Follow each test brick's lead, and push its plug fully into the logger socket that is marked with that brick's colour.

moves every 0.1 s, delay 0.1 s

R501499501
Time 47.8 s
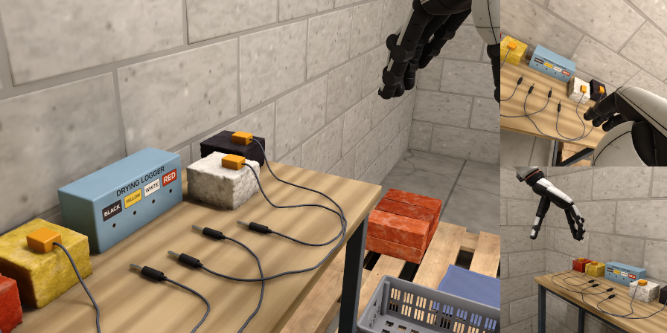C524 R561546399501600500437501578136t521485675i530648677m506649678r482650673l460647646e688470372

Ri499500500m500498500
Ri497500500m500473498r500485502l500497502
Ri494500500m501437479r501441491l502469509
Ri493500499m502422446r502416458l509424494
Rm503444439r503429424l511413454
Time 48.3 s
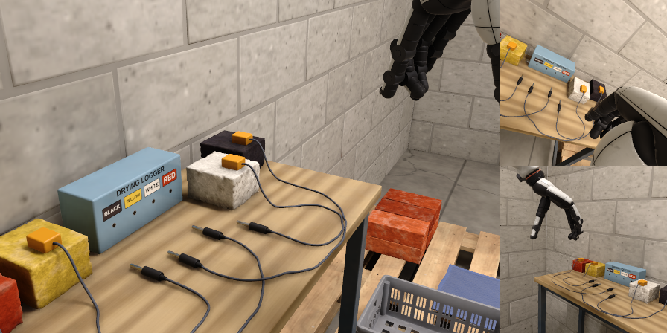C524 R561546399501600500437501578119t521485675i525648677m506601667r483609671l461627654e688470372

Rm502477456r501467433l506445432
Rr501494465l502484452
Rm500498491l499503479
Rm500500494r501500498l501502495
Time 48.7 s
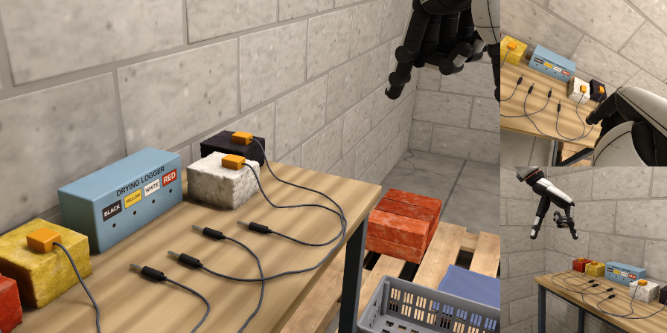C524 R561546399501600500437501578097t521484675i522643678m509562611r485557596l469554591e688470372

Rl501501496 B503502503
Rl501500498 B510508510
R500500500l500500498 B519517521
B528526530
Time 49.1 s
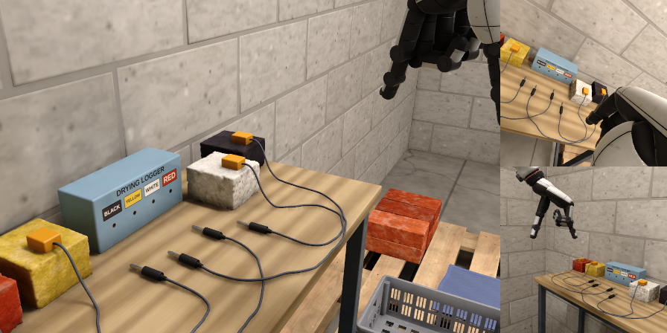C524 R557545397500600499435501576097t521484675i522643678m509562606r486557594l470555586e686470373

B536532538
B542538545
Rl501500500 B546541550
B547543551
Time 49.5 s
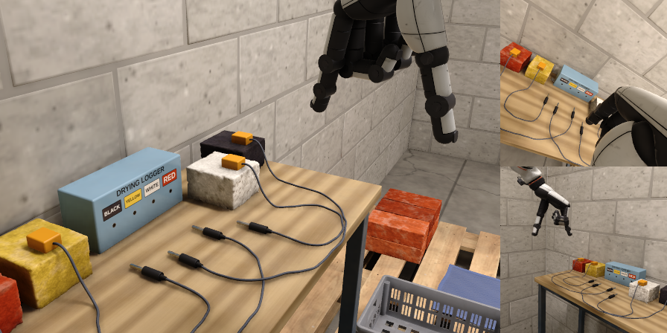C524 R532546383500600500426501568097t521484675i522643678m509562606r486557594l469556585e665470375

B546543551
B543540548
B539535543
B533530536
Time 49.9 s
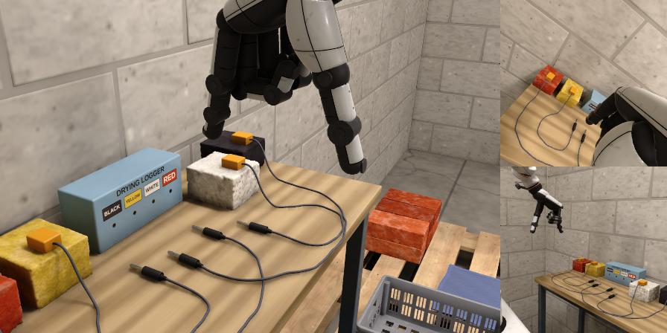C524 R504546361501600500417501556097t521484675i522643678m509562606r486557594l470556585e637470373

B524522526
B516514517
B507505507
hold
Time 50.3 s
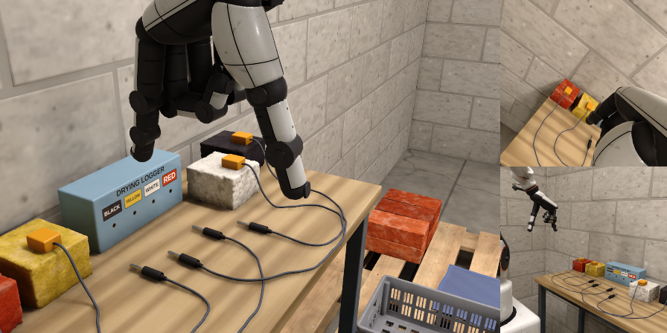C524 R491546349501600500413501550097t521484675i522643678m509562606r486557594l470556585e621470370

hold
hold
hold
hold
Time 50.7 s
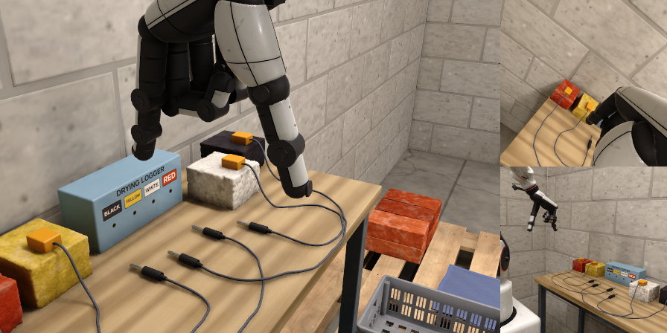C524 R492546350501600500413501550097t521484675i522643678m509562606r486557594l470556585e620470370

hold
R501505508500504501500t500502501i499499500
R501511516500509501500t500508501i500494500
R501517524499514502500t500511501i500491500
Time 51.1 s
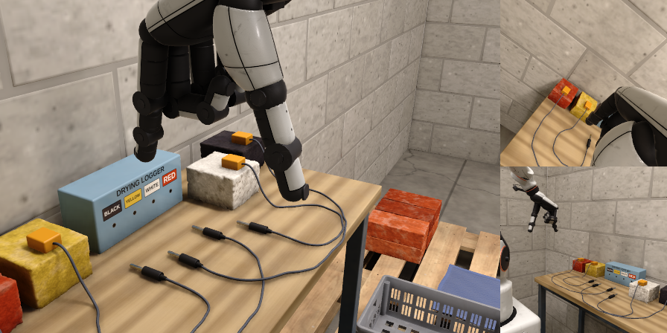C524 R492548352500600500416500554095t521485675i521640679m509562606r486557594l470556585e620470370

R501520529499516503500t500514501i500491499
R501523531500517503500i500491499
R501523530500518502500i500489500
R501523530500518502500t500503498i500488500
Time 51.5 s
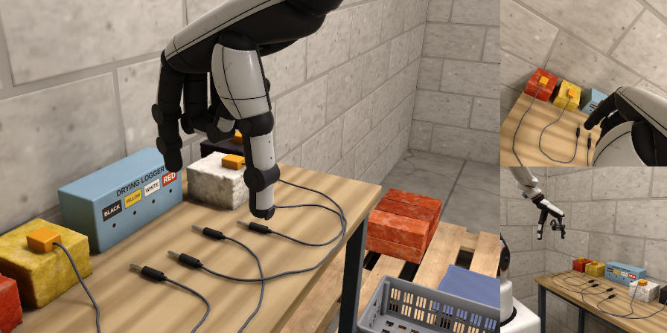C524 R492557363496600499431499572073t522501678i522628678m509562606r486557594l470556585e619470370

R501522530500518503500t500508499i500487500
R500523531501518503500t500511500i500488496
R500524530501518502500t500512500i500488488
R500523529500518502500t500512500i502488479
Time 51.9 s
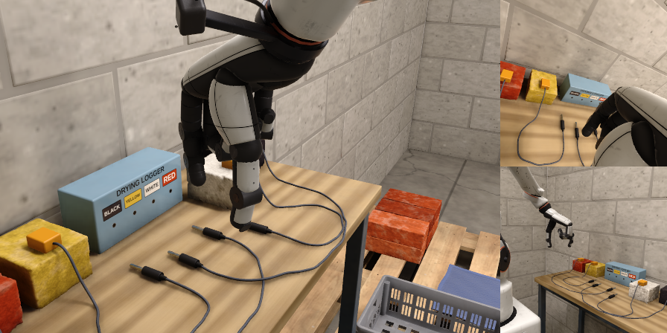C524 R491567376493600499453497588056t522510677i522611676m509562606r486557594l470556585e613470368

R500522529500518503500t500510496i502490483
R500523529500518503500t500509492i502490491
R499524529500517503500t500510484i501490498
R498524529500518503500t501509484i501493500
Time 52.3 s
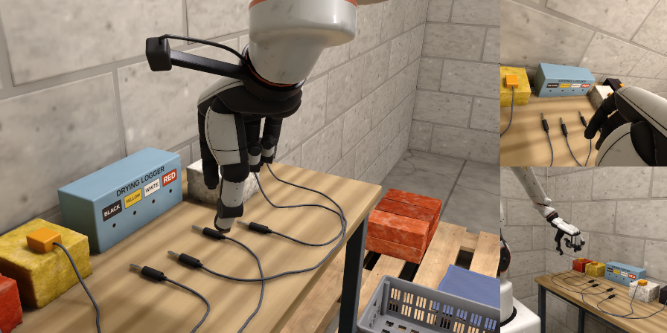C524 R491577389489599501479497598035t522523671i524597657m509562606r486557594l470556585e604471367

R498524528501518502500t501511486i500495500
R497524527501517502500t502511493i500496500
R497526526500517503500t501509497
R496526526500518503500t501506499
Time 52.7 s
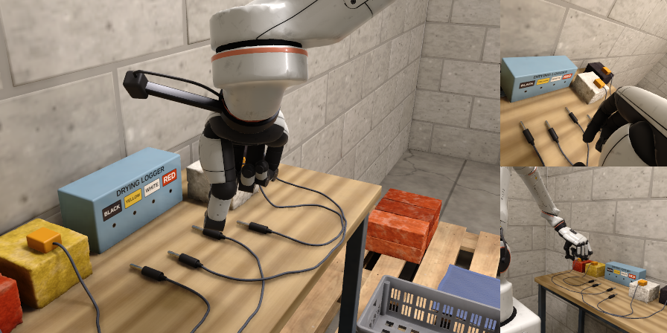C524 R489588401486599504506497600018t524537655i525590657m509562606r486557594l470556585e592473368

R495526525500518503500t500504500
R494526523500517502500
R493526522500517502500t500503500
R490527520500517503500t500500499i500498499r500501499
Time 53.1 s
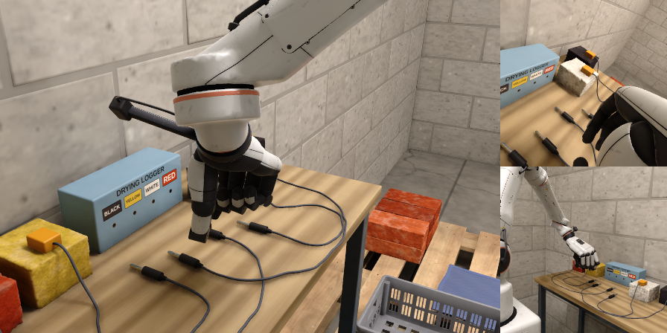C524 R486600412484598507532498595012t524542655i525590657m509562606r486557594l470556585e577479370

R490527518500516503500t501503498i501494498m500500497r500501497l500500498
R491520512500512502500t501500500i500499500m500500499r500501500l500500499
R494512507500508502500t501504499i501496499m500500498r500500499l500500498
R497506503500504501500t500500501i500502501m500500502r500500501l501500501
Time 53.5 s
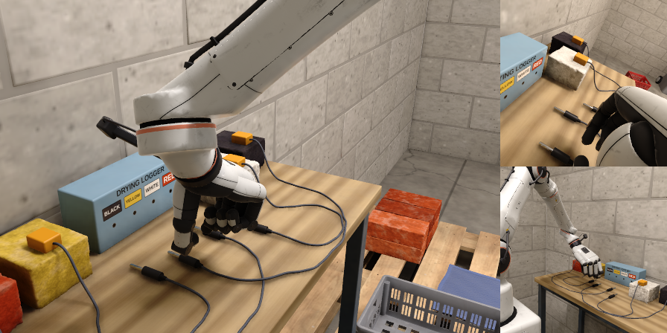C524 R481611419483598511552500585009t525544654i525587656m509562604r486557593l470556584e564487373

hold
Rr500500501
hold
hold
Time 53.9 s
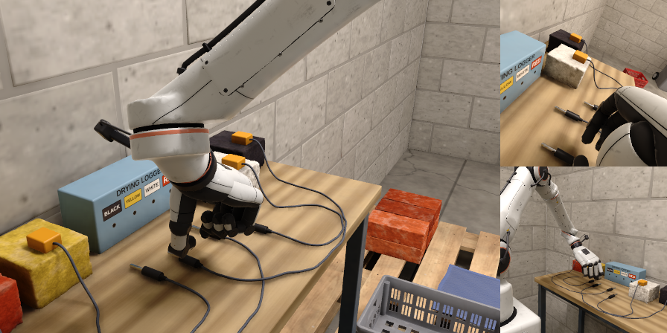C524 R481612419483598511554500584009t525545655i525588657m509562605r486557594l470556585e561489374

hold
R502498501
R503498501
hold
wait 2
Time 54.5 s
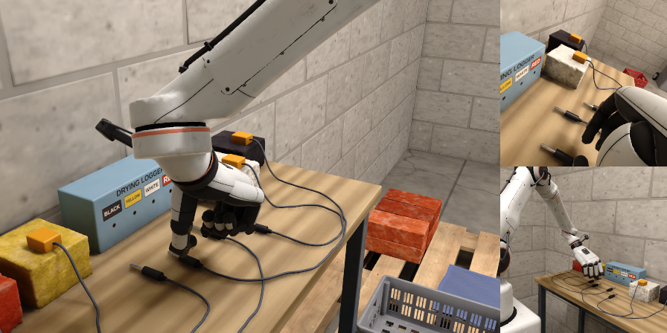C524 R481611419483598511554500584009t525544655i525588657m509562605r486557594l470556585e562488374

R497506502500501501500
R493514504
R492521504500501500500
R494522503501501500500
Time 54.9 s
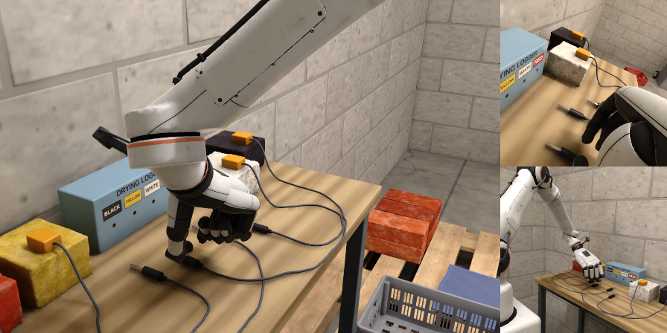C524 R479616420483598511555500584009t525544655i525588657m509562605r486557594l470556585e559491374

R498517502
R500510501500500501500
R501504500
hold
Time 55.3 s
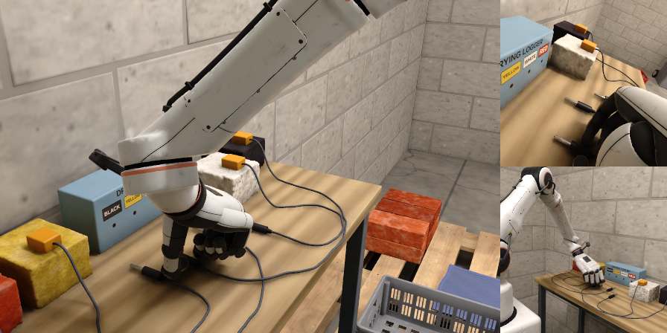C524 R477623421483598512556500583009t525544655i525588657m509562605r486557594l470556585e554495375

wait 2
R501500501
R501502501
R501503501
R501503500
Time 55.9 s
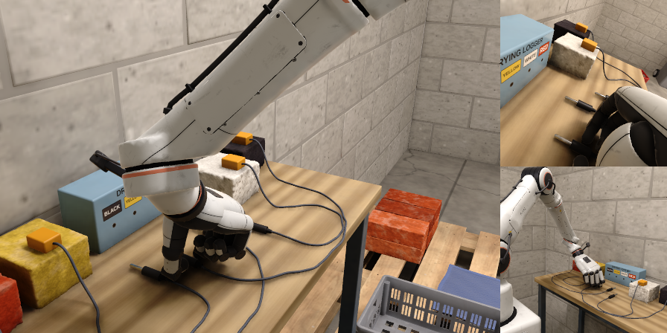C524 R477623421482598512556500583009t525544655i525588657m509562605r486557594l470556585e554496375

R501502500
R501499500
Ri499500500
hold
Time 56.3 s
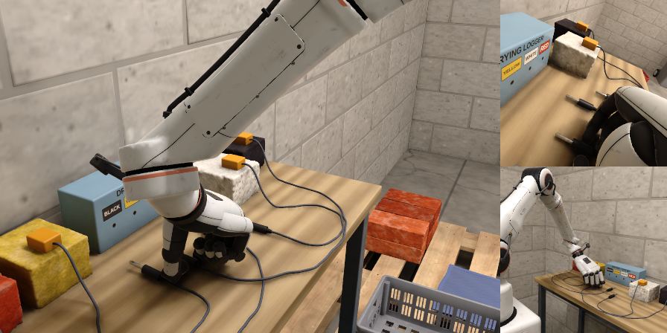C524 R477624421482598512555500583009t525545654i525588657m509562605r486557594l470556585e553496375

hold
hold
Rt500501500
Ri500499500
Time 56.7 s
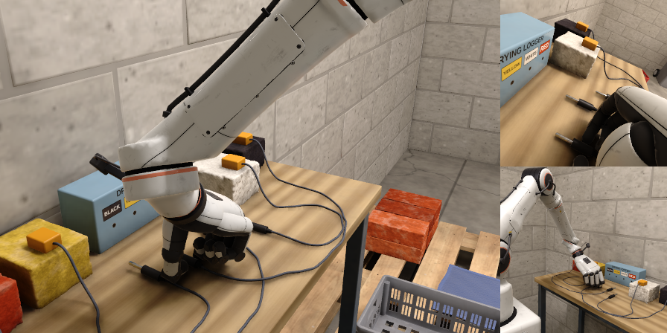C524 R477624421482598512556500583009t525544654i525588657m509562605r486557594l470556585e553496375

R502499500t500505500i501495500
hold
Ri501495500
Rt499503500i500495500
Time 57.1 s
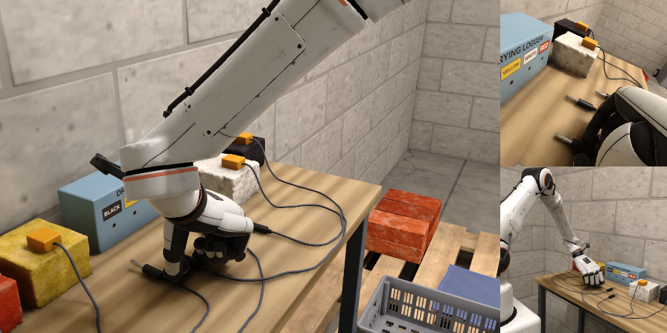C524 R477624421482598512556500583004t525548654i526585657m509562605r486557594l470556585e553496375

Rt500502500i500495500
Rt500498500i500499500
Rt501507496i502491495m500500498r500500498l500500498
Rt502516492i503484491m500499495r500500496l500500496
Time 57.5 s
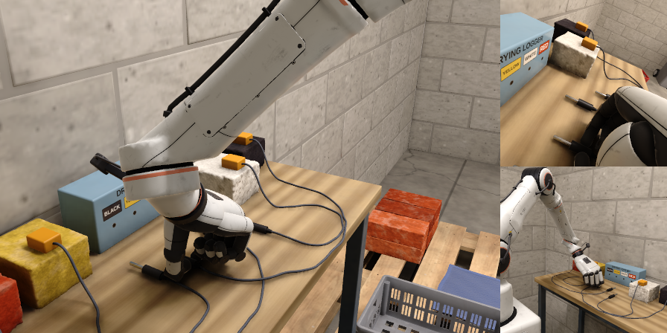C524 R477624421482598512556500583001t524549655i526582657m509562605r486557594l470556585e553496375

Rt503522489i504479488r500500496l501500496
Ri504481489m500500495r500500496l501501496
R501494501m500500495r500500496l501501496
R500486501r500500496
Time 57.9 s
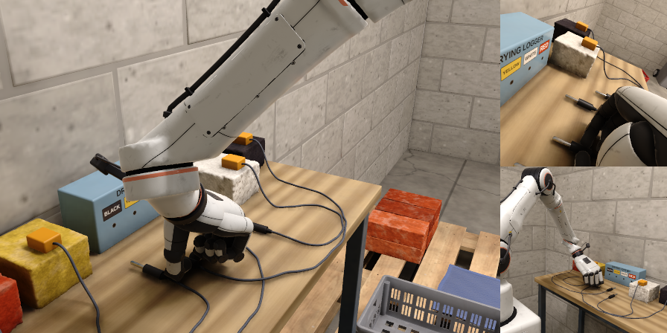C524 R477624421482598512556500583000t524551653i526579656m509561600r486557589l470556580e553496375

R493481503i504481489m500500496r500501496l500501497
R483481507500499500500m500500496r500501496l500501497
R473487511500499500500
R464493514500499501500m500501496r499501496l500501497
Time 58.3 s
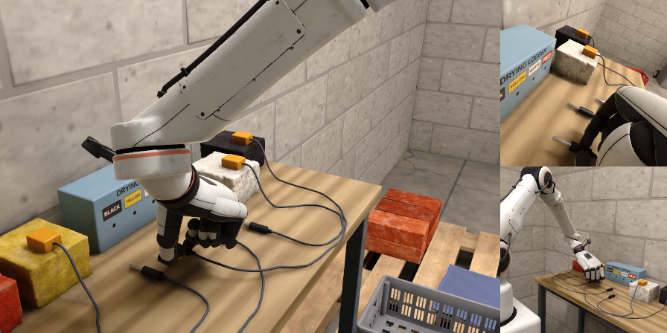C524 R473618422482598512555500583000t524551654i526579656m509561594r486558584l470558576e554495375

R467497513501499501500
R476498510501498501500
R489499506m500502498r500502498l500501499
hold
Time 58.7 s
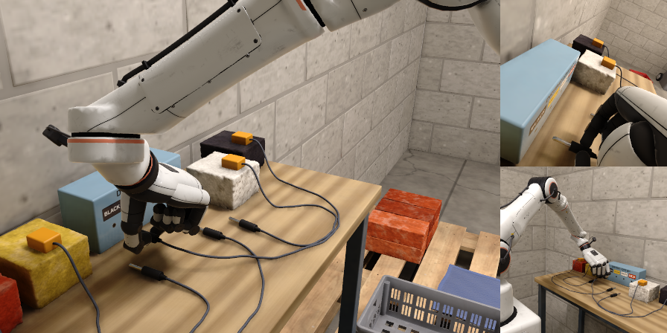C524 R460616427482598512554499584000t524551654i526579656m509562591r486558581l469559573e547503377

hold
hold
R497499502500501500500
R494499504499502500500
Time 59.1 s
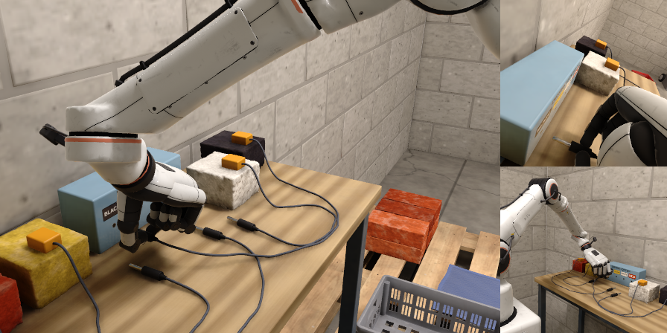C524 R459616428481598512553500585000t524551654i526579656m509564589r486560580l469559572e547504378

R493500505499502500500
R494499505
R494499504
R495499504500500500500
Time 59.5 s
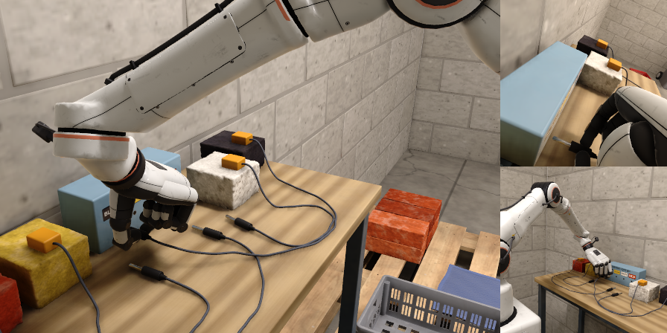C524 R455616430482598512555500583000t524551654i526579656m509564589r486560580l469559572e544507379

R494498505
R493498505
R492498505
R491498506
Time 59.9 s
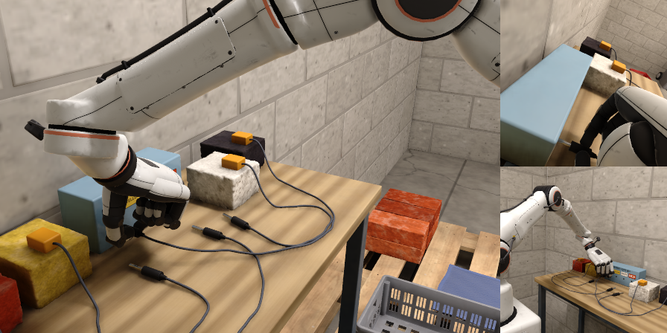C524 R452616431483598511555500583000t524551654i526579656m509564589r486560580l469559572e542511380

R489498507
R489498507
R489497507
R488497507
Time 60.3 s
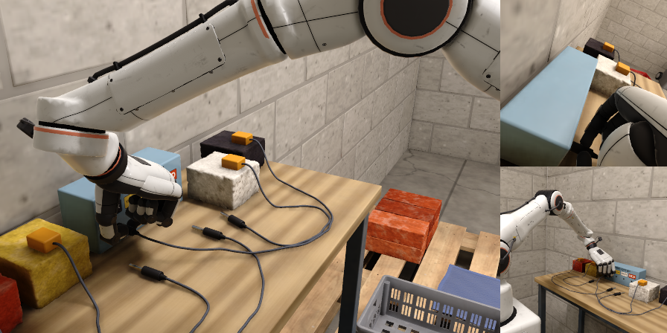C524 R449616433483598511556500583000t522552653i526579656m509564589r486560580l469559572e540515381

R490497506
R492497505
R492497505
hold
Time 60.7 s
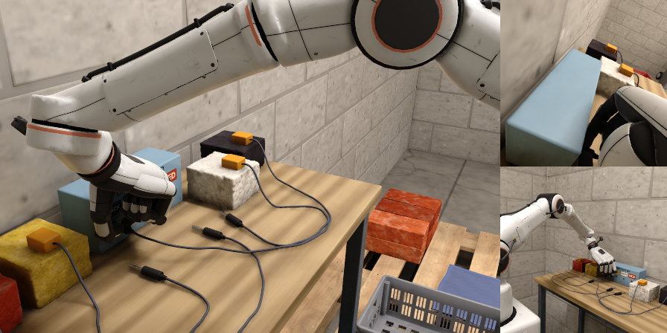C524 R446616435483598512556500583000t520552653i526579656m509564589r486560580l469559572e538518381

R494497504
hold
R495497503t505515494i503485492r500501500
R499497501t502505498i501495498
R502497499t500499500i500501500r500499500
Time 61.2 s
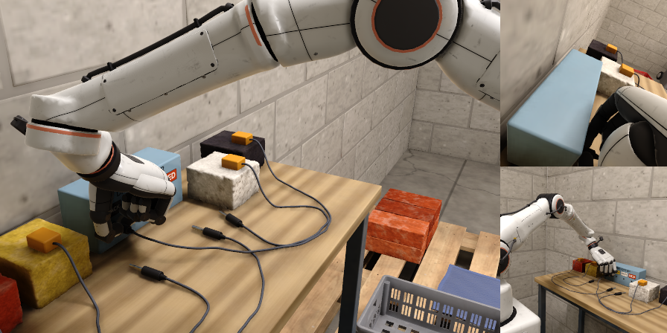C524 R446616435482598512556500583000t519552653i526580656m509564589r486560580l469559572e538517381

R503498499t500499500r500499500
Rt500498499i500501499
R502498500t500498499i500502499
R502496500t500496500i499504500
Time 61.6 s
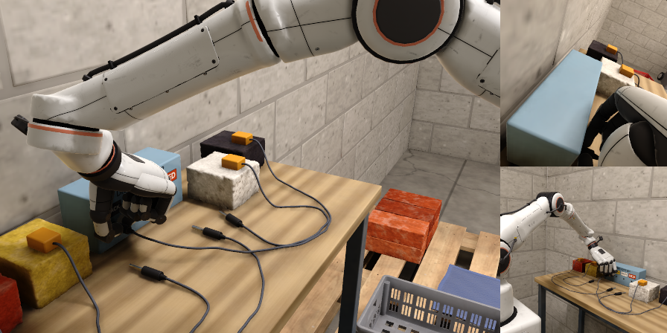C524 R446616435482598512555500583002t519550653i526582656m509564589r486560580l469559572e539516381

R503491499t500497500
R506486496t502498501i499503500m500499506r500500504l501497503
R511486490t504499501i500502500m500499508r500499505l500498504
R517490483500499500500m500499508r500498511l501497508
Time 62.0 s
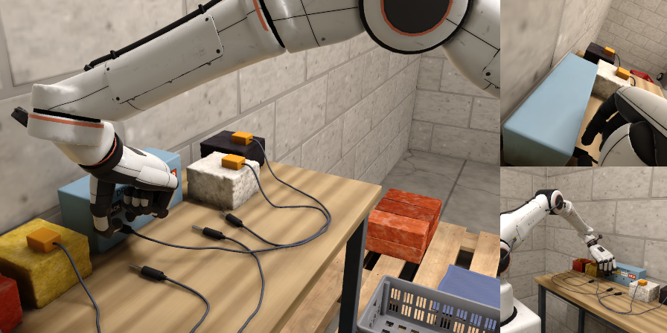C524 R448612433482598512555500583007t520547653i525586656m509563592r486559582l469558574e540513380

R526497472500497499500m500500508l500500505
R533502464500496499500m500500503l501499503
R533504462500496500500t501500500m500500503r499500503l500500502
R530504467500497499500m499500503r500500503l500500502
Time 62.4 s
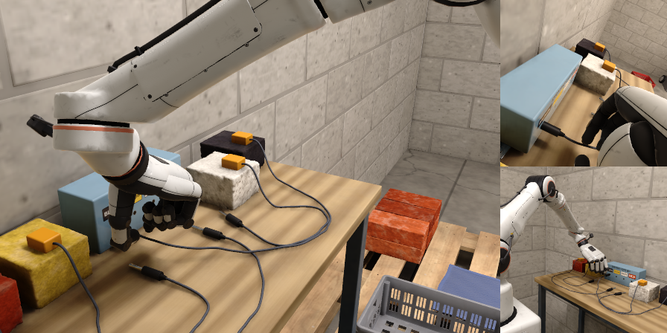C524 R459611420482598511551500586007t523546654i525587657m509563600r486557591l469556580e548502375

R522503476r500500502l500500502
R514501486499499499500m500500503l501500502
R507500494m500500503l501500502
Rl501500502
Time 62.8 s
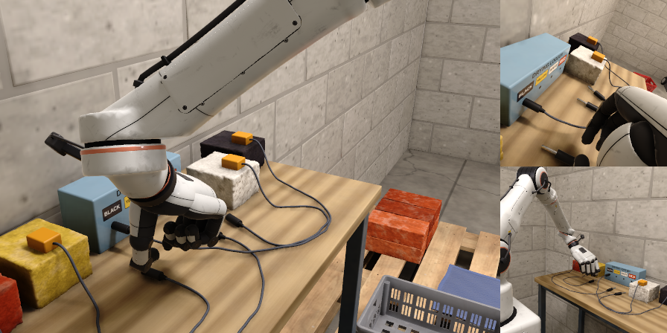C524 R468613411482598511549499587007t524546654i525587657m509562604r486557594l469556583e554495370

Rl500499501
Rl500499501
R501500501t500499501i499501500
R498506503
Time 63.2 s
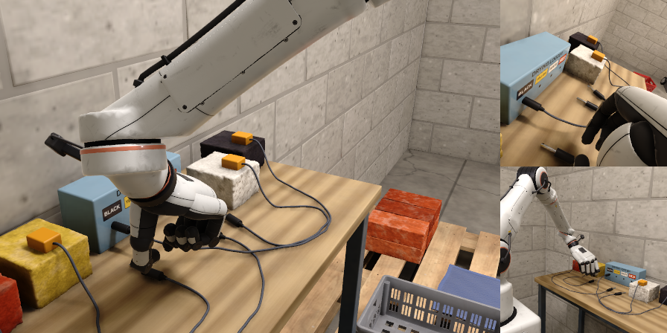C524 R467613411482598510549500587007t524546654i525587657m509562605r486557594l469555585e554495370

R494514504
R493521505
R495523504500499501500
R499518503
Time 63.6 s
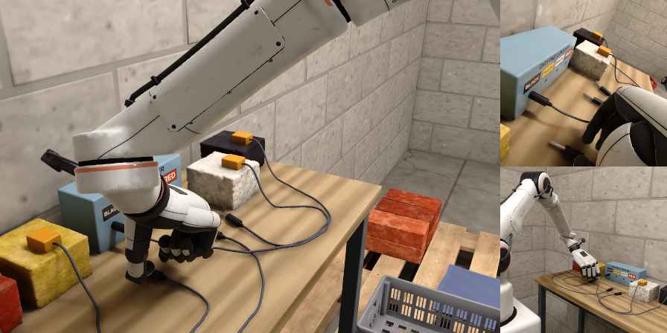C524 R465620412483598510549500587009t524545655i525588657m509562605r486557594l470555585e550499371

R501511501
hold
R501500500
Rt500499500
hold
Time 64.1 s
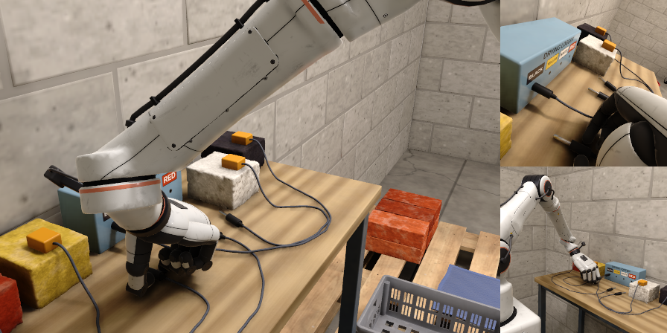C524 R464624413482598510548500588009t524545654i525588657m509562605r486557594l470555585e548501371

Rt500503500i500497500
Rt500505500i500495500
hold
Rt500503500i501495500
Rt500502500i501495500
Rt500502500i501495500
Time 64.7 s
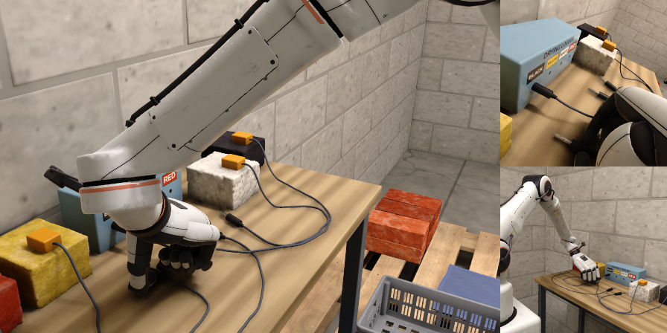C524 R464624413482598510548500588002t524550655i525584657m509562605r486557594l470555585e548501371

Rt501503499i501495498m500500499l501500499
Rt502512494i502488493m500500496r500500496l501501497
Rt503520490i504480489m500500495l501501496
Rt503521489i504479488m500500495r500500496l501501496
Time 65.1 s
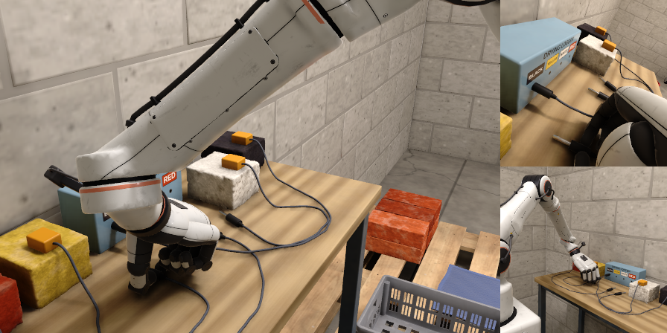C524 R464624413482598510548500588000t524551654i526581657m509562604r486557593l470555584e548501371

R501497500m500500496r500500496l501501496
R501491500m500500496r500500496
R501484501m500500496r500501496l500501497
R502478504499501501500m500500496r499501496l500501497
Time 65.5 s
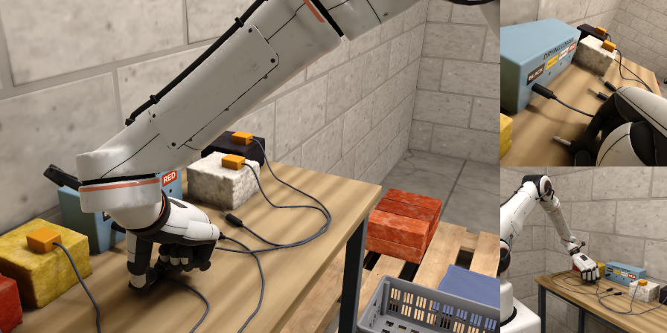C524 R464623412482598510548500588000t524552654i526580656m509562598r486557587l470557578e549501371

R503478509498501501500m500500496r499501496l500501497
R504482519497501502500m500500496r499501496l500501497
R505488528497501502500m500500496r500501497l500501497
R506493538496502503500
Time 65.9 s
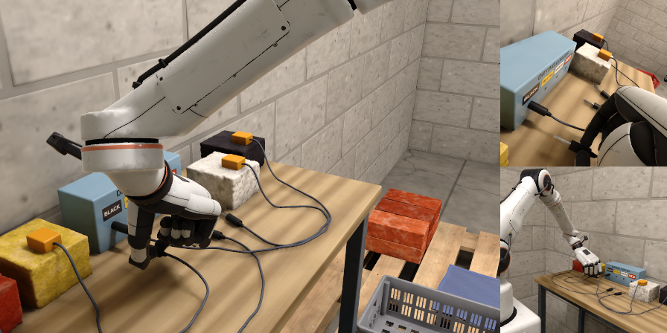C524 R465615417480598508549503587000t524552654i526580656m509562593r486558583l469558575e553496373

R505496544496502503500m500502498r500502498
R504500540496502503500
R501503531497501503500
R499507520499501502500
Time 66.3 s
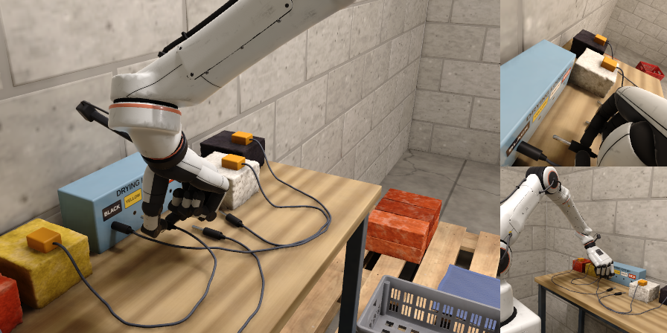C524 R466613433476597502551511585000t524552654i526580656m509564589r486560580l469559573e555495382

R498507510500501501500
R499505503
hold
hold
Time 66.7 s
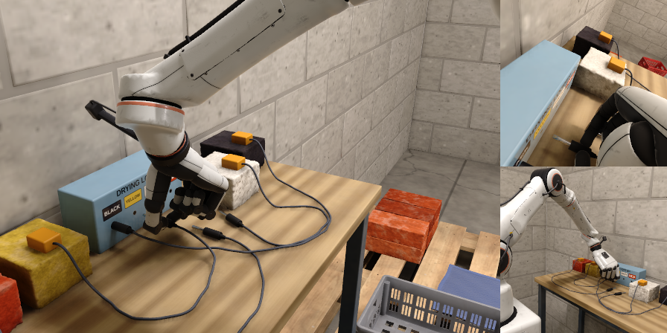C524 R465616439475597501552513585000t524552654i526580656m509564589r486560580l469559573e554497385

hold
R497499501499500500500
R494499503498500499500
R493499505
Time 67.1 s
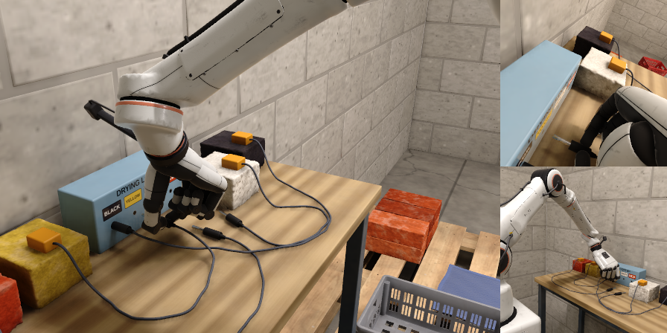C524 R464616439475597500552514584000t524552654i526580656m509564589r486560580l469559573e554498385

R494499505
R494499504
R494499504
R494499504
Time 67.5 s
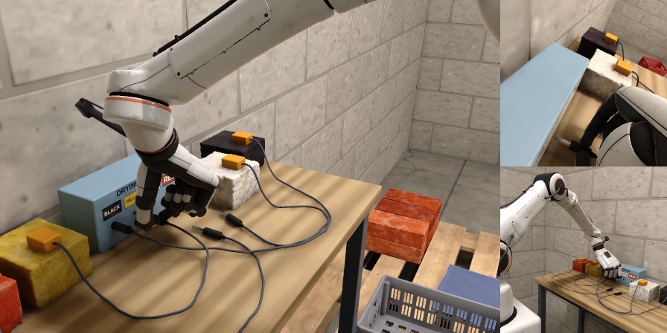C524 R461616441476597499552514584000t524552654i526580656m509564589r486560580l469559573e551500386

R493498505
R492498505
R491498506
R489498506
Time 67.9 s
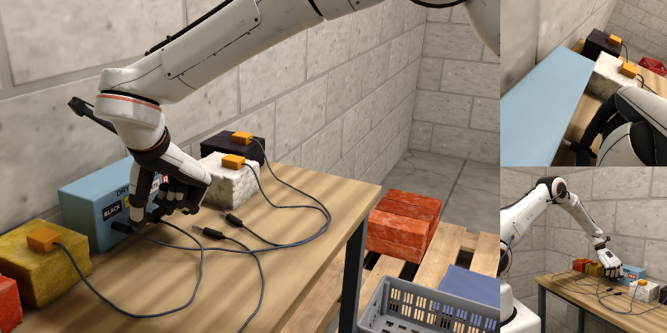C524 R457616443476597499552514584000t524552654i526580656m509564589r486560580l469559573e549503387

R490498506
R489497506500499501500
R489498506
R491497505
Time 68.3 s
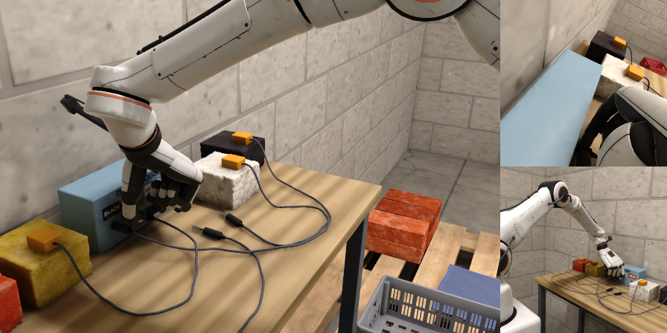C524 R454616445476597499552514584000t523552654i526580656m509564589r486560580l469559573e547507389

R491496505
R491497505
hold
hold
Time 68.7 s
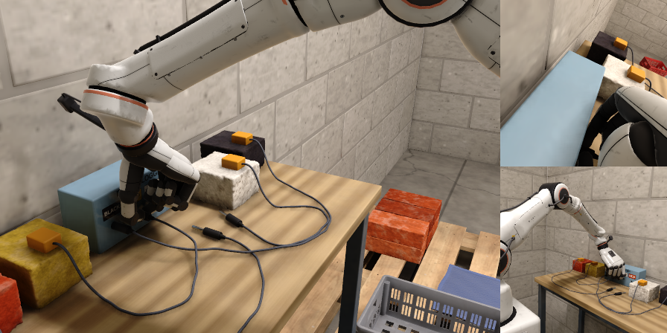C524 R452616446475597499552514584000t520553653i526580656m509564589r486560580l469559573e546508389

hold
R498498501t504510496i502490495
R502498499t501500500i500499500
R503498498t500499500i500501500
R502499499t500498500i500501500
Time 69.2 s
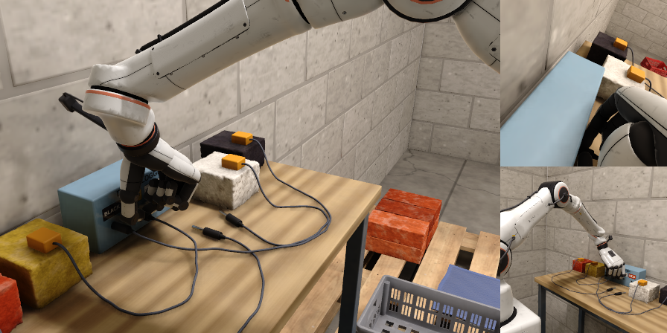C524 R453616445475597499552514584000t520551654i526581657m509564589r486560580l469559573e546507389

R501499499t500498499i500502499
R502497500t500498499i500502499
R503491499t500497499i500504499
R506486499t500498500i499503500m500500501r500500501l500500501
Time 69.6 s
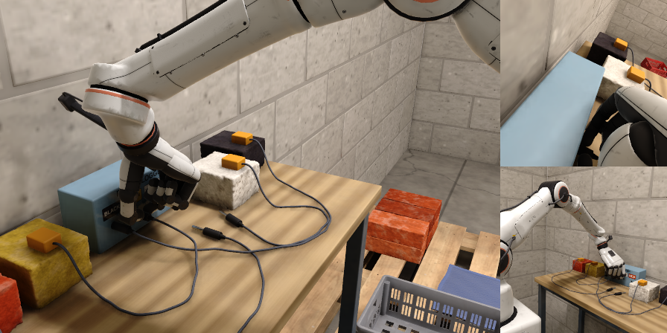C524 R453615445475597499552514584004t520549653i526583656m509564589r486560580l469559573e547507389

R512487499t502499501i499503501m500498507r500497504l501498505
R519490498501500499500t503499501m500497511r500498509l500498504
R530495497503499498500t503499501m500498511r500499506l501497508
R541499495505498497500t502499501m500500503r500499504
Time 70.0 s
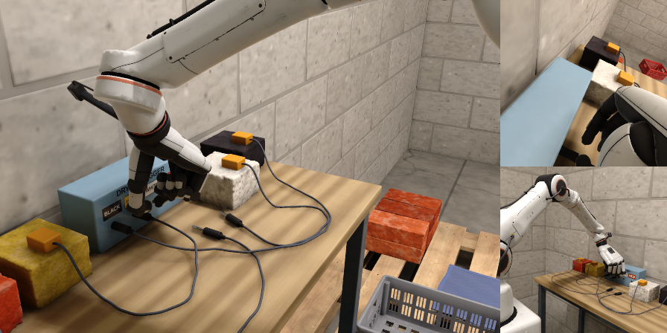C524 R459610444476597500551513585006t522547654i525587657m509561598r486558586l469557577e551501388

R546503495505499497500m500500503r500500503l501499506
R546503495505499497500t501500500m500500503
R543504495504499497500m500500503r500500503
R537503495504499497500m500500503r500500503l500500501
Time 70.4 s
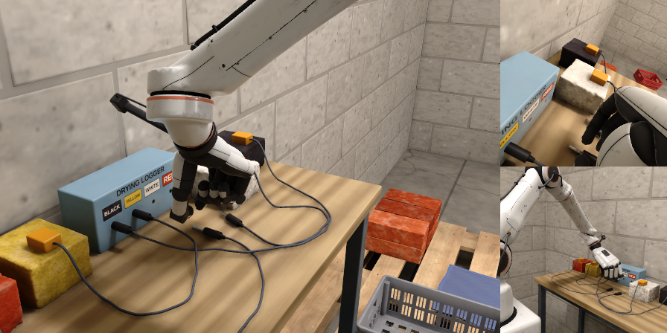C524 R479612443479598507549504587007t524546655i525587657m509561603r486558590l470555583e561491384

R526502497m500501502r500500503
R516501499502500498500r500500502
R508500500
hold
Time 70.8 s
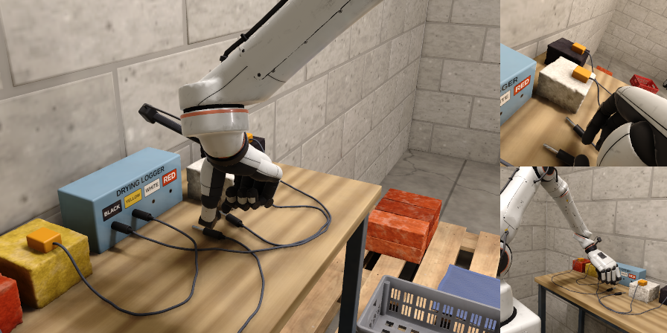C524 R489613442481598510548500587007t524546654i525587657m509562605r486557593l469555584e567486382

R501499500
hold
R500501501t500499500i500501499
R498507502500502500500
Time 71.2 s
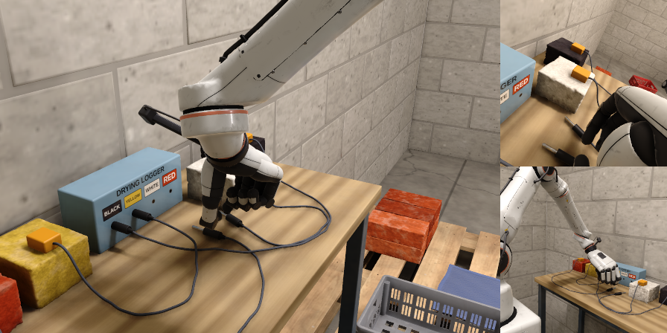C524 R489613442482598510549500587007t524546654i525587657m509562605r486557593l469555584e567486382

R495514503500503500500i500501500
R494521503500503500500
R496522502500502500500
R499518501
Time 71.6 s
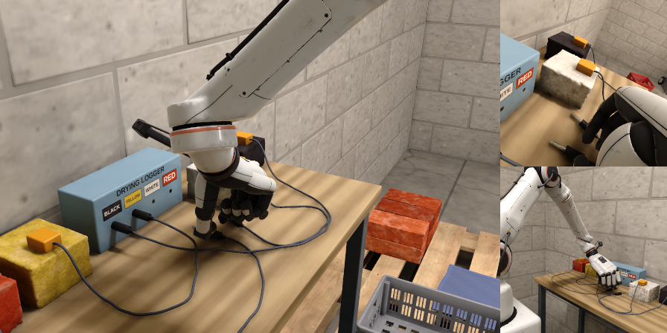C524 R486620443483598511552499585009t524545654i525589657m509562605r486557593l469555584e561490384

R500510501
R501504500
R501500500
hold
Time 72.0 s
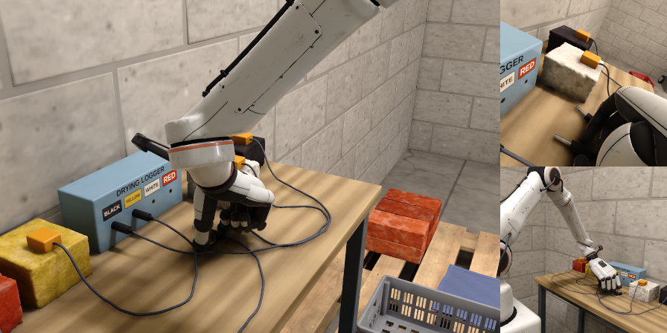C524 R486624443483598511552499585009t524545654i525588657m509562605r486557593l469555584e558493384

Rt501499501
hold
hold
Rt500503500i500497500
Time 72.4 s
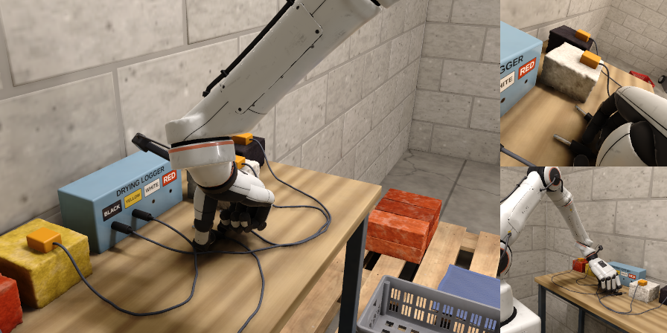C524 R486624443483598511552500585009t524545654i525588657m509562605r486557593l469555584e558493384

Rt500505500i500495500
hold
Ri501495500
Rt500502500i501495500
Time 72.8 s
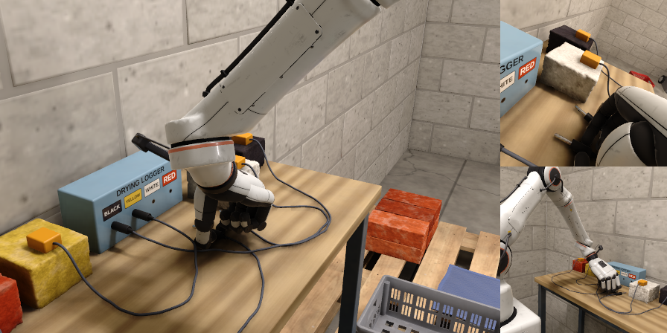C524 R486624443483598511552500585002t525550654i525584657m509562605r486557593l469555584e558493384

Rt500497500i500499500
Rt501506497i501493496m500500498r500500498l501500499
Rt502514493i503486492m500499495r500500496l501501496
R501498500t503520490i504482489r500500496
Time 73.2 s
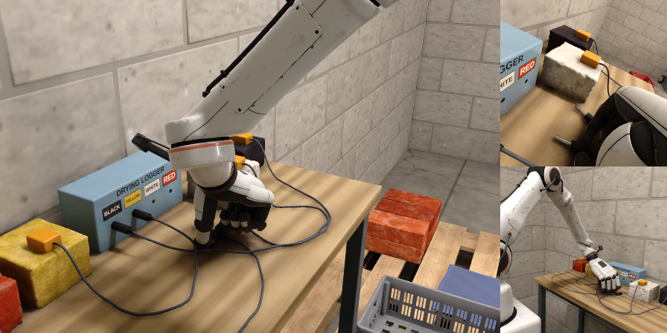C524 R486625443483598511552500585000t525550654i526581656m509562604r486557592l470555584e558493384

R501492500t502518491m500500495r500500496l501501496
R500485502502500499500t502519491i500482490m500500495r500500496l501501497
R499482507505501498500t503515493i495487493r500500496l501501497
R497484513508501496500t504511496i492491496m500500496r500501496l500501497
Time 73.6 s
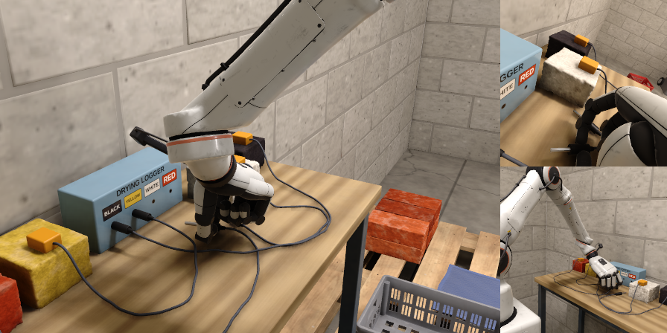C524 R486620444484598513552497585000t522552653i536577655m509562597r486557587l470557578e559492384

R494489521511501494500t506513494i493489494m500500496r499501496l500501497
R491494527513501494500t506516492i501486492m500500496r499501496l500501497
R489497529513501494500t504518491i503484491m500501496r499501496l500501497
R487499527513501494500t504520490i504482489l500501497
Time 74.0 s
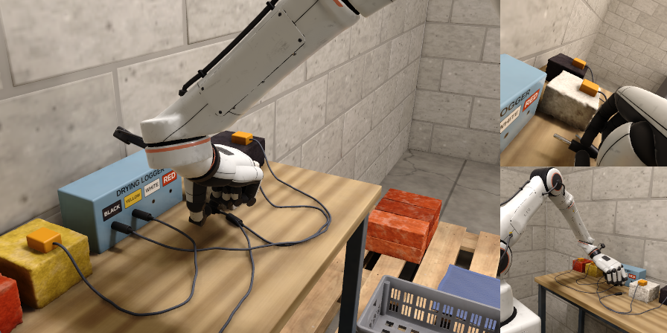C524 R483616454492595529552479583000t525552654i526580656m509562592r486558582l470558575e554497385

R489500519510501496500t503519490m500502498r500502498l500501498
R492501511507500498500t503520490i504481489
R496499505504500499500m500501499r500502499
hold
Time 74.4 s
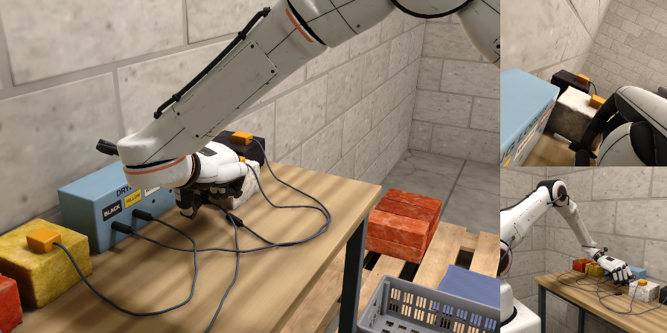C524 R478616462498592540551466579000t525552653i526580656m509564590r486560580l469560572e547506387

hold
hold
hold
R501500501500499500500
R500500502500497500500
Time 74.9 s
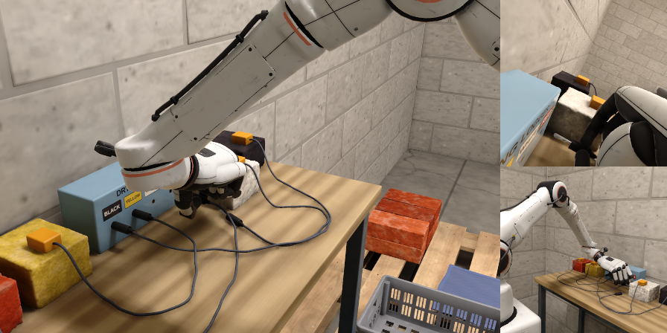C524 R478616462498591541551466579000t525552653i526580656m509564589r486561579l469560572e546507387

R498500504500494501500
R497500505501493501500
R497500505501493501500
R497500504500495500500
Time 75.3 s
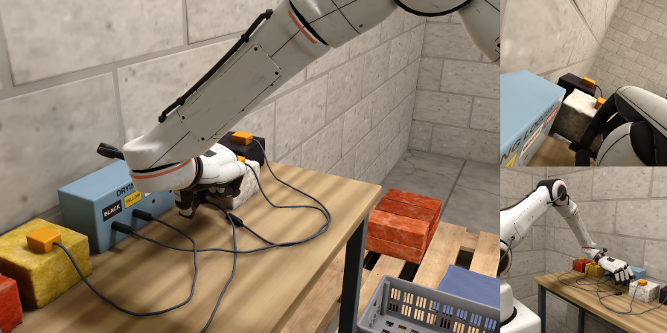C524 R477617464495591541545466582000t525552653i526580656m509564589r486561579l469560572e547505387

R496499504500497500500
R495500504
R495500504
R494499504
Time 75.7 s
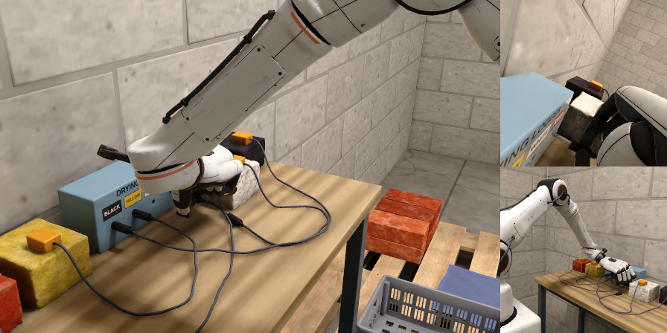C524 R475617465493591541541465584000t525552653i526580656m509564589r486561579l469560572e547505388

R493498504
R492498505
R490498505
R486498507
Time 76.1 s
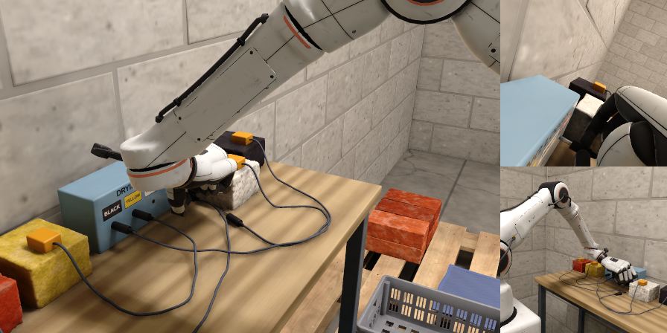C524 R472617467493591541541465584000t524552653i526580656m509564589r486561579l469560572e546508388

R484498509t504520491i504480489
R484498509
R485499509
R485499508
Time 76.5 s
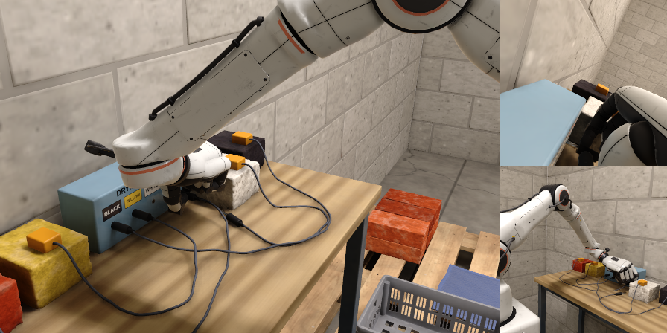C524 R469617468493591541542465584000t518553653i526580656m509564589r486561579l469560572e544510389

R486499508
R489500507
hold
hold
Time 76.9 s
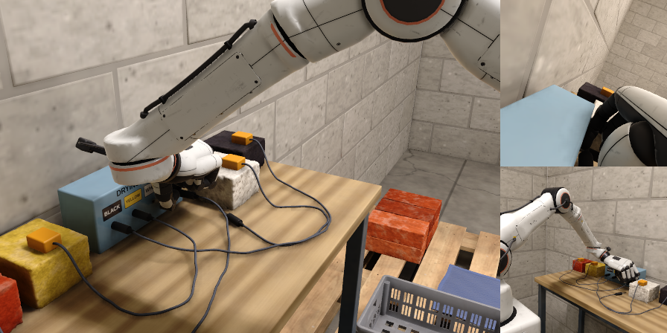C524 R464616470492591541541465584000t523556652i527576655m509564589r486561579l469560572e543513390

hold
hold
R500501502
R503501500
R507501498
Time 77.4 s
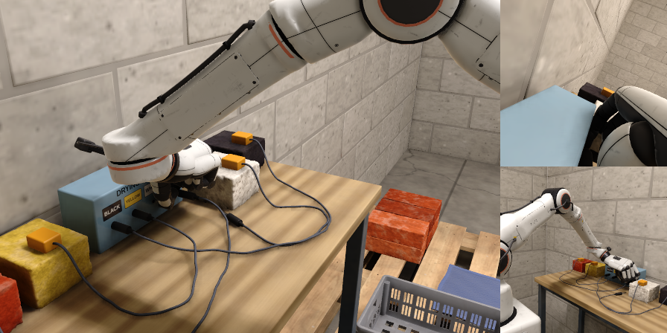C524 R465616470492591541541465584000t523556653i527576655m509564589r486561579l469560572e543513390

R514502494498500501500
R520502488495501502500
R518503482491501503500
R513503478487502505500
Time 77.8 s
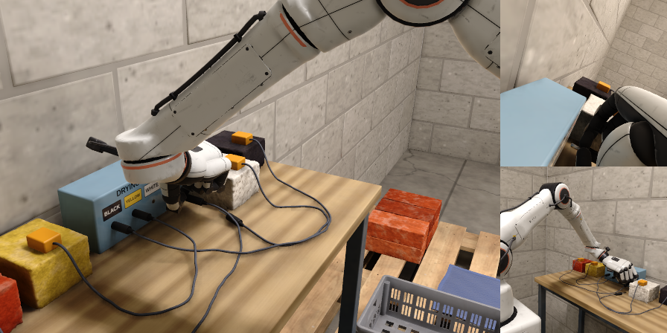C524 R470617466490592537543470585000t525556653i527576655m509564589r486561579l469560572e546508389

R510505477484503505500
R508506478484503505500
R506509482486503504500
R505511487489502503500
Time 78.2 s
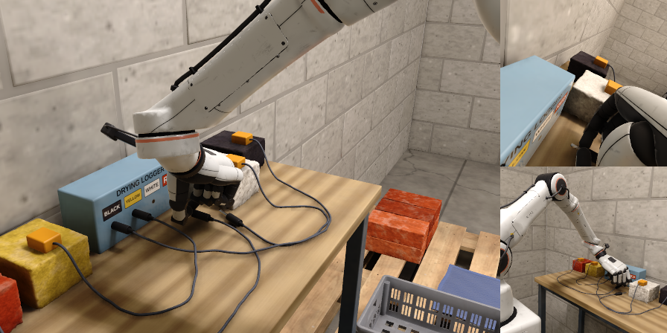C524 R473620455484597518548492588000t525556653i527576655m509564589r486561579l469560572e552501388

R503511493
R502507497498500501500
R501503499t502514492i503485491
Rt501511494i502489493m500500499r499501499
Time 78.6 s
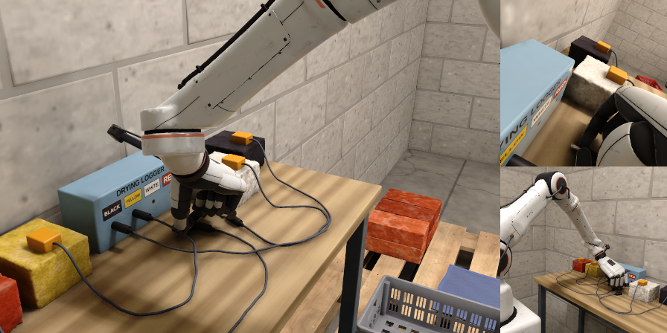C524 R474624452482598511549500587000t524556653i527576655m509564589r486561579l469560572e552500389

Rt502513493i503487492
Rt502515491i503485490
Rt501516491i502484490
Rt501516491m500500501
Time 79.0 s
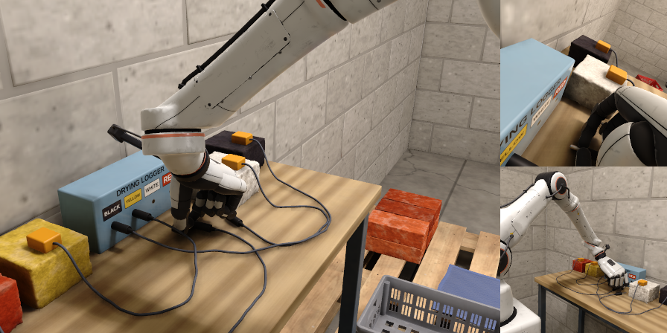C524 R474624452482598510549500587000t525556653i529576655m509564588r485561579l469560572e552500389

hold
R501499500
hold
hold
hold
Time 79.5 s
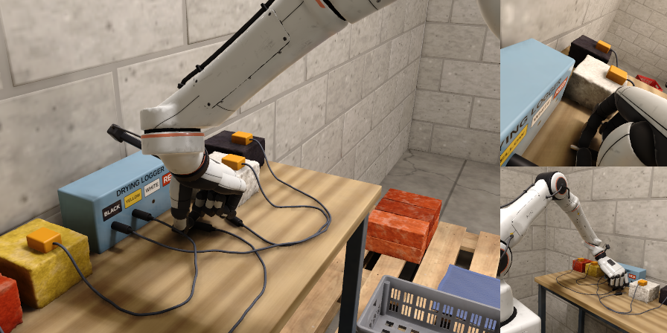C524 R474624452482598510549500587000t524556653i529576655m509564589r485561579l469560572e552500389

Rt501513493i500486492
R501500500t501505497i500495497
R502501501t500499500i498500500
R502501501i496504501
Rt502498500i499504501
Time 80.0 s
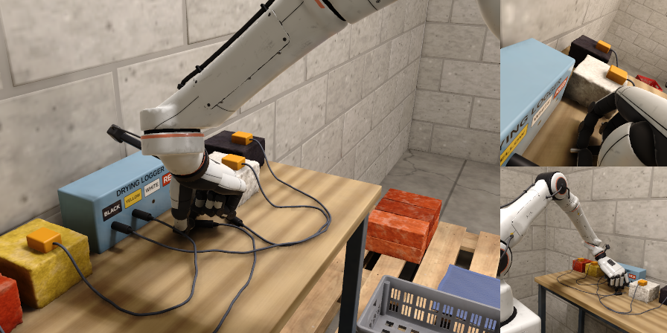C524 R474624452482598510549500587000t522555653i530575655m509564589r485561579l469560572e552500389

Rt501498499i500503500r501500500l499500500
R501500500t500494500i499507500m500499502r501499501l500499501
Rt500492501i497510501m500499508r501498506l500498505
Rm500499508r500498505l502496506
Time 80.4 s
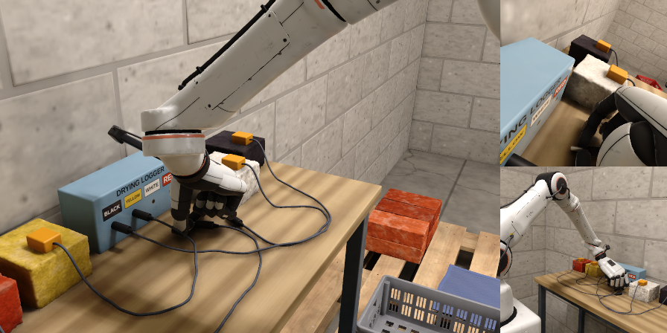C524 R474625452482598510549500587000t524552653i529580655m509564590r486561579l468559572e552500389

Ri497504501m500500509r500498509l500499506
Rt500497501m499500508r499499506l501500503
Rt501497501m499499507r499500505l501500502
Ri499500500r500500503l501500502
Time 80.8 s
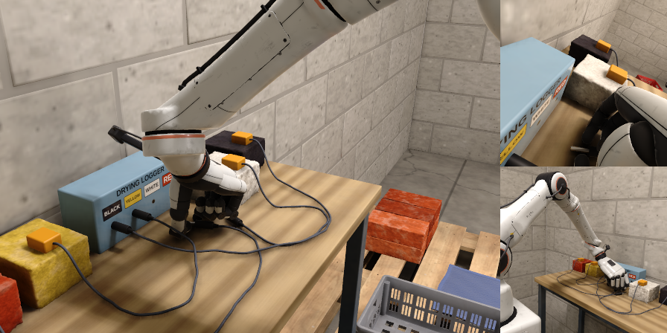C524 R474624452482598510549500587008t524546654i525588656m509562601r486558589l469557579e552500389

Rt501498501m500500502r500500503l500500502
R501499500l500500502
Rr500499502l500500502
Rt500499501l501500502
R502499499l501500502
R504499499500499500500m500500501l501499501
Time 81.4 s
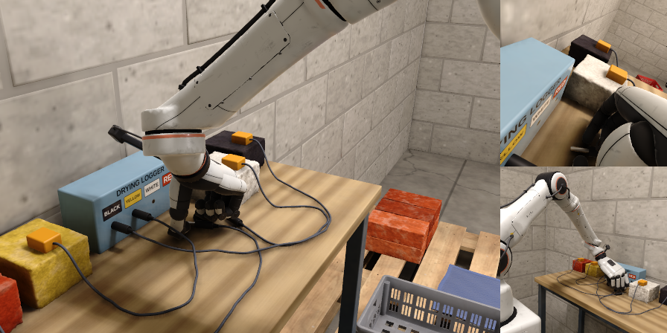C524 R474624452482598510549500587010t525544655i525589657m509562605r486557593l469557583e552500389

R506499498500497500500l500499501
R510500497500496500500t499500500l500499501
R513500495500496500500
R514500494500496500500
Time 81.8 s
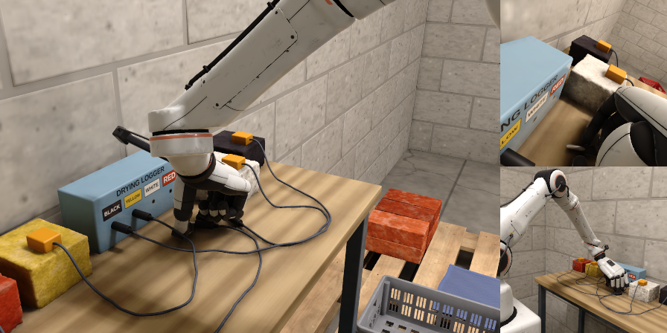C524 R476624451482598510546500589010t525544655i525589657m509561605r486557593l469556584e554498388

R512500495500497500500t499500500
R509501497
hold
Rt499500501
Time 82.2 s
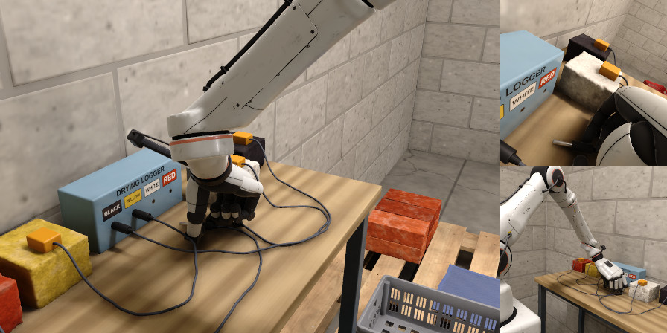C524 R481624449481598509542500591009t525544654i525589656m509561605r486557593l469555585e558494387

hold
hold
R503500502500493499500t500504500i501495500
R503500503500486499500
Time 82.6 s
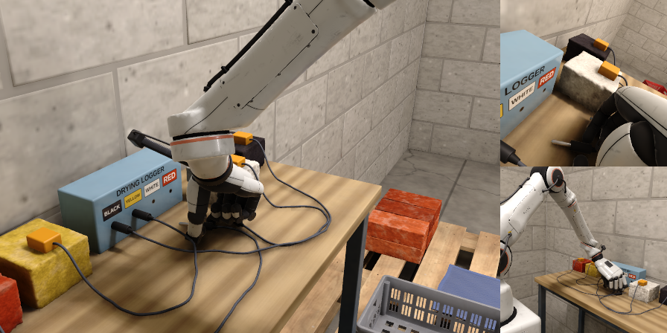C524 R481624449481598509542500591009t525545655i525589657m509561605r486557593l469555585e558494387

R503500503500486500500t500504500i501495500
R502499502500489501500i500495500
R501493501501495500500t499502500i500495500
R501487501504501499500t500498500i499500500
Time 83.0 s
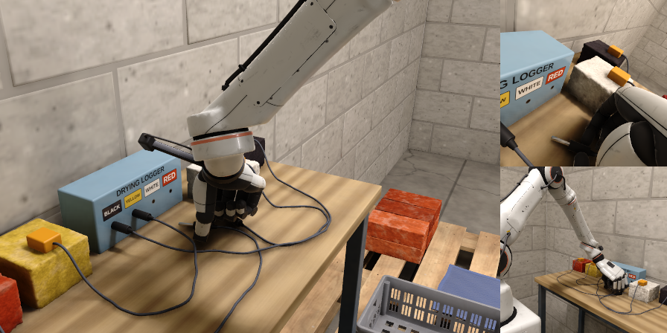C524 R482624450480598505524500597002t525549654i526583657m509561605r486557593l469555585e562491388

R500483502507506498500t500506497i501494496m500500498r500500498l501500498
R500484505510510497500t502514493i503487492m500500495r500500496l501501496
R499488511511512496500t502521490i504480489r500500496
R499493514512512496500m500500495r500500496l501501496
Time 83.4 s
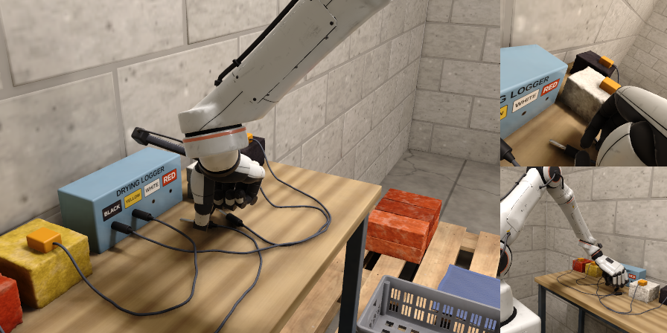C524 R482618452484598515531490595000t525554652i527577653m509561603r486557592l470556583e561491386

R499497513510509497500t499498504i499502505m500501505r500500504l500499504
R499499507t499499504i499501505l500499504
Rt499501503
Rt500504501
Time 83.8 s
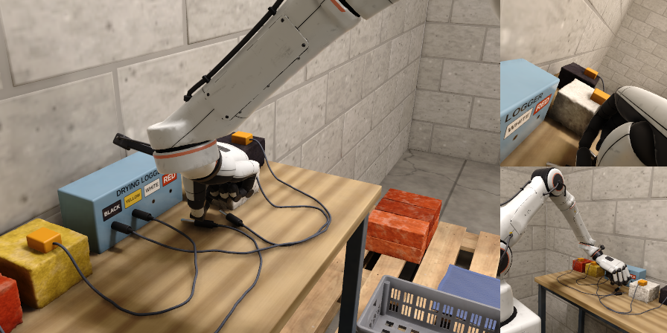C524 R481617457491595529541477588000t524556654i527575656m509562604r486557593l470555584e554497386

Rt501506497i501494497m500500499r500500499l500500499
R501500499499499500500t501503497i500496497
R502500497497498501500t500495499i499505498l501500500
R503501495496496502500t500489500i498513500m500500501r500500501l500500501
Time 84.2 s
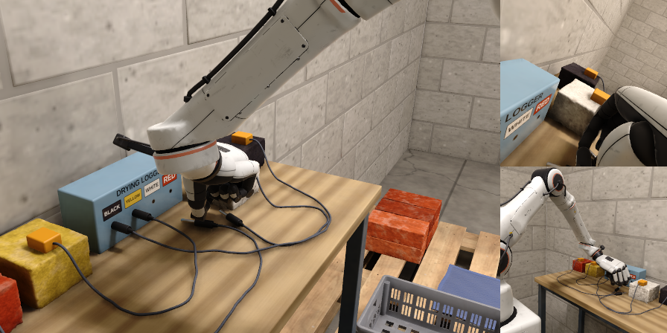C524 R481617457491595529540477589000t524557654i527574656m509562605r486557593l470555584e554497386

R503502494495494502500t500488501i498514501
R503504494494494502500l500500501
R502504495494494503500
R503506497494494503500t500499500
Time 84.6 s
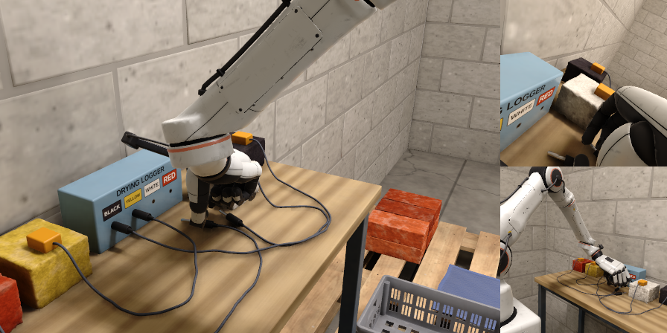C524 R482618454487597521534485593008t524546655i525588657m509562606r486557594l469555585e558493386

R502507498495495502500
R501508499497497501500
R502509500
R502508500
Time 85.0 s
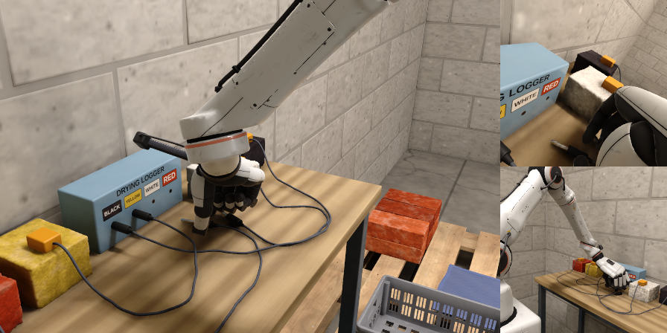C524 R482622453482598513528492596010t524545655i525589657m509562606r486557594l470555585e560492387

R501506500
hold
hold
Rt500501501i500499500
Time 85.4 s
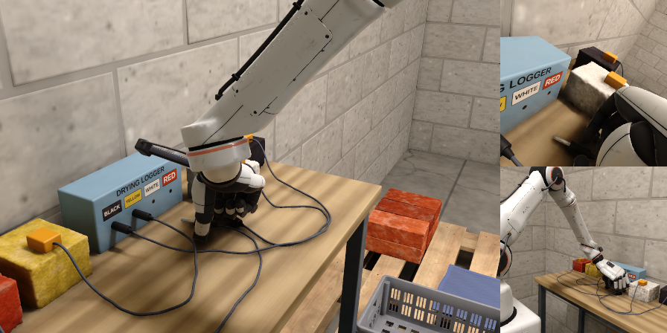C524 R482624453482598513528493596009t524545654i525589657m509562606r486557594l470555585e559493388

Rt501504501i501495500
hold
Rt500504501i500495500
Ri500495500
R502501501500499500500t500502500i501495500
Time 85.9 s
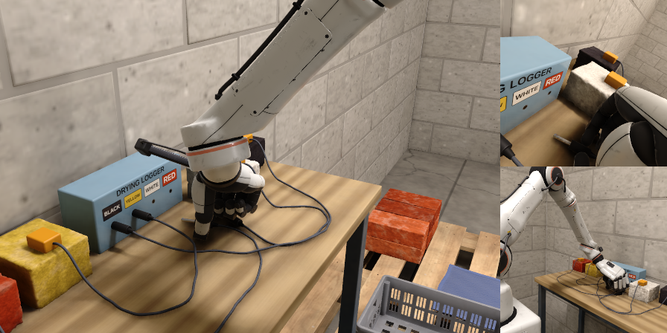C524 R482624453482598513528493596002t525549654i525584657m509562606r486557594l470555585e559493388

Rt500499500i500498500
Rt500504498i501495497m500500499r500501499l500500499
Rt501512494i502488492m500500495r500500496l501500496
R501501500t502519491i504482489
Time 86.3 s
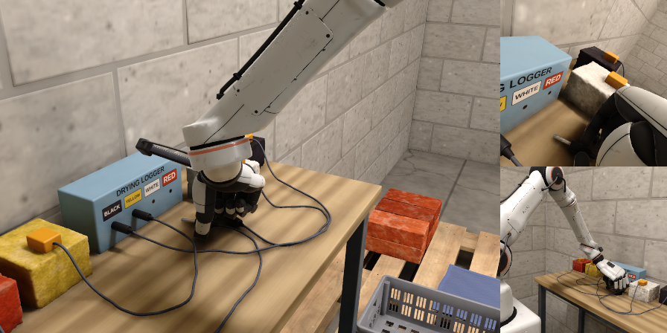C524 R482624453482598512527493596000t525550654i526581656m509562605r486557593l470555584e560493388

Rt502519491m500500495r500500496l501501496
R501495500502502500500t502519491i502482490m500500496r500500496l501501496
R501489500503503499500m500500496r500500496
R500483503507506499500t504517492i497485492m500500496r500501496l501501497
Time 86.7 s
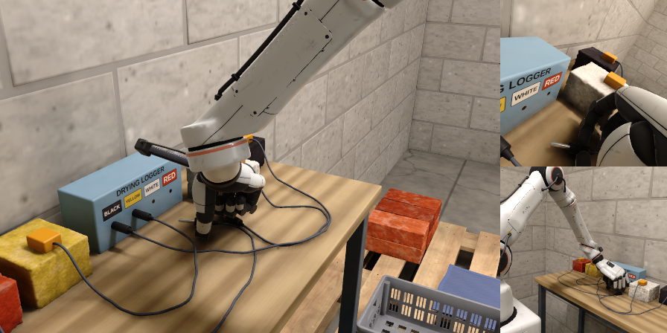C524 R482623453483597514529491595000t523552653i530579655m509562598r486557588l470556579e559493388

R500480507510509498500t504512494i500488494m500500496r499501496l500501497
R498486511512510497500t504509496i502491496m500500496r499501496l500501497
R495493517512511496500t503512495i502489495m500500496r499501496l500501497
R492499516511510497500t503514493i503487493m500500496r500501497l500501497
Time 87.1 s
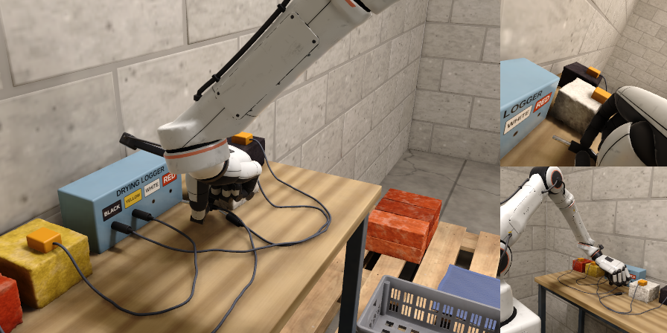C524 R481617457489595530540477589000t525551654i526580656m509562593r486558583l470558575e556495386

R491500511509508498500t503516492i503485491m500501497r500502497
R494500505506505499500t503518491i503483490m500502498l500501498
Rt503519490i503482489r499502499l500501499
R501500501501500500500r499502499
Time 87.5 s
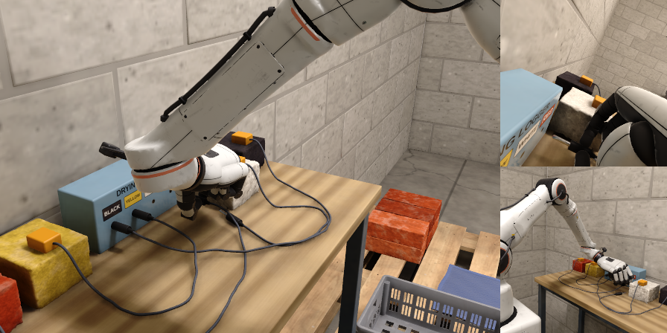C524 R478617462495591541547466581000t525552654i527579656m509564589r486559580l469559572e548504386

Rt503521490i503481489
hold
hold
R498497502499501498500
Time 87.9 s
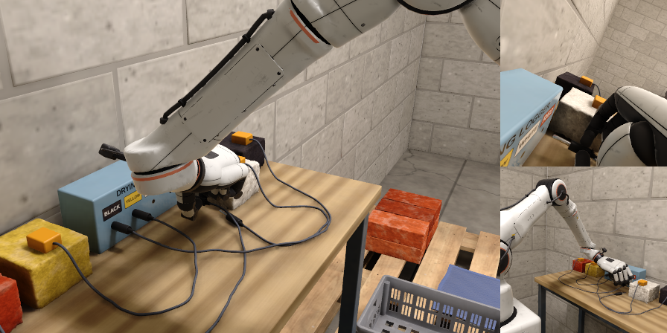C524 R478617462495591541547466581000t525552654i526579656m509564589r485561579l469560572e548505386

R494496504498502496500
R492497505
R494499504499501498500t503518491i503482490m500500499
R495499504t503516492i502484491
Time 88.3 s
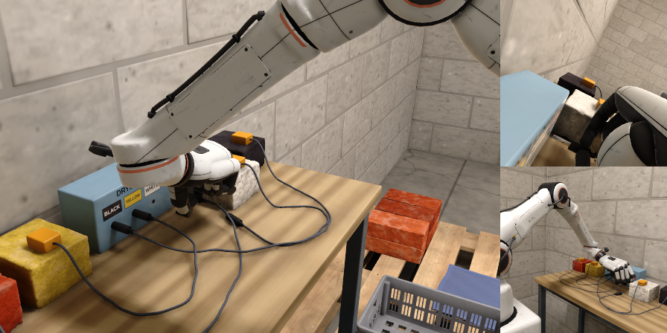C524 R476616464500592539547465581000t525552654i527579656m509564589r485561579l469560572e546508387

R494499504t503512495i502488494m500501498r500501498l500501499
R494499504t503509496i502491496
R493498504t502509496r500501499
R492498505m500499501l501499501
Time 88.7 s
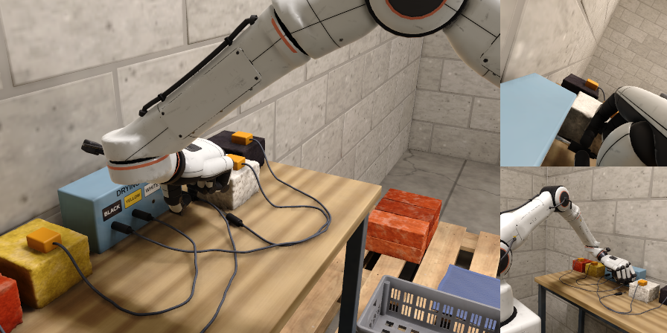C524 R473616465501592539548465581000t525551654i526580657m509565587r486561578l468561571e544511388

R491499506
R490498506t502510495i501489494r500500501
R490498506t503512494i502487493m500500501
R489498506t504515493i503486492
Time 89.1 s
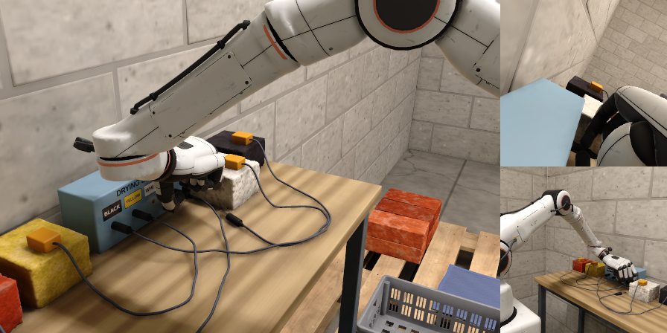C524 R469616467501592539548465581000t524552654i526580657m509564588r486561579l469560572e542514389

R489498506t504517492i503484491
R491498505t504518491i504482489
R491497504t504520490i504480488
hold
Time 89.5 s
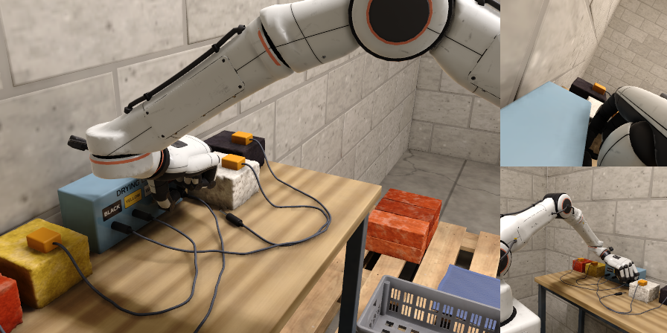C524 R466616469501592539548466581000t522552654i526580656m509564589r486561579l469560572e540517390

hold
hold
R498498501t505515493i502484491
R502498499t502505498i501494497
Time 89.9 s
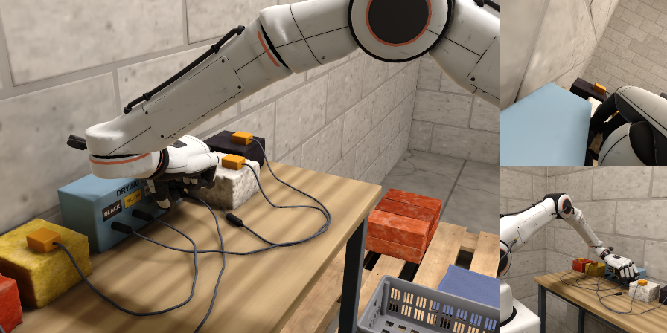C524 R466616469501592539548466580000t520552654i527580657m509564589r486561579l469560572e540518390

R502498499t500499500i501500500
Rt500499500i501501500
R501498499t500498500i500502500
R501497499t500498499i500502499
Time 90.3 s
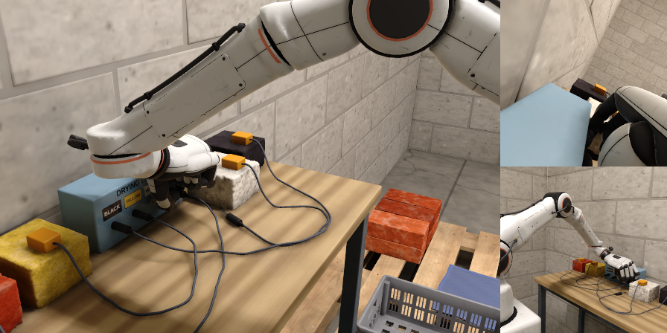C524 R466615469500592539548465581001t520550654i527581657m509564589r486561579l469560572e541516390

R502492497t501495500i499506499m500499502r500499502l500499502
R504487494t502497501m500499508
R509486491498502502500t503498501m500499508r500497508l501497507
R516490489496505504500m500500509r500498505l502496506
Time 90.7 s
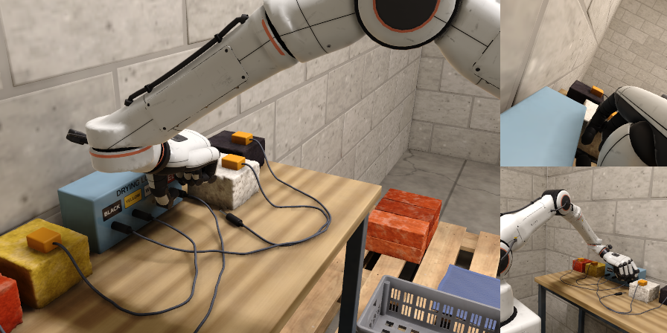C524 R467612467500592539548466581007t522546654i526587656m509563594r486560581l468559574e542514389

R527495487493508506500t502500500i499500500m499500508r500496506l501498507
R536499486491510507500m499499507r500499507l501499505
R539502486491511508500m500500503l500501504
R540503485490511508500m500500502r500501505l501500503
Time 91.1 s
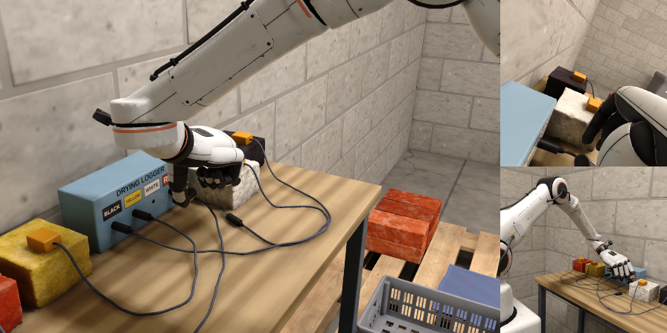C524 R479611460495595530560479577007t524546655i525588656m509562604r486556591l469555582e549504388

R539504485490511507500m500500502
R535503487491510506500
R527502490493508505500
R517501494495505503500
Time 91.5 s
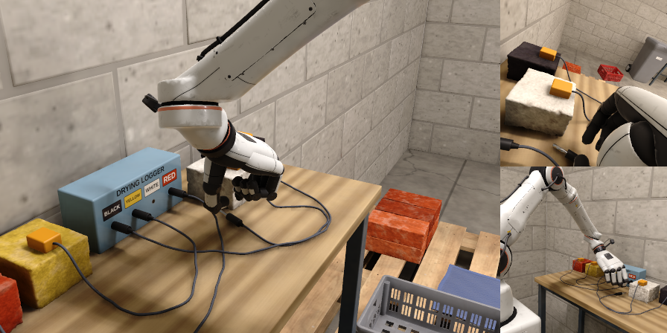C524 R494613454487597519573496568007t524546655i525588656m509562605r486557594l470555584e560493388

R508500497
hold
R501499500
hold
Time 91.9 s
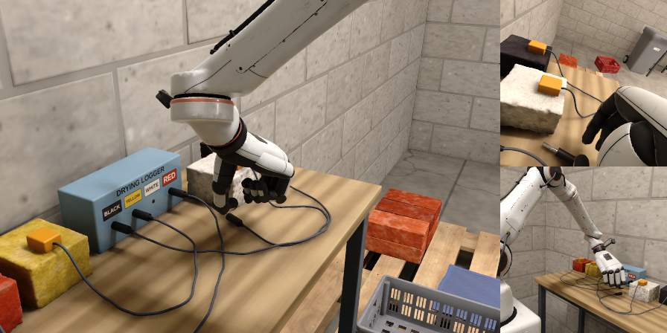C524 R497613452486598516575500566007t524546655i525588656m509562605r486557594l470555584e563490388

R501501500t500499500i500501500
R499507503500501500500
R497515506500503500500
R496521507
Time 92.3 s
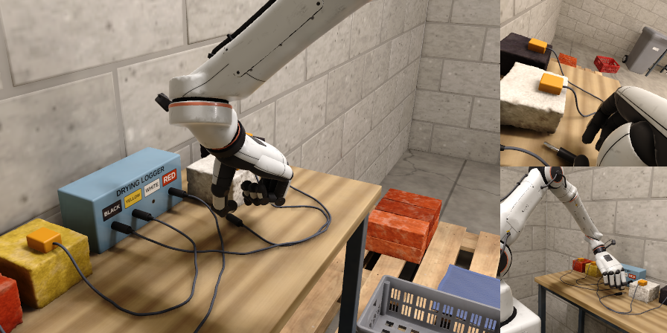C524 R496615453487598516576499565009t524546654i525589656m509562605r486557594l470555584e562491388

R497522505500502500500
R500517502
R501510501
R502504500
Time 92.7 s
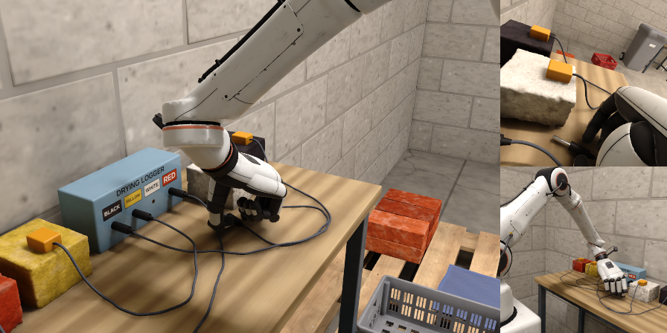C524 R495624455488598516578499563009t524545655i525589656m509562605r486557594l470555584e556497391

R501501500
hold
Rt500499501
Rt500502501i500498501
Rt500504500i500495500
hold
Rt500503500i501495500
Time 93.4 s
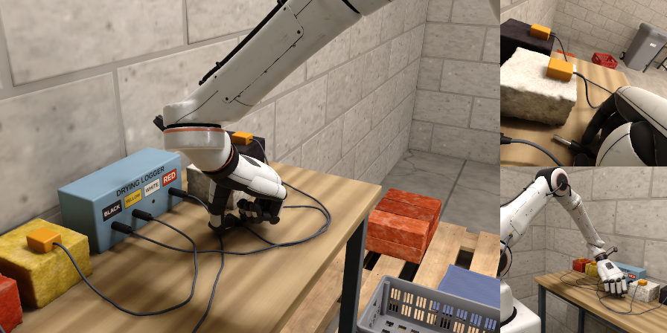C524 R495624455487598516578499563005t524548654i525586657m509562605r486557594l470555584e556497391

Rt500502500i501495500
hold
Rt500501499i500497498
Rt501510496i502489495m500500496r500500497l500501497
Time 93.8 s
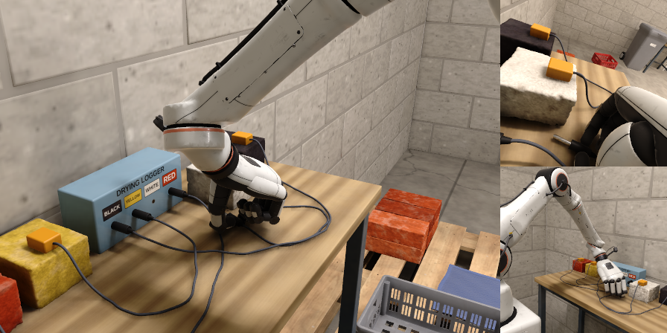C524 R495624455488598516578499563001t525550654i526582657m509562605r486557594l470555584e556497391

Rt502518491i503482490m500499495r500500496l501500496
Rt503520490i504481489r500500496l501501496
R502498500t503520490i504481489m500500495r500500496l501501496
R502492500t502516493i503485492r500500496
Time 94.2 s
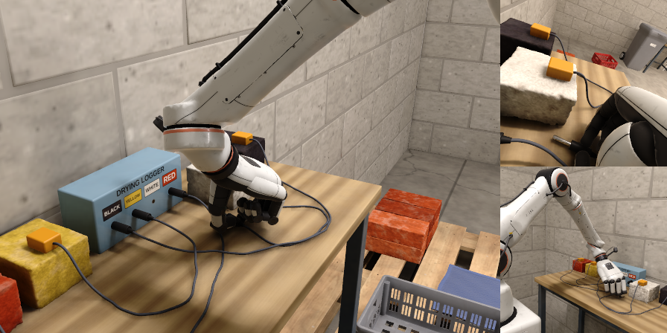C524 R495625455488598516578499563000t525551653i526580655m509561601r486557590l470556580e556498391

R501485500500499501500t501512496i502489495m500500496r500500496l500501497
R498479500499496501500t501509497i502492496m500500496r500501496l500501497
R495477499499494501500m500500496r500501496l500501497
R488480497498493501500t502510496i502490495m500500496r499501496l500501497
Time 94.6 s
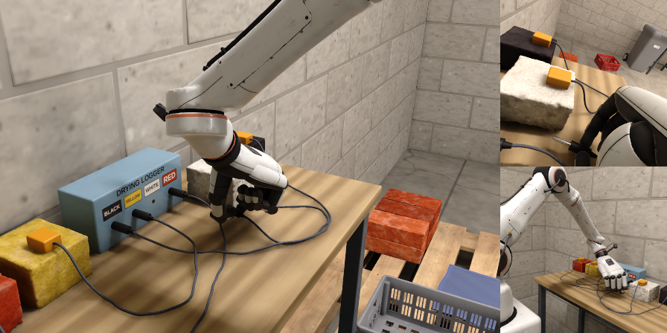C524 R494618455486598515575501566000t524551654i526580656m509561595r486558585l470558576e558494390

R479487494498492502500m500500496r499501496l500501497
R469492492498490502500t501509496i501491495m500501497l500501497
R464496491498488502500m500502498r500502498l500501498
R465501492498488503500m500502498
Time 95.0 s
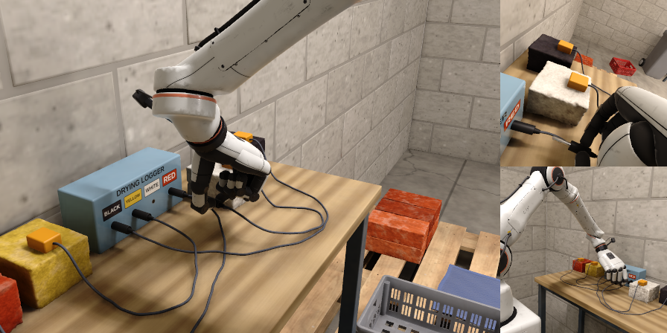C524 R483613452482598510565504575000t524551654i526580656m509562590r486558580l469559573e559493389

R472505496498490503500t502512495i502489494r500502499
R482507499498493503500t502514494i503487493
R492507501499496502500t502516493i503485492
R498504502t502517492i503483491r499501500
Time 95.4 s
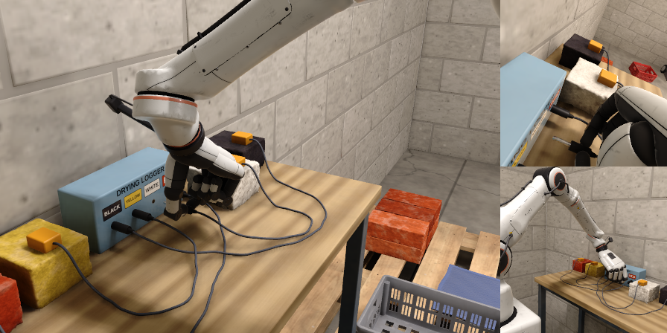C524 R472616450479598504555508583000t524551654i527580656m509564589r486560579l469560572e556497388

hold
Rt502512495i502488494m500501499r499502498l500500499
Rt502508496i502491495
R500499500r500501499
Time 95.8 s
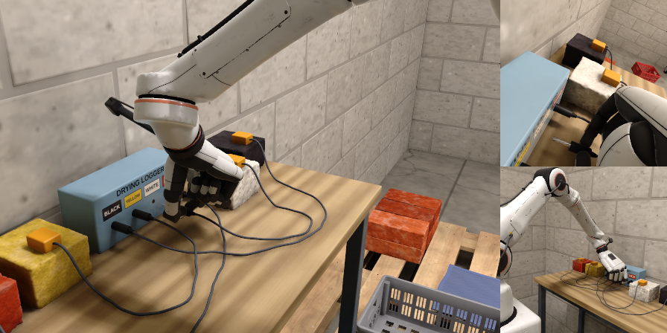C524 R472617450478597504554508584000t524552654i526580657m509564588r485562579l468560571e555497389

R497498502500501500500l501500501
R494498504500503500500
R493498505499503500500
R493499504t502510496i502490495m500499501r500499500
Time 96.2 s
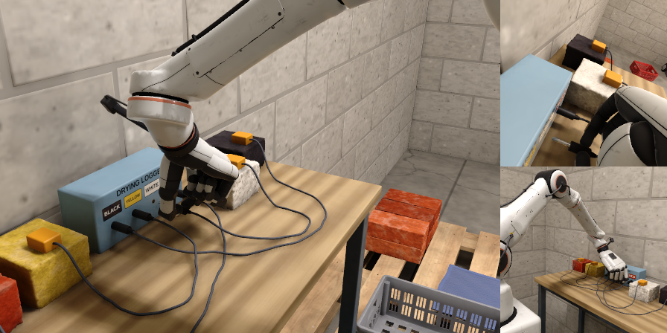C524 R469616451478597505557509582000t524551654i526580657m509565588r486562579l468560572e554499389

R494498504500501500500
R495499504t501509496i501491495
R495500503
R496500503
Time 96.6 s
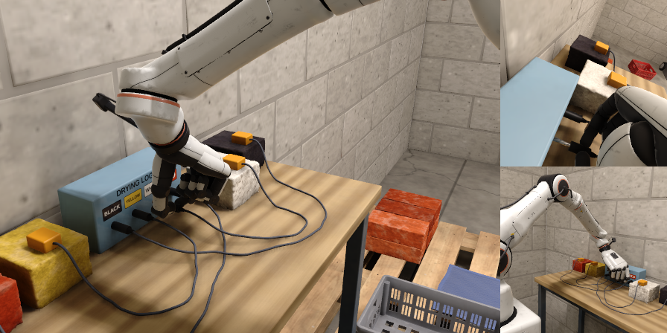C524 R466616453479598505558509581000t524551654i526580657m509564589r486561579l469560572e551502390

R498500502
R500499501
hold
hold
R500499501
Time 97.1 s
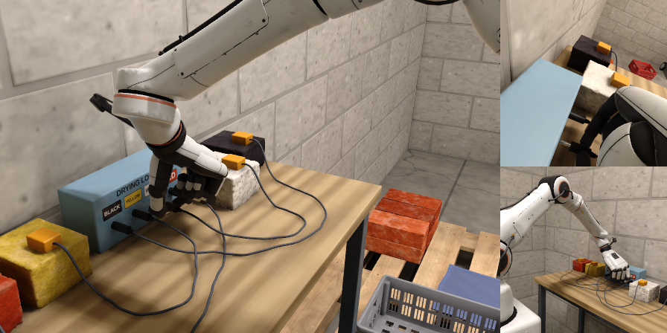C524 R465616453479598505558509581000t524551654i526580656m509564589r486561579l469560572e550503391

R498499502
R497499502
R497499502
R495498503t502511495i502489494
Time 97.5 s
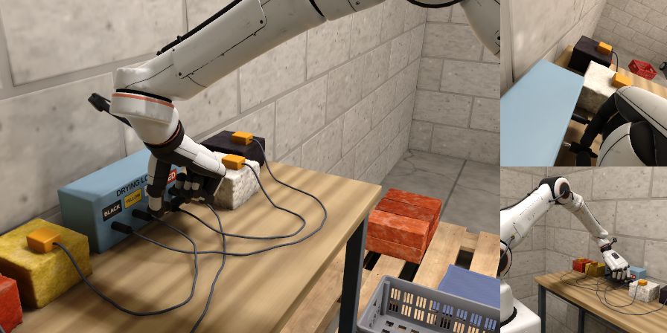C524 R464616454479598505558509581000t523551654i526580657m509564589r486561579l469560572e550504391

R492498505t503513494i503487492
R492499506t503515493i503485491
R491500506t504517492i504483490
R489500507t505519491i504482489
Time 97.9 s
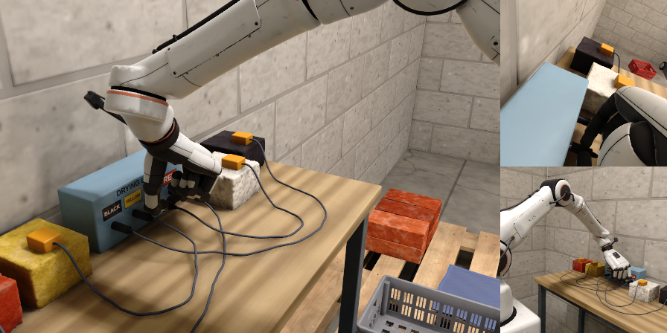C524 R462616455479598505558509581000t522552654i526579656m509564589r486561579l469560572e548506392

R487501508t506520490i502482489
R487501508
R491501506t507519490i503481488
R493501505
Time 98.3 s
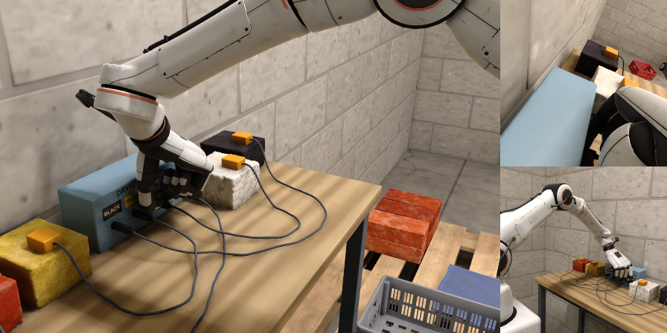C524 R459616457479598505558508581000t519552653i526579657m509564589r486561579l469560572e546509393

hold
hold
R499501502t504510496i502490495
R502501500t501500500i500499500
R503501499t500499500i500501500
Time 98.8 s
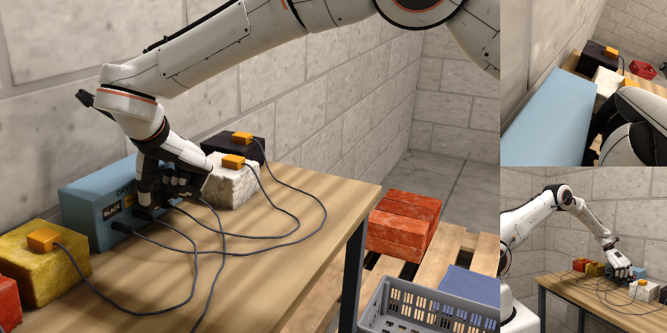C524 R458616457478597506558508581000t519552654i526579657m509564589r486561579l469560572e546509393

Rt500498500i500502500
Rt500498500i500503500
R502499500t500497500i499504500
R504494500t502490501i498512500m500499506r500498505l501498505
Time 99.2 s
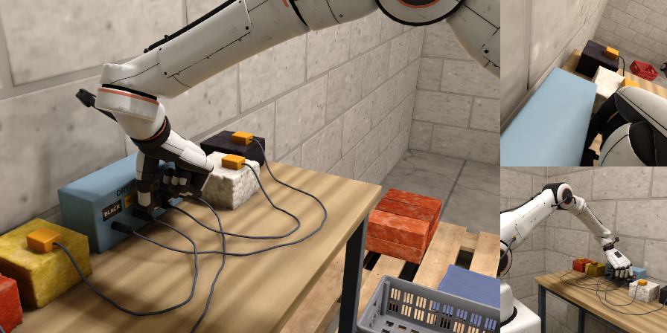C524 R458616457478598505558508581001t519550654i526581657m509564589r486561579l469560572e547508393

R507487498t503485503i497519499m500499508l500498504
R513479495500499500500t503485502i497524499m500499508r500497510l501497508
R519475491t502491501i498514499m500500509l500499505
R526472486501498499500t502497499i500502500m500500508r500500505l500500504
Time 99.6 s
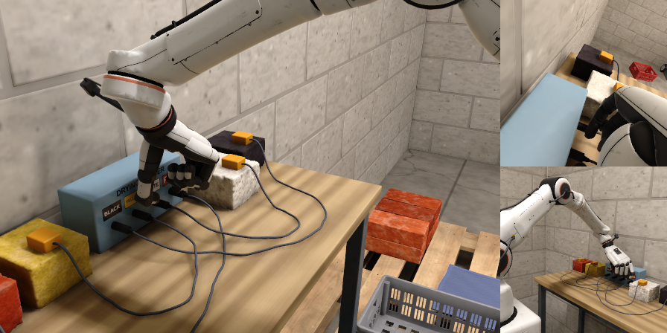C524 R462609455478598505557508582027t522535656i523603656m509562597r486558587l469557578e550504391

R532472482503496498500i500496501m500500506r500500503l501500502
R535471480503496498500r500500503l501500502
R535472479503496498500i500498501m500499502l501500502
R532475481503496498500i500499500r500499502l500500502
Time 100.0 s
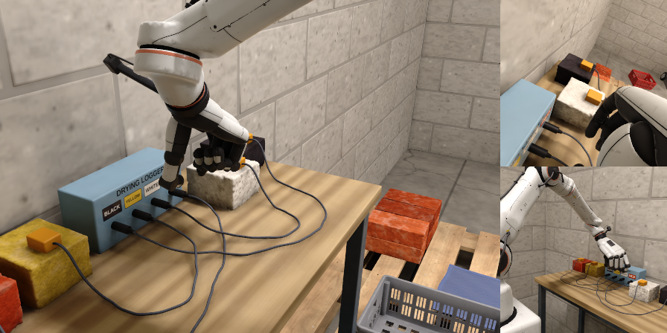C524 R476597448479598508553504585027t524533655i523601656m509562605r486558592l469556582e563489385

R528479484502497497500
R521484488501498498500l501499501
R512490493500499498500l501499501
R507496497
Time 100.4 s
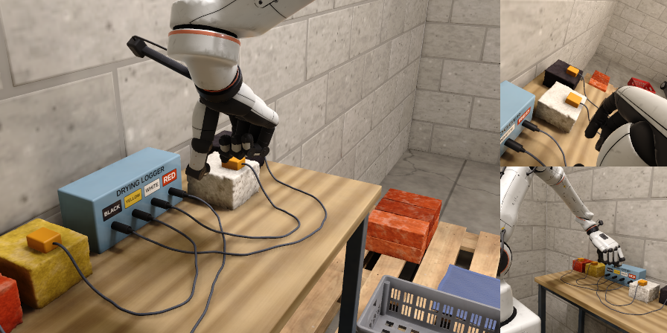C524 R487589442481598510549501587026t523533655i523600656m509561606r486557593l470556584e575480380

R503499499500500499500
R501500500
hold
hold
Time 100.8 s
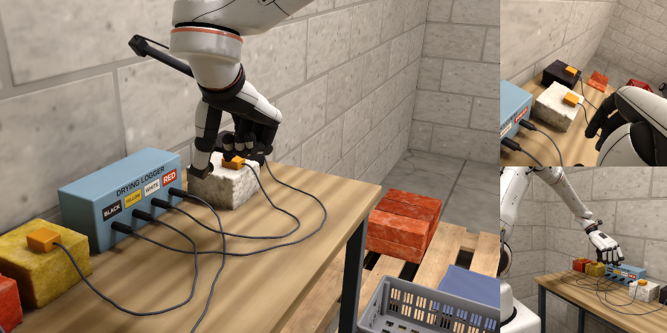C524 R487589441482598510548500587026t523533655i523600656m509561606r486557594l470555584e577480379

hold
hold
hold
hold
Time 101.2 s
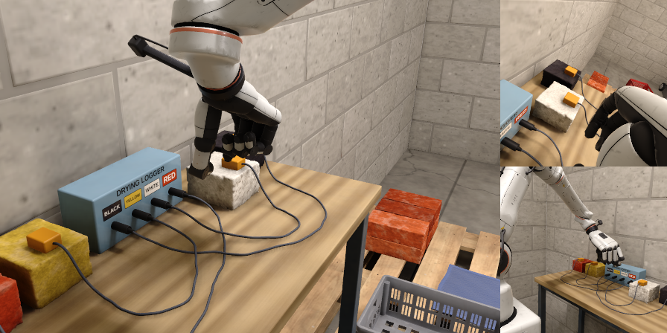C524 R487589441482598510549500587026t523533655i523600656m509561606r486557594l470556584e576480379

hold
hold
hold
hold
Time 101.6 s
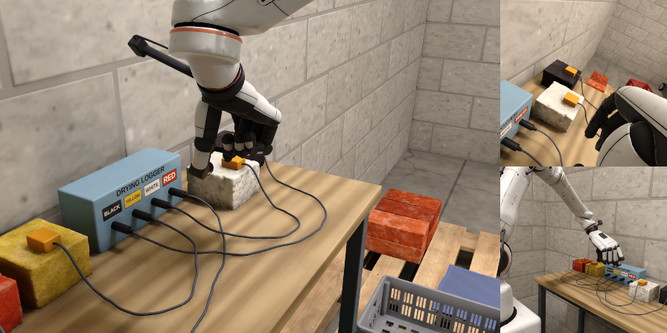C524 R487589441482598510549500587026t523533655i523600656m509561606r486557594l470555584e576480379

done
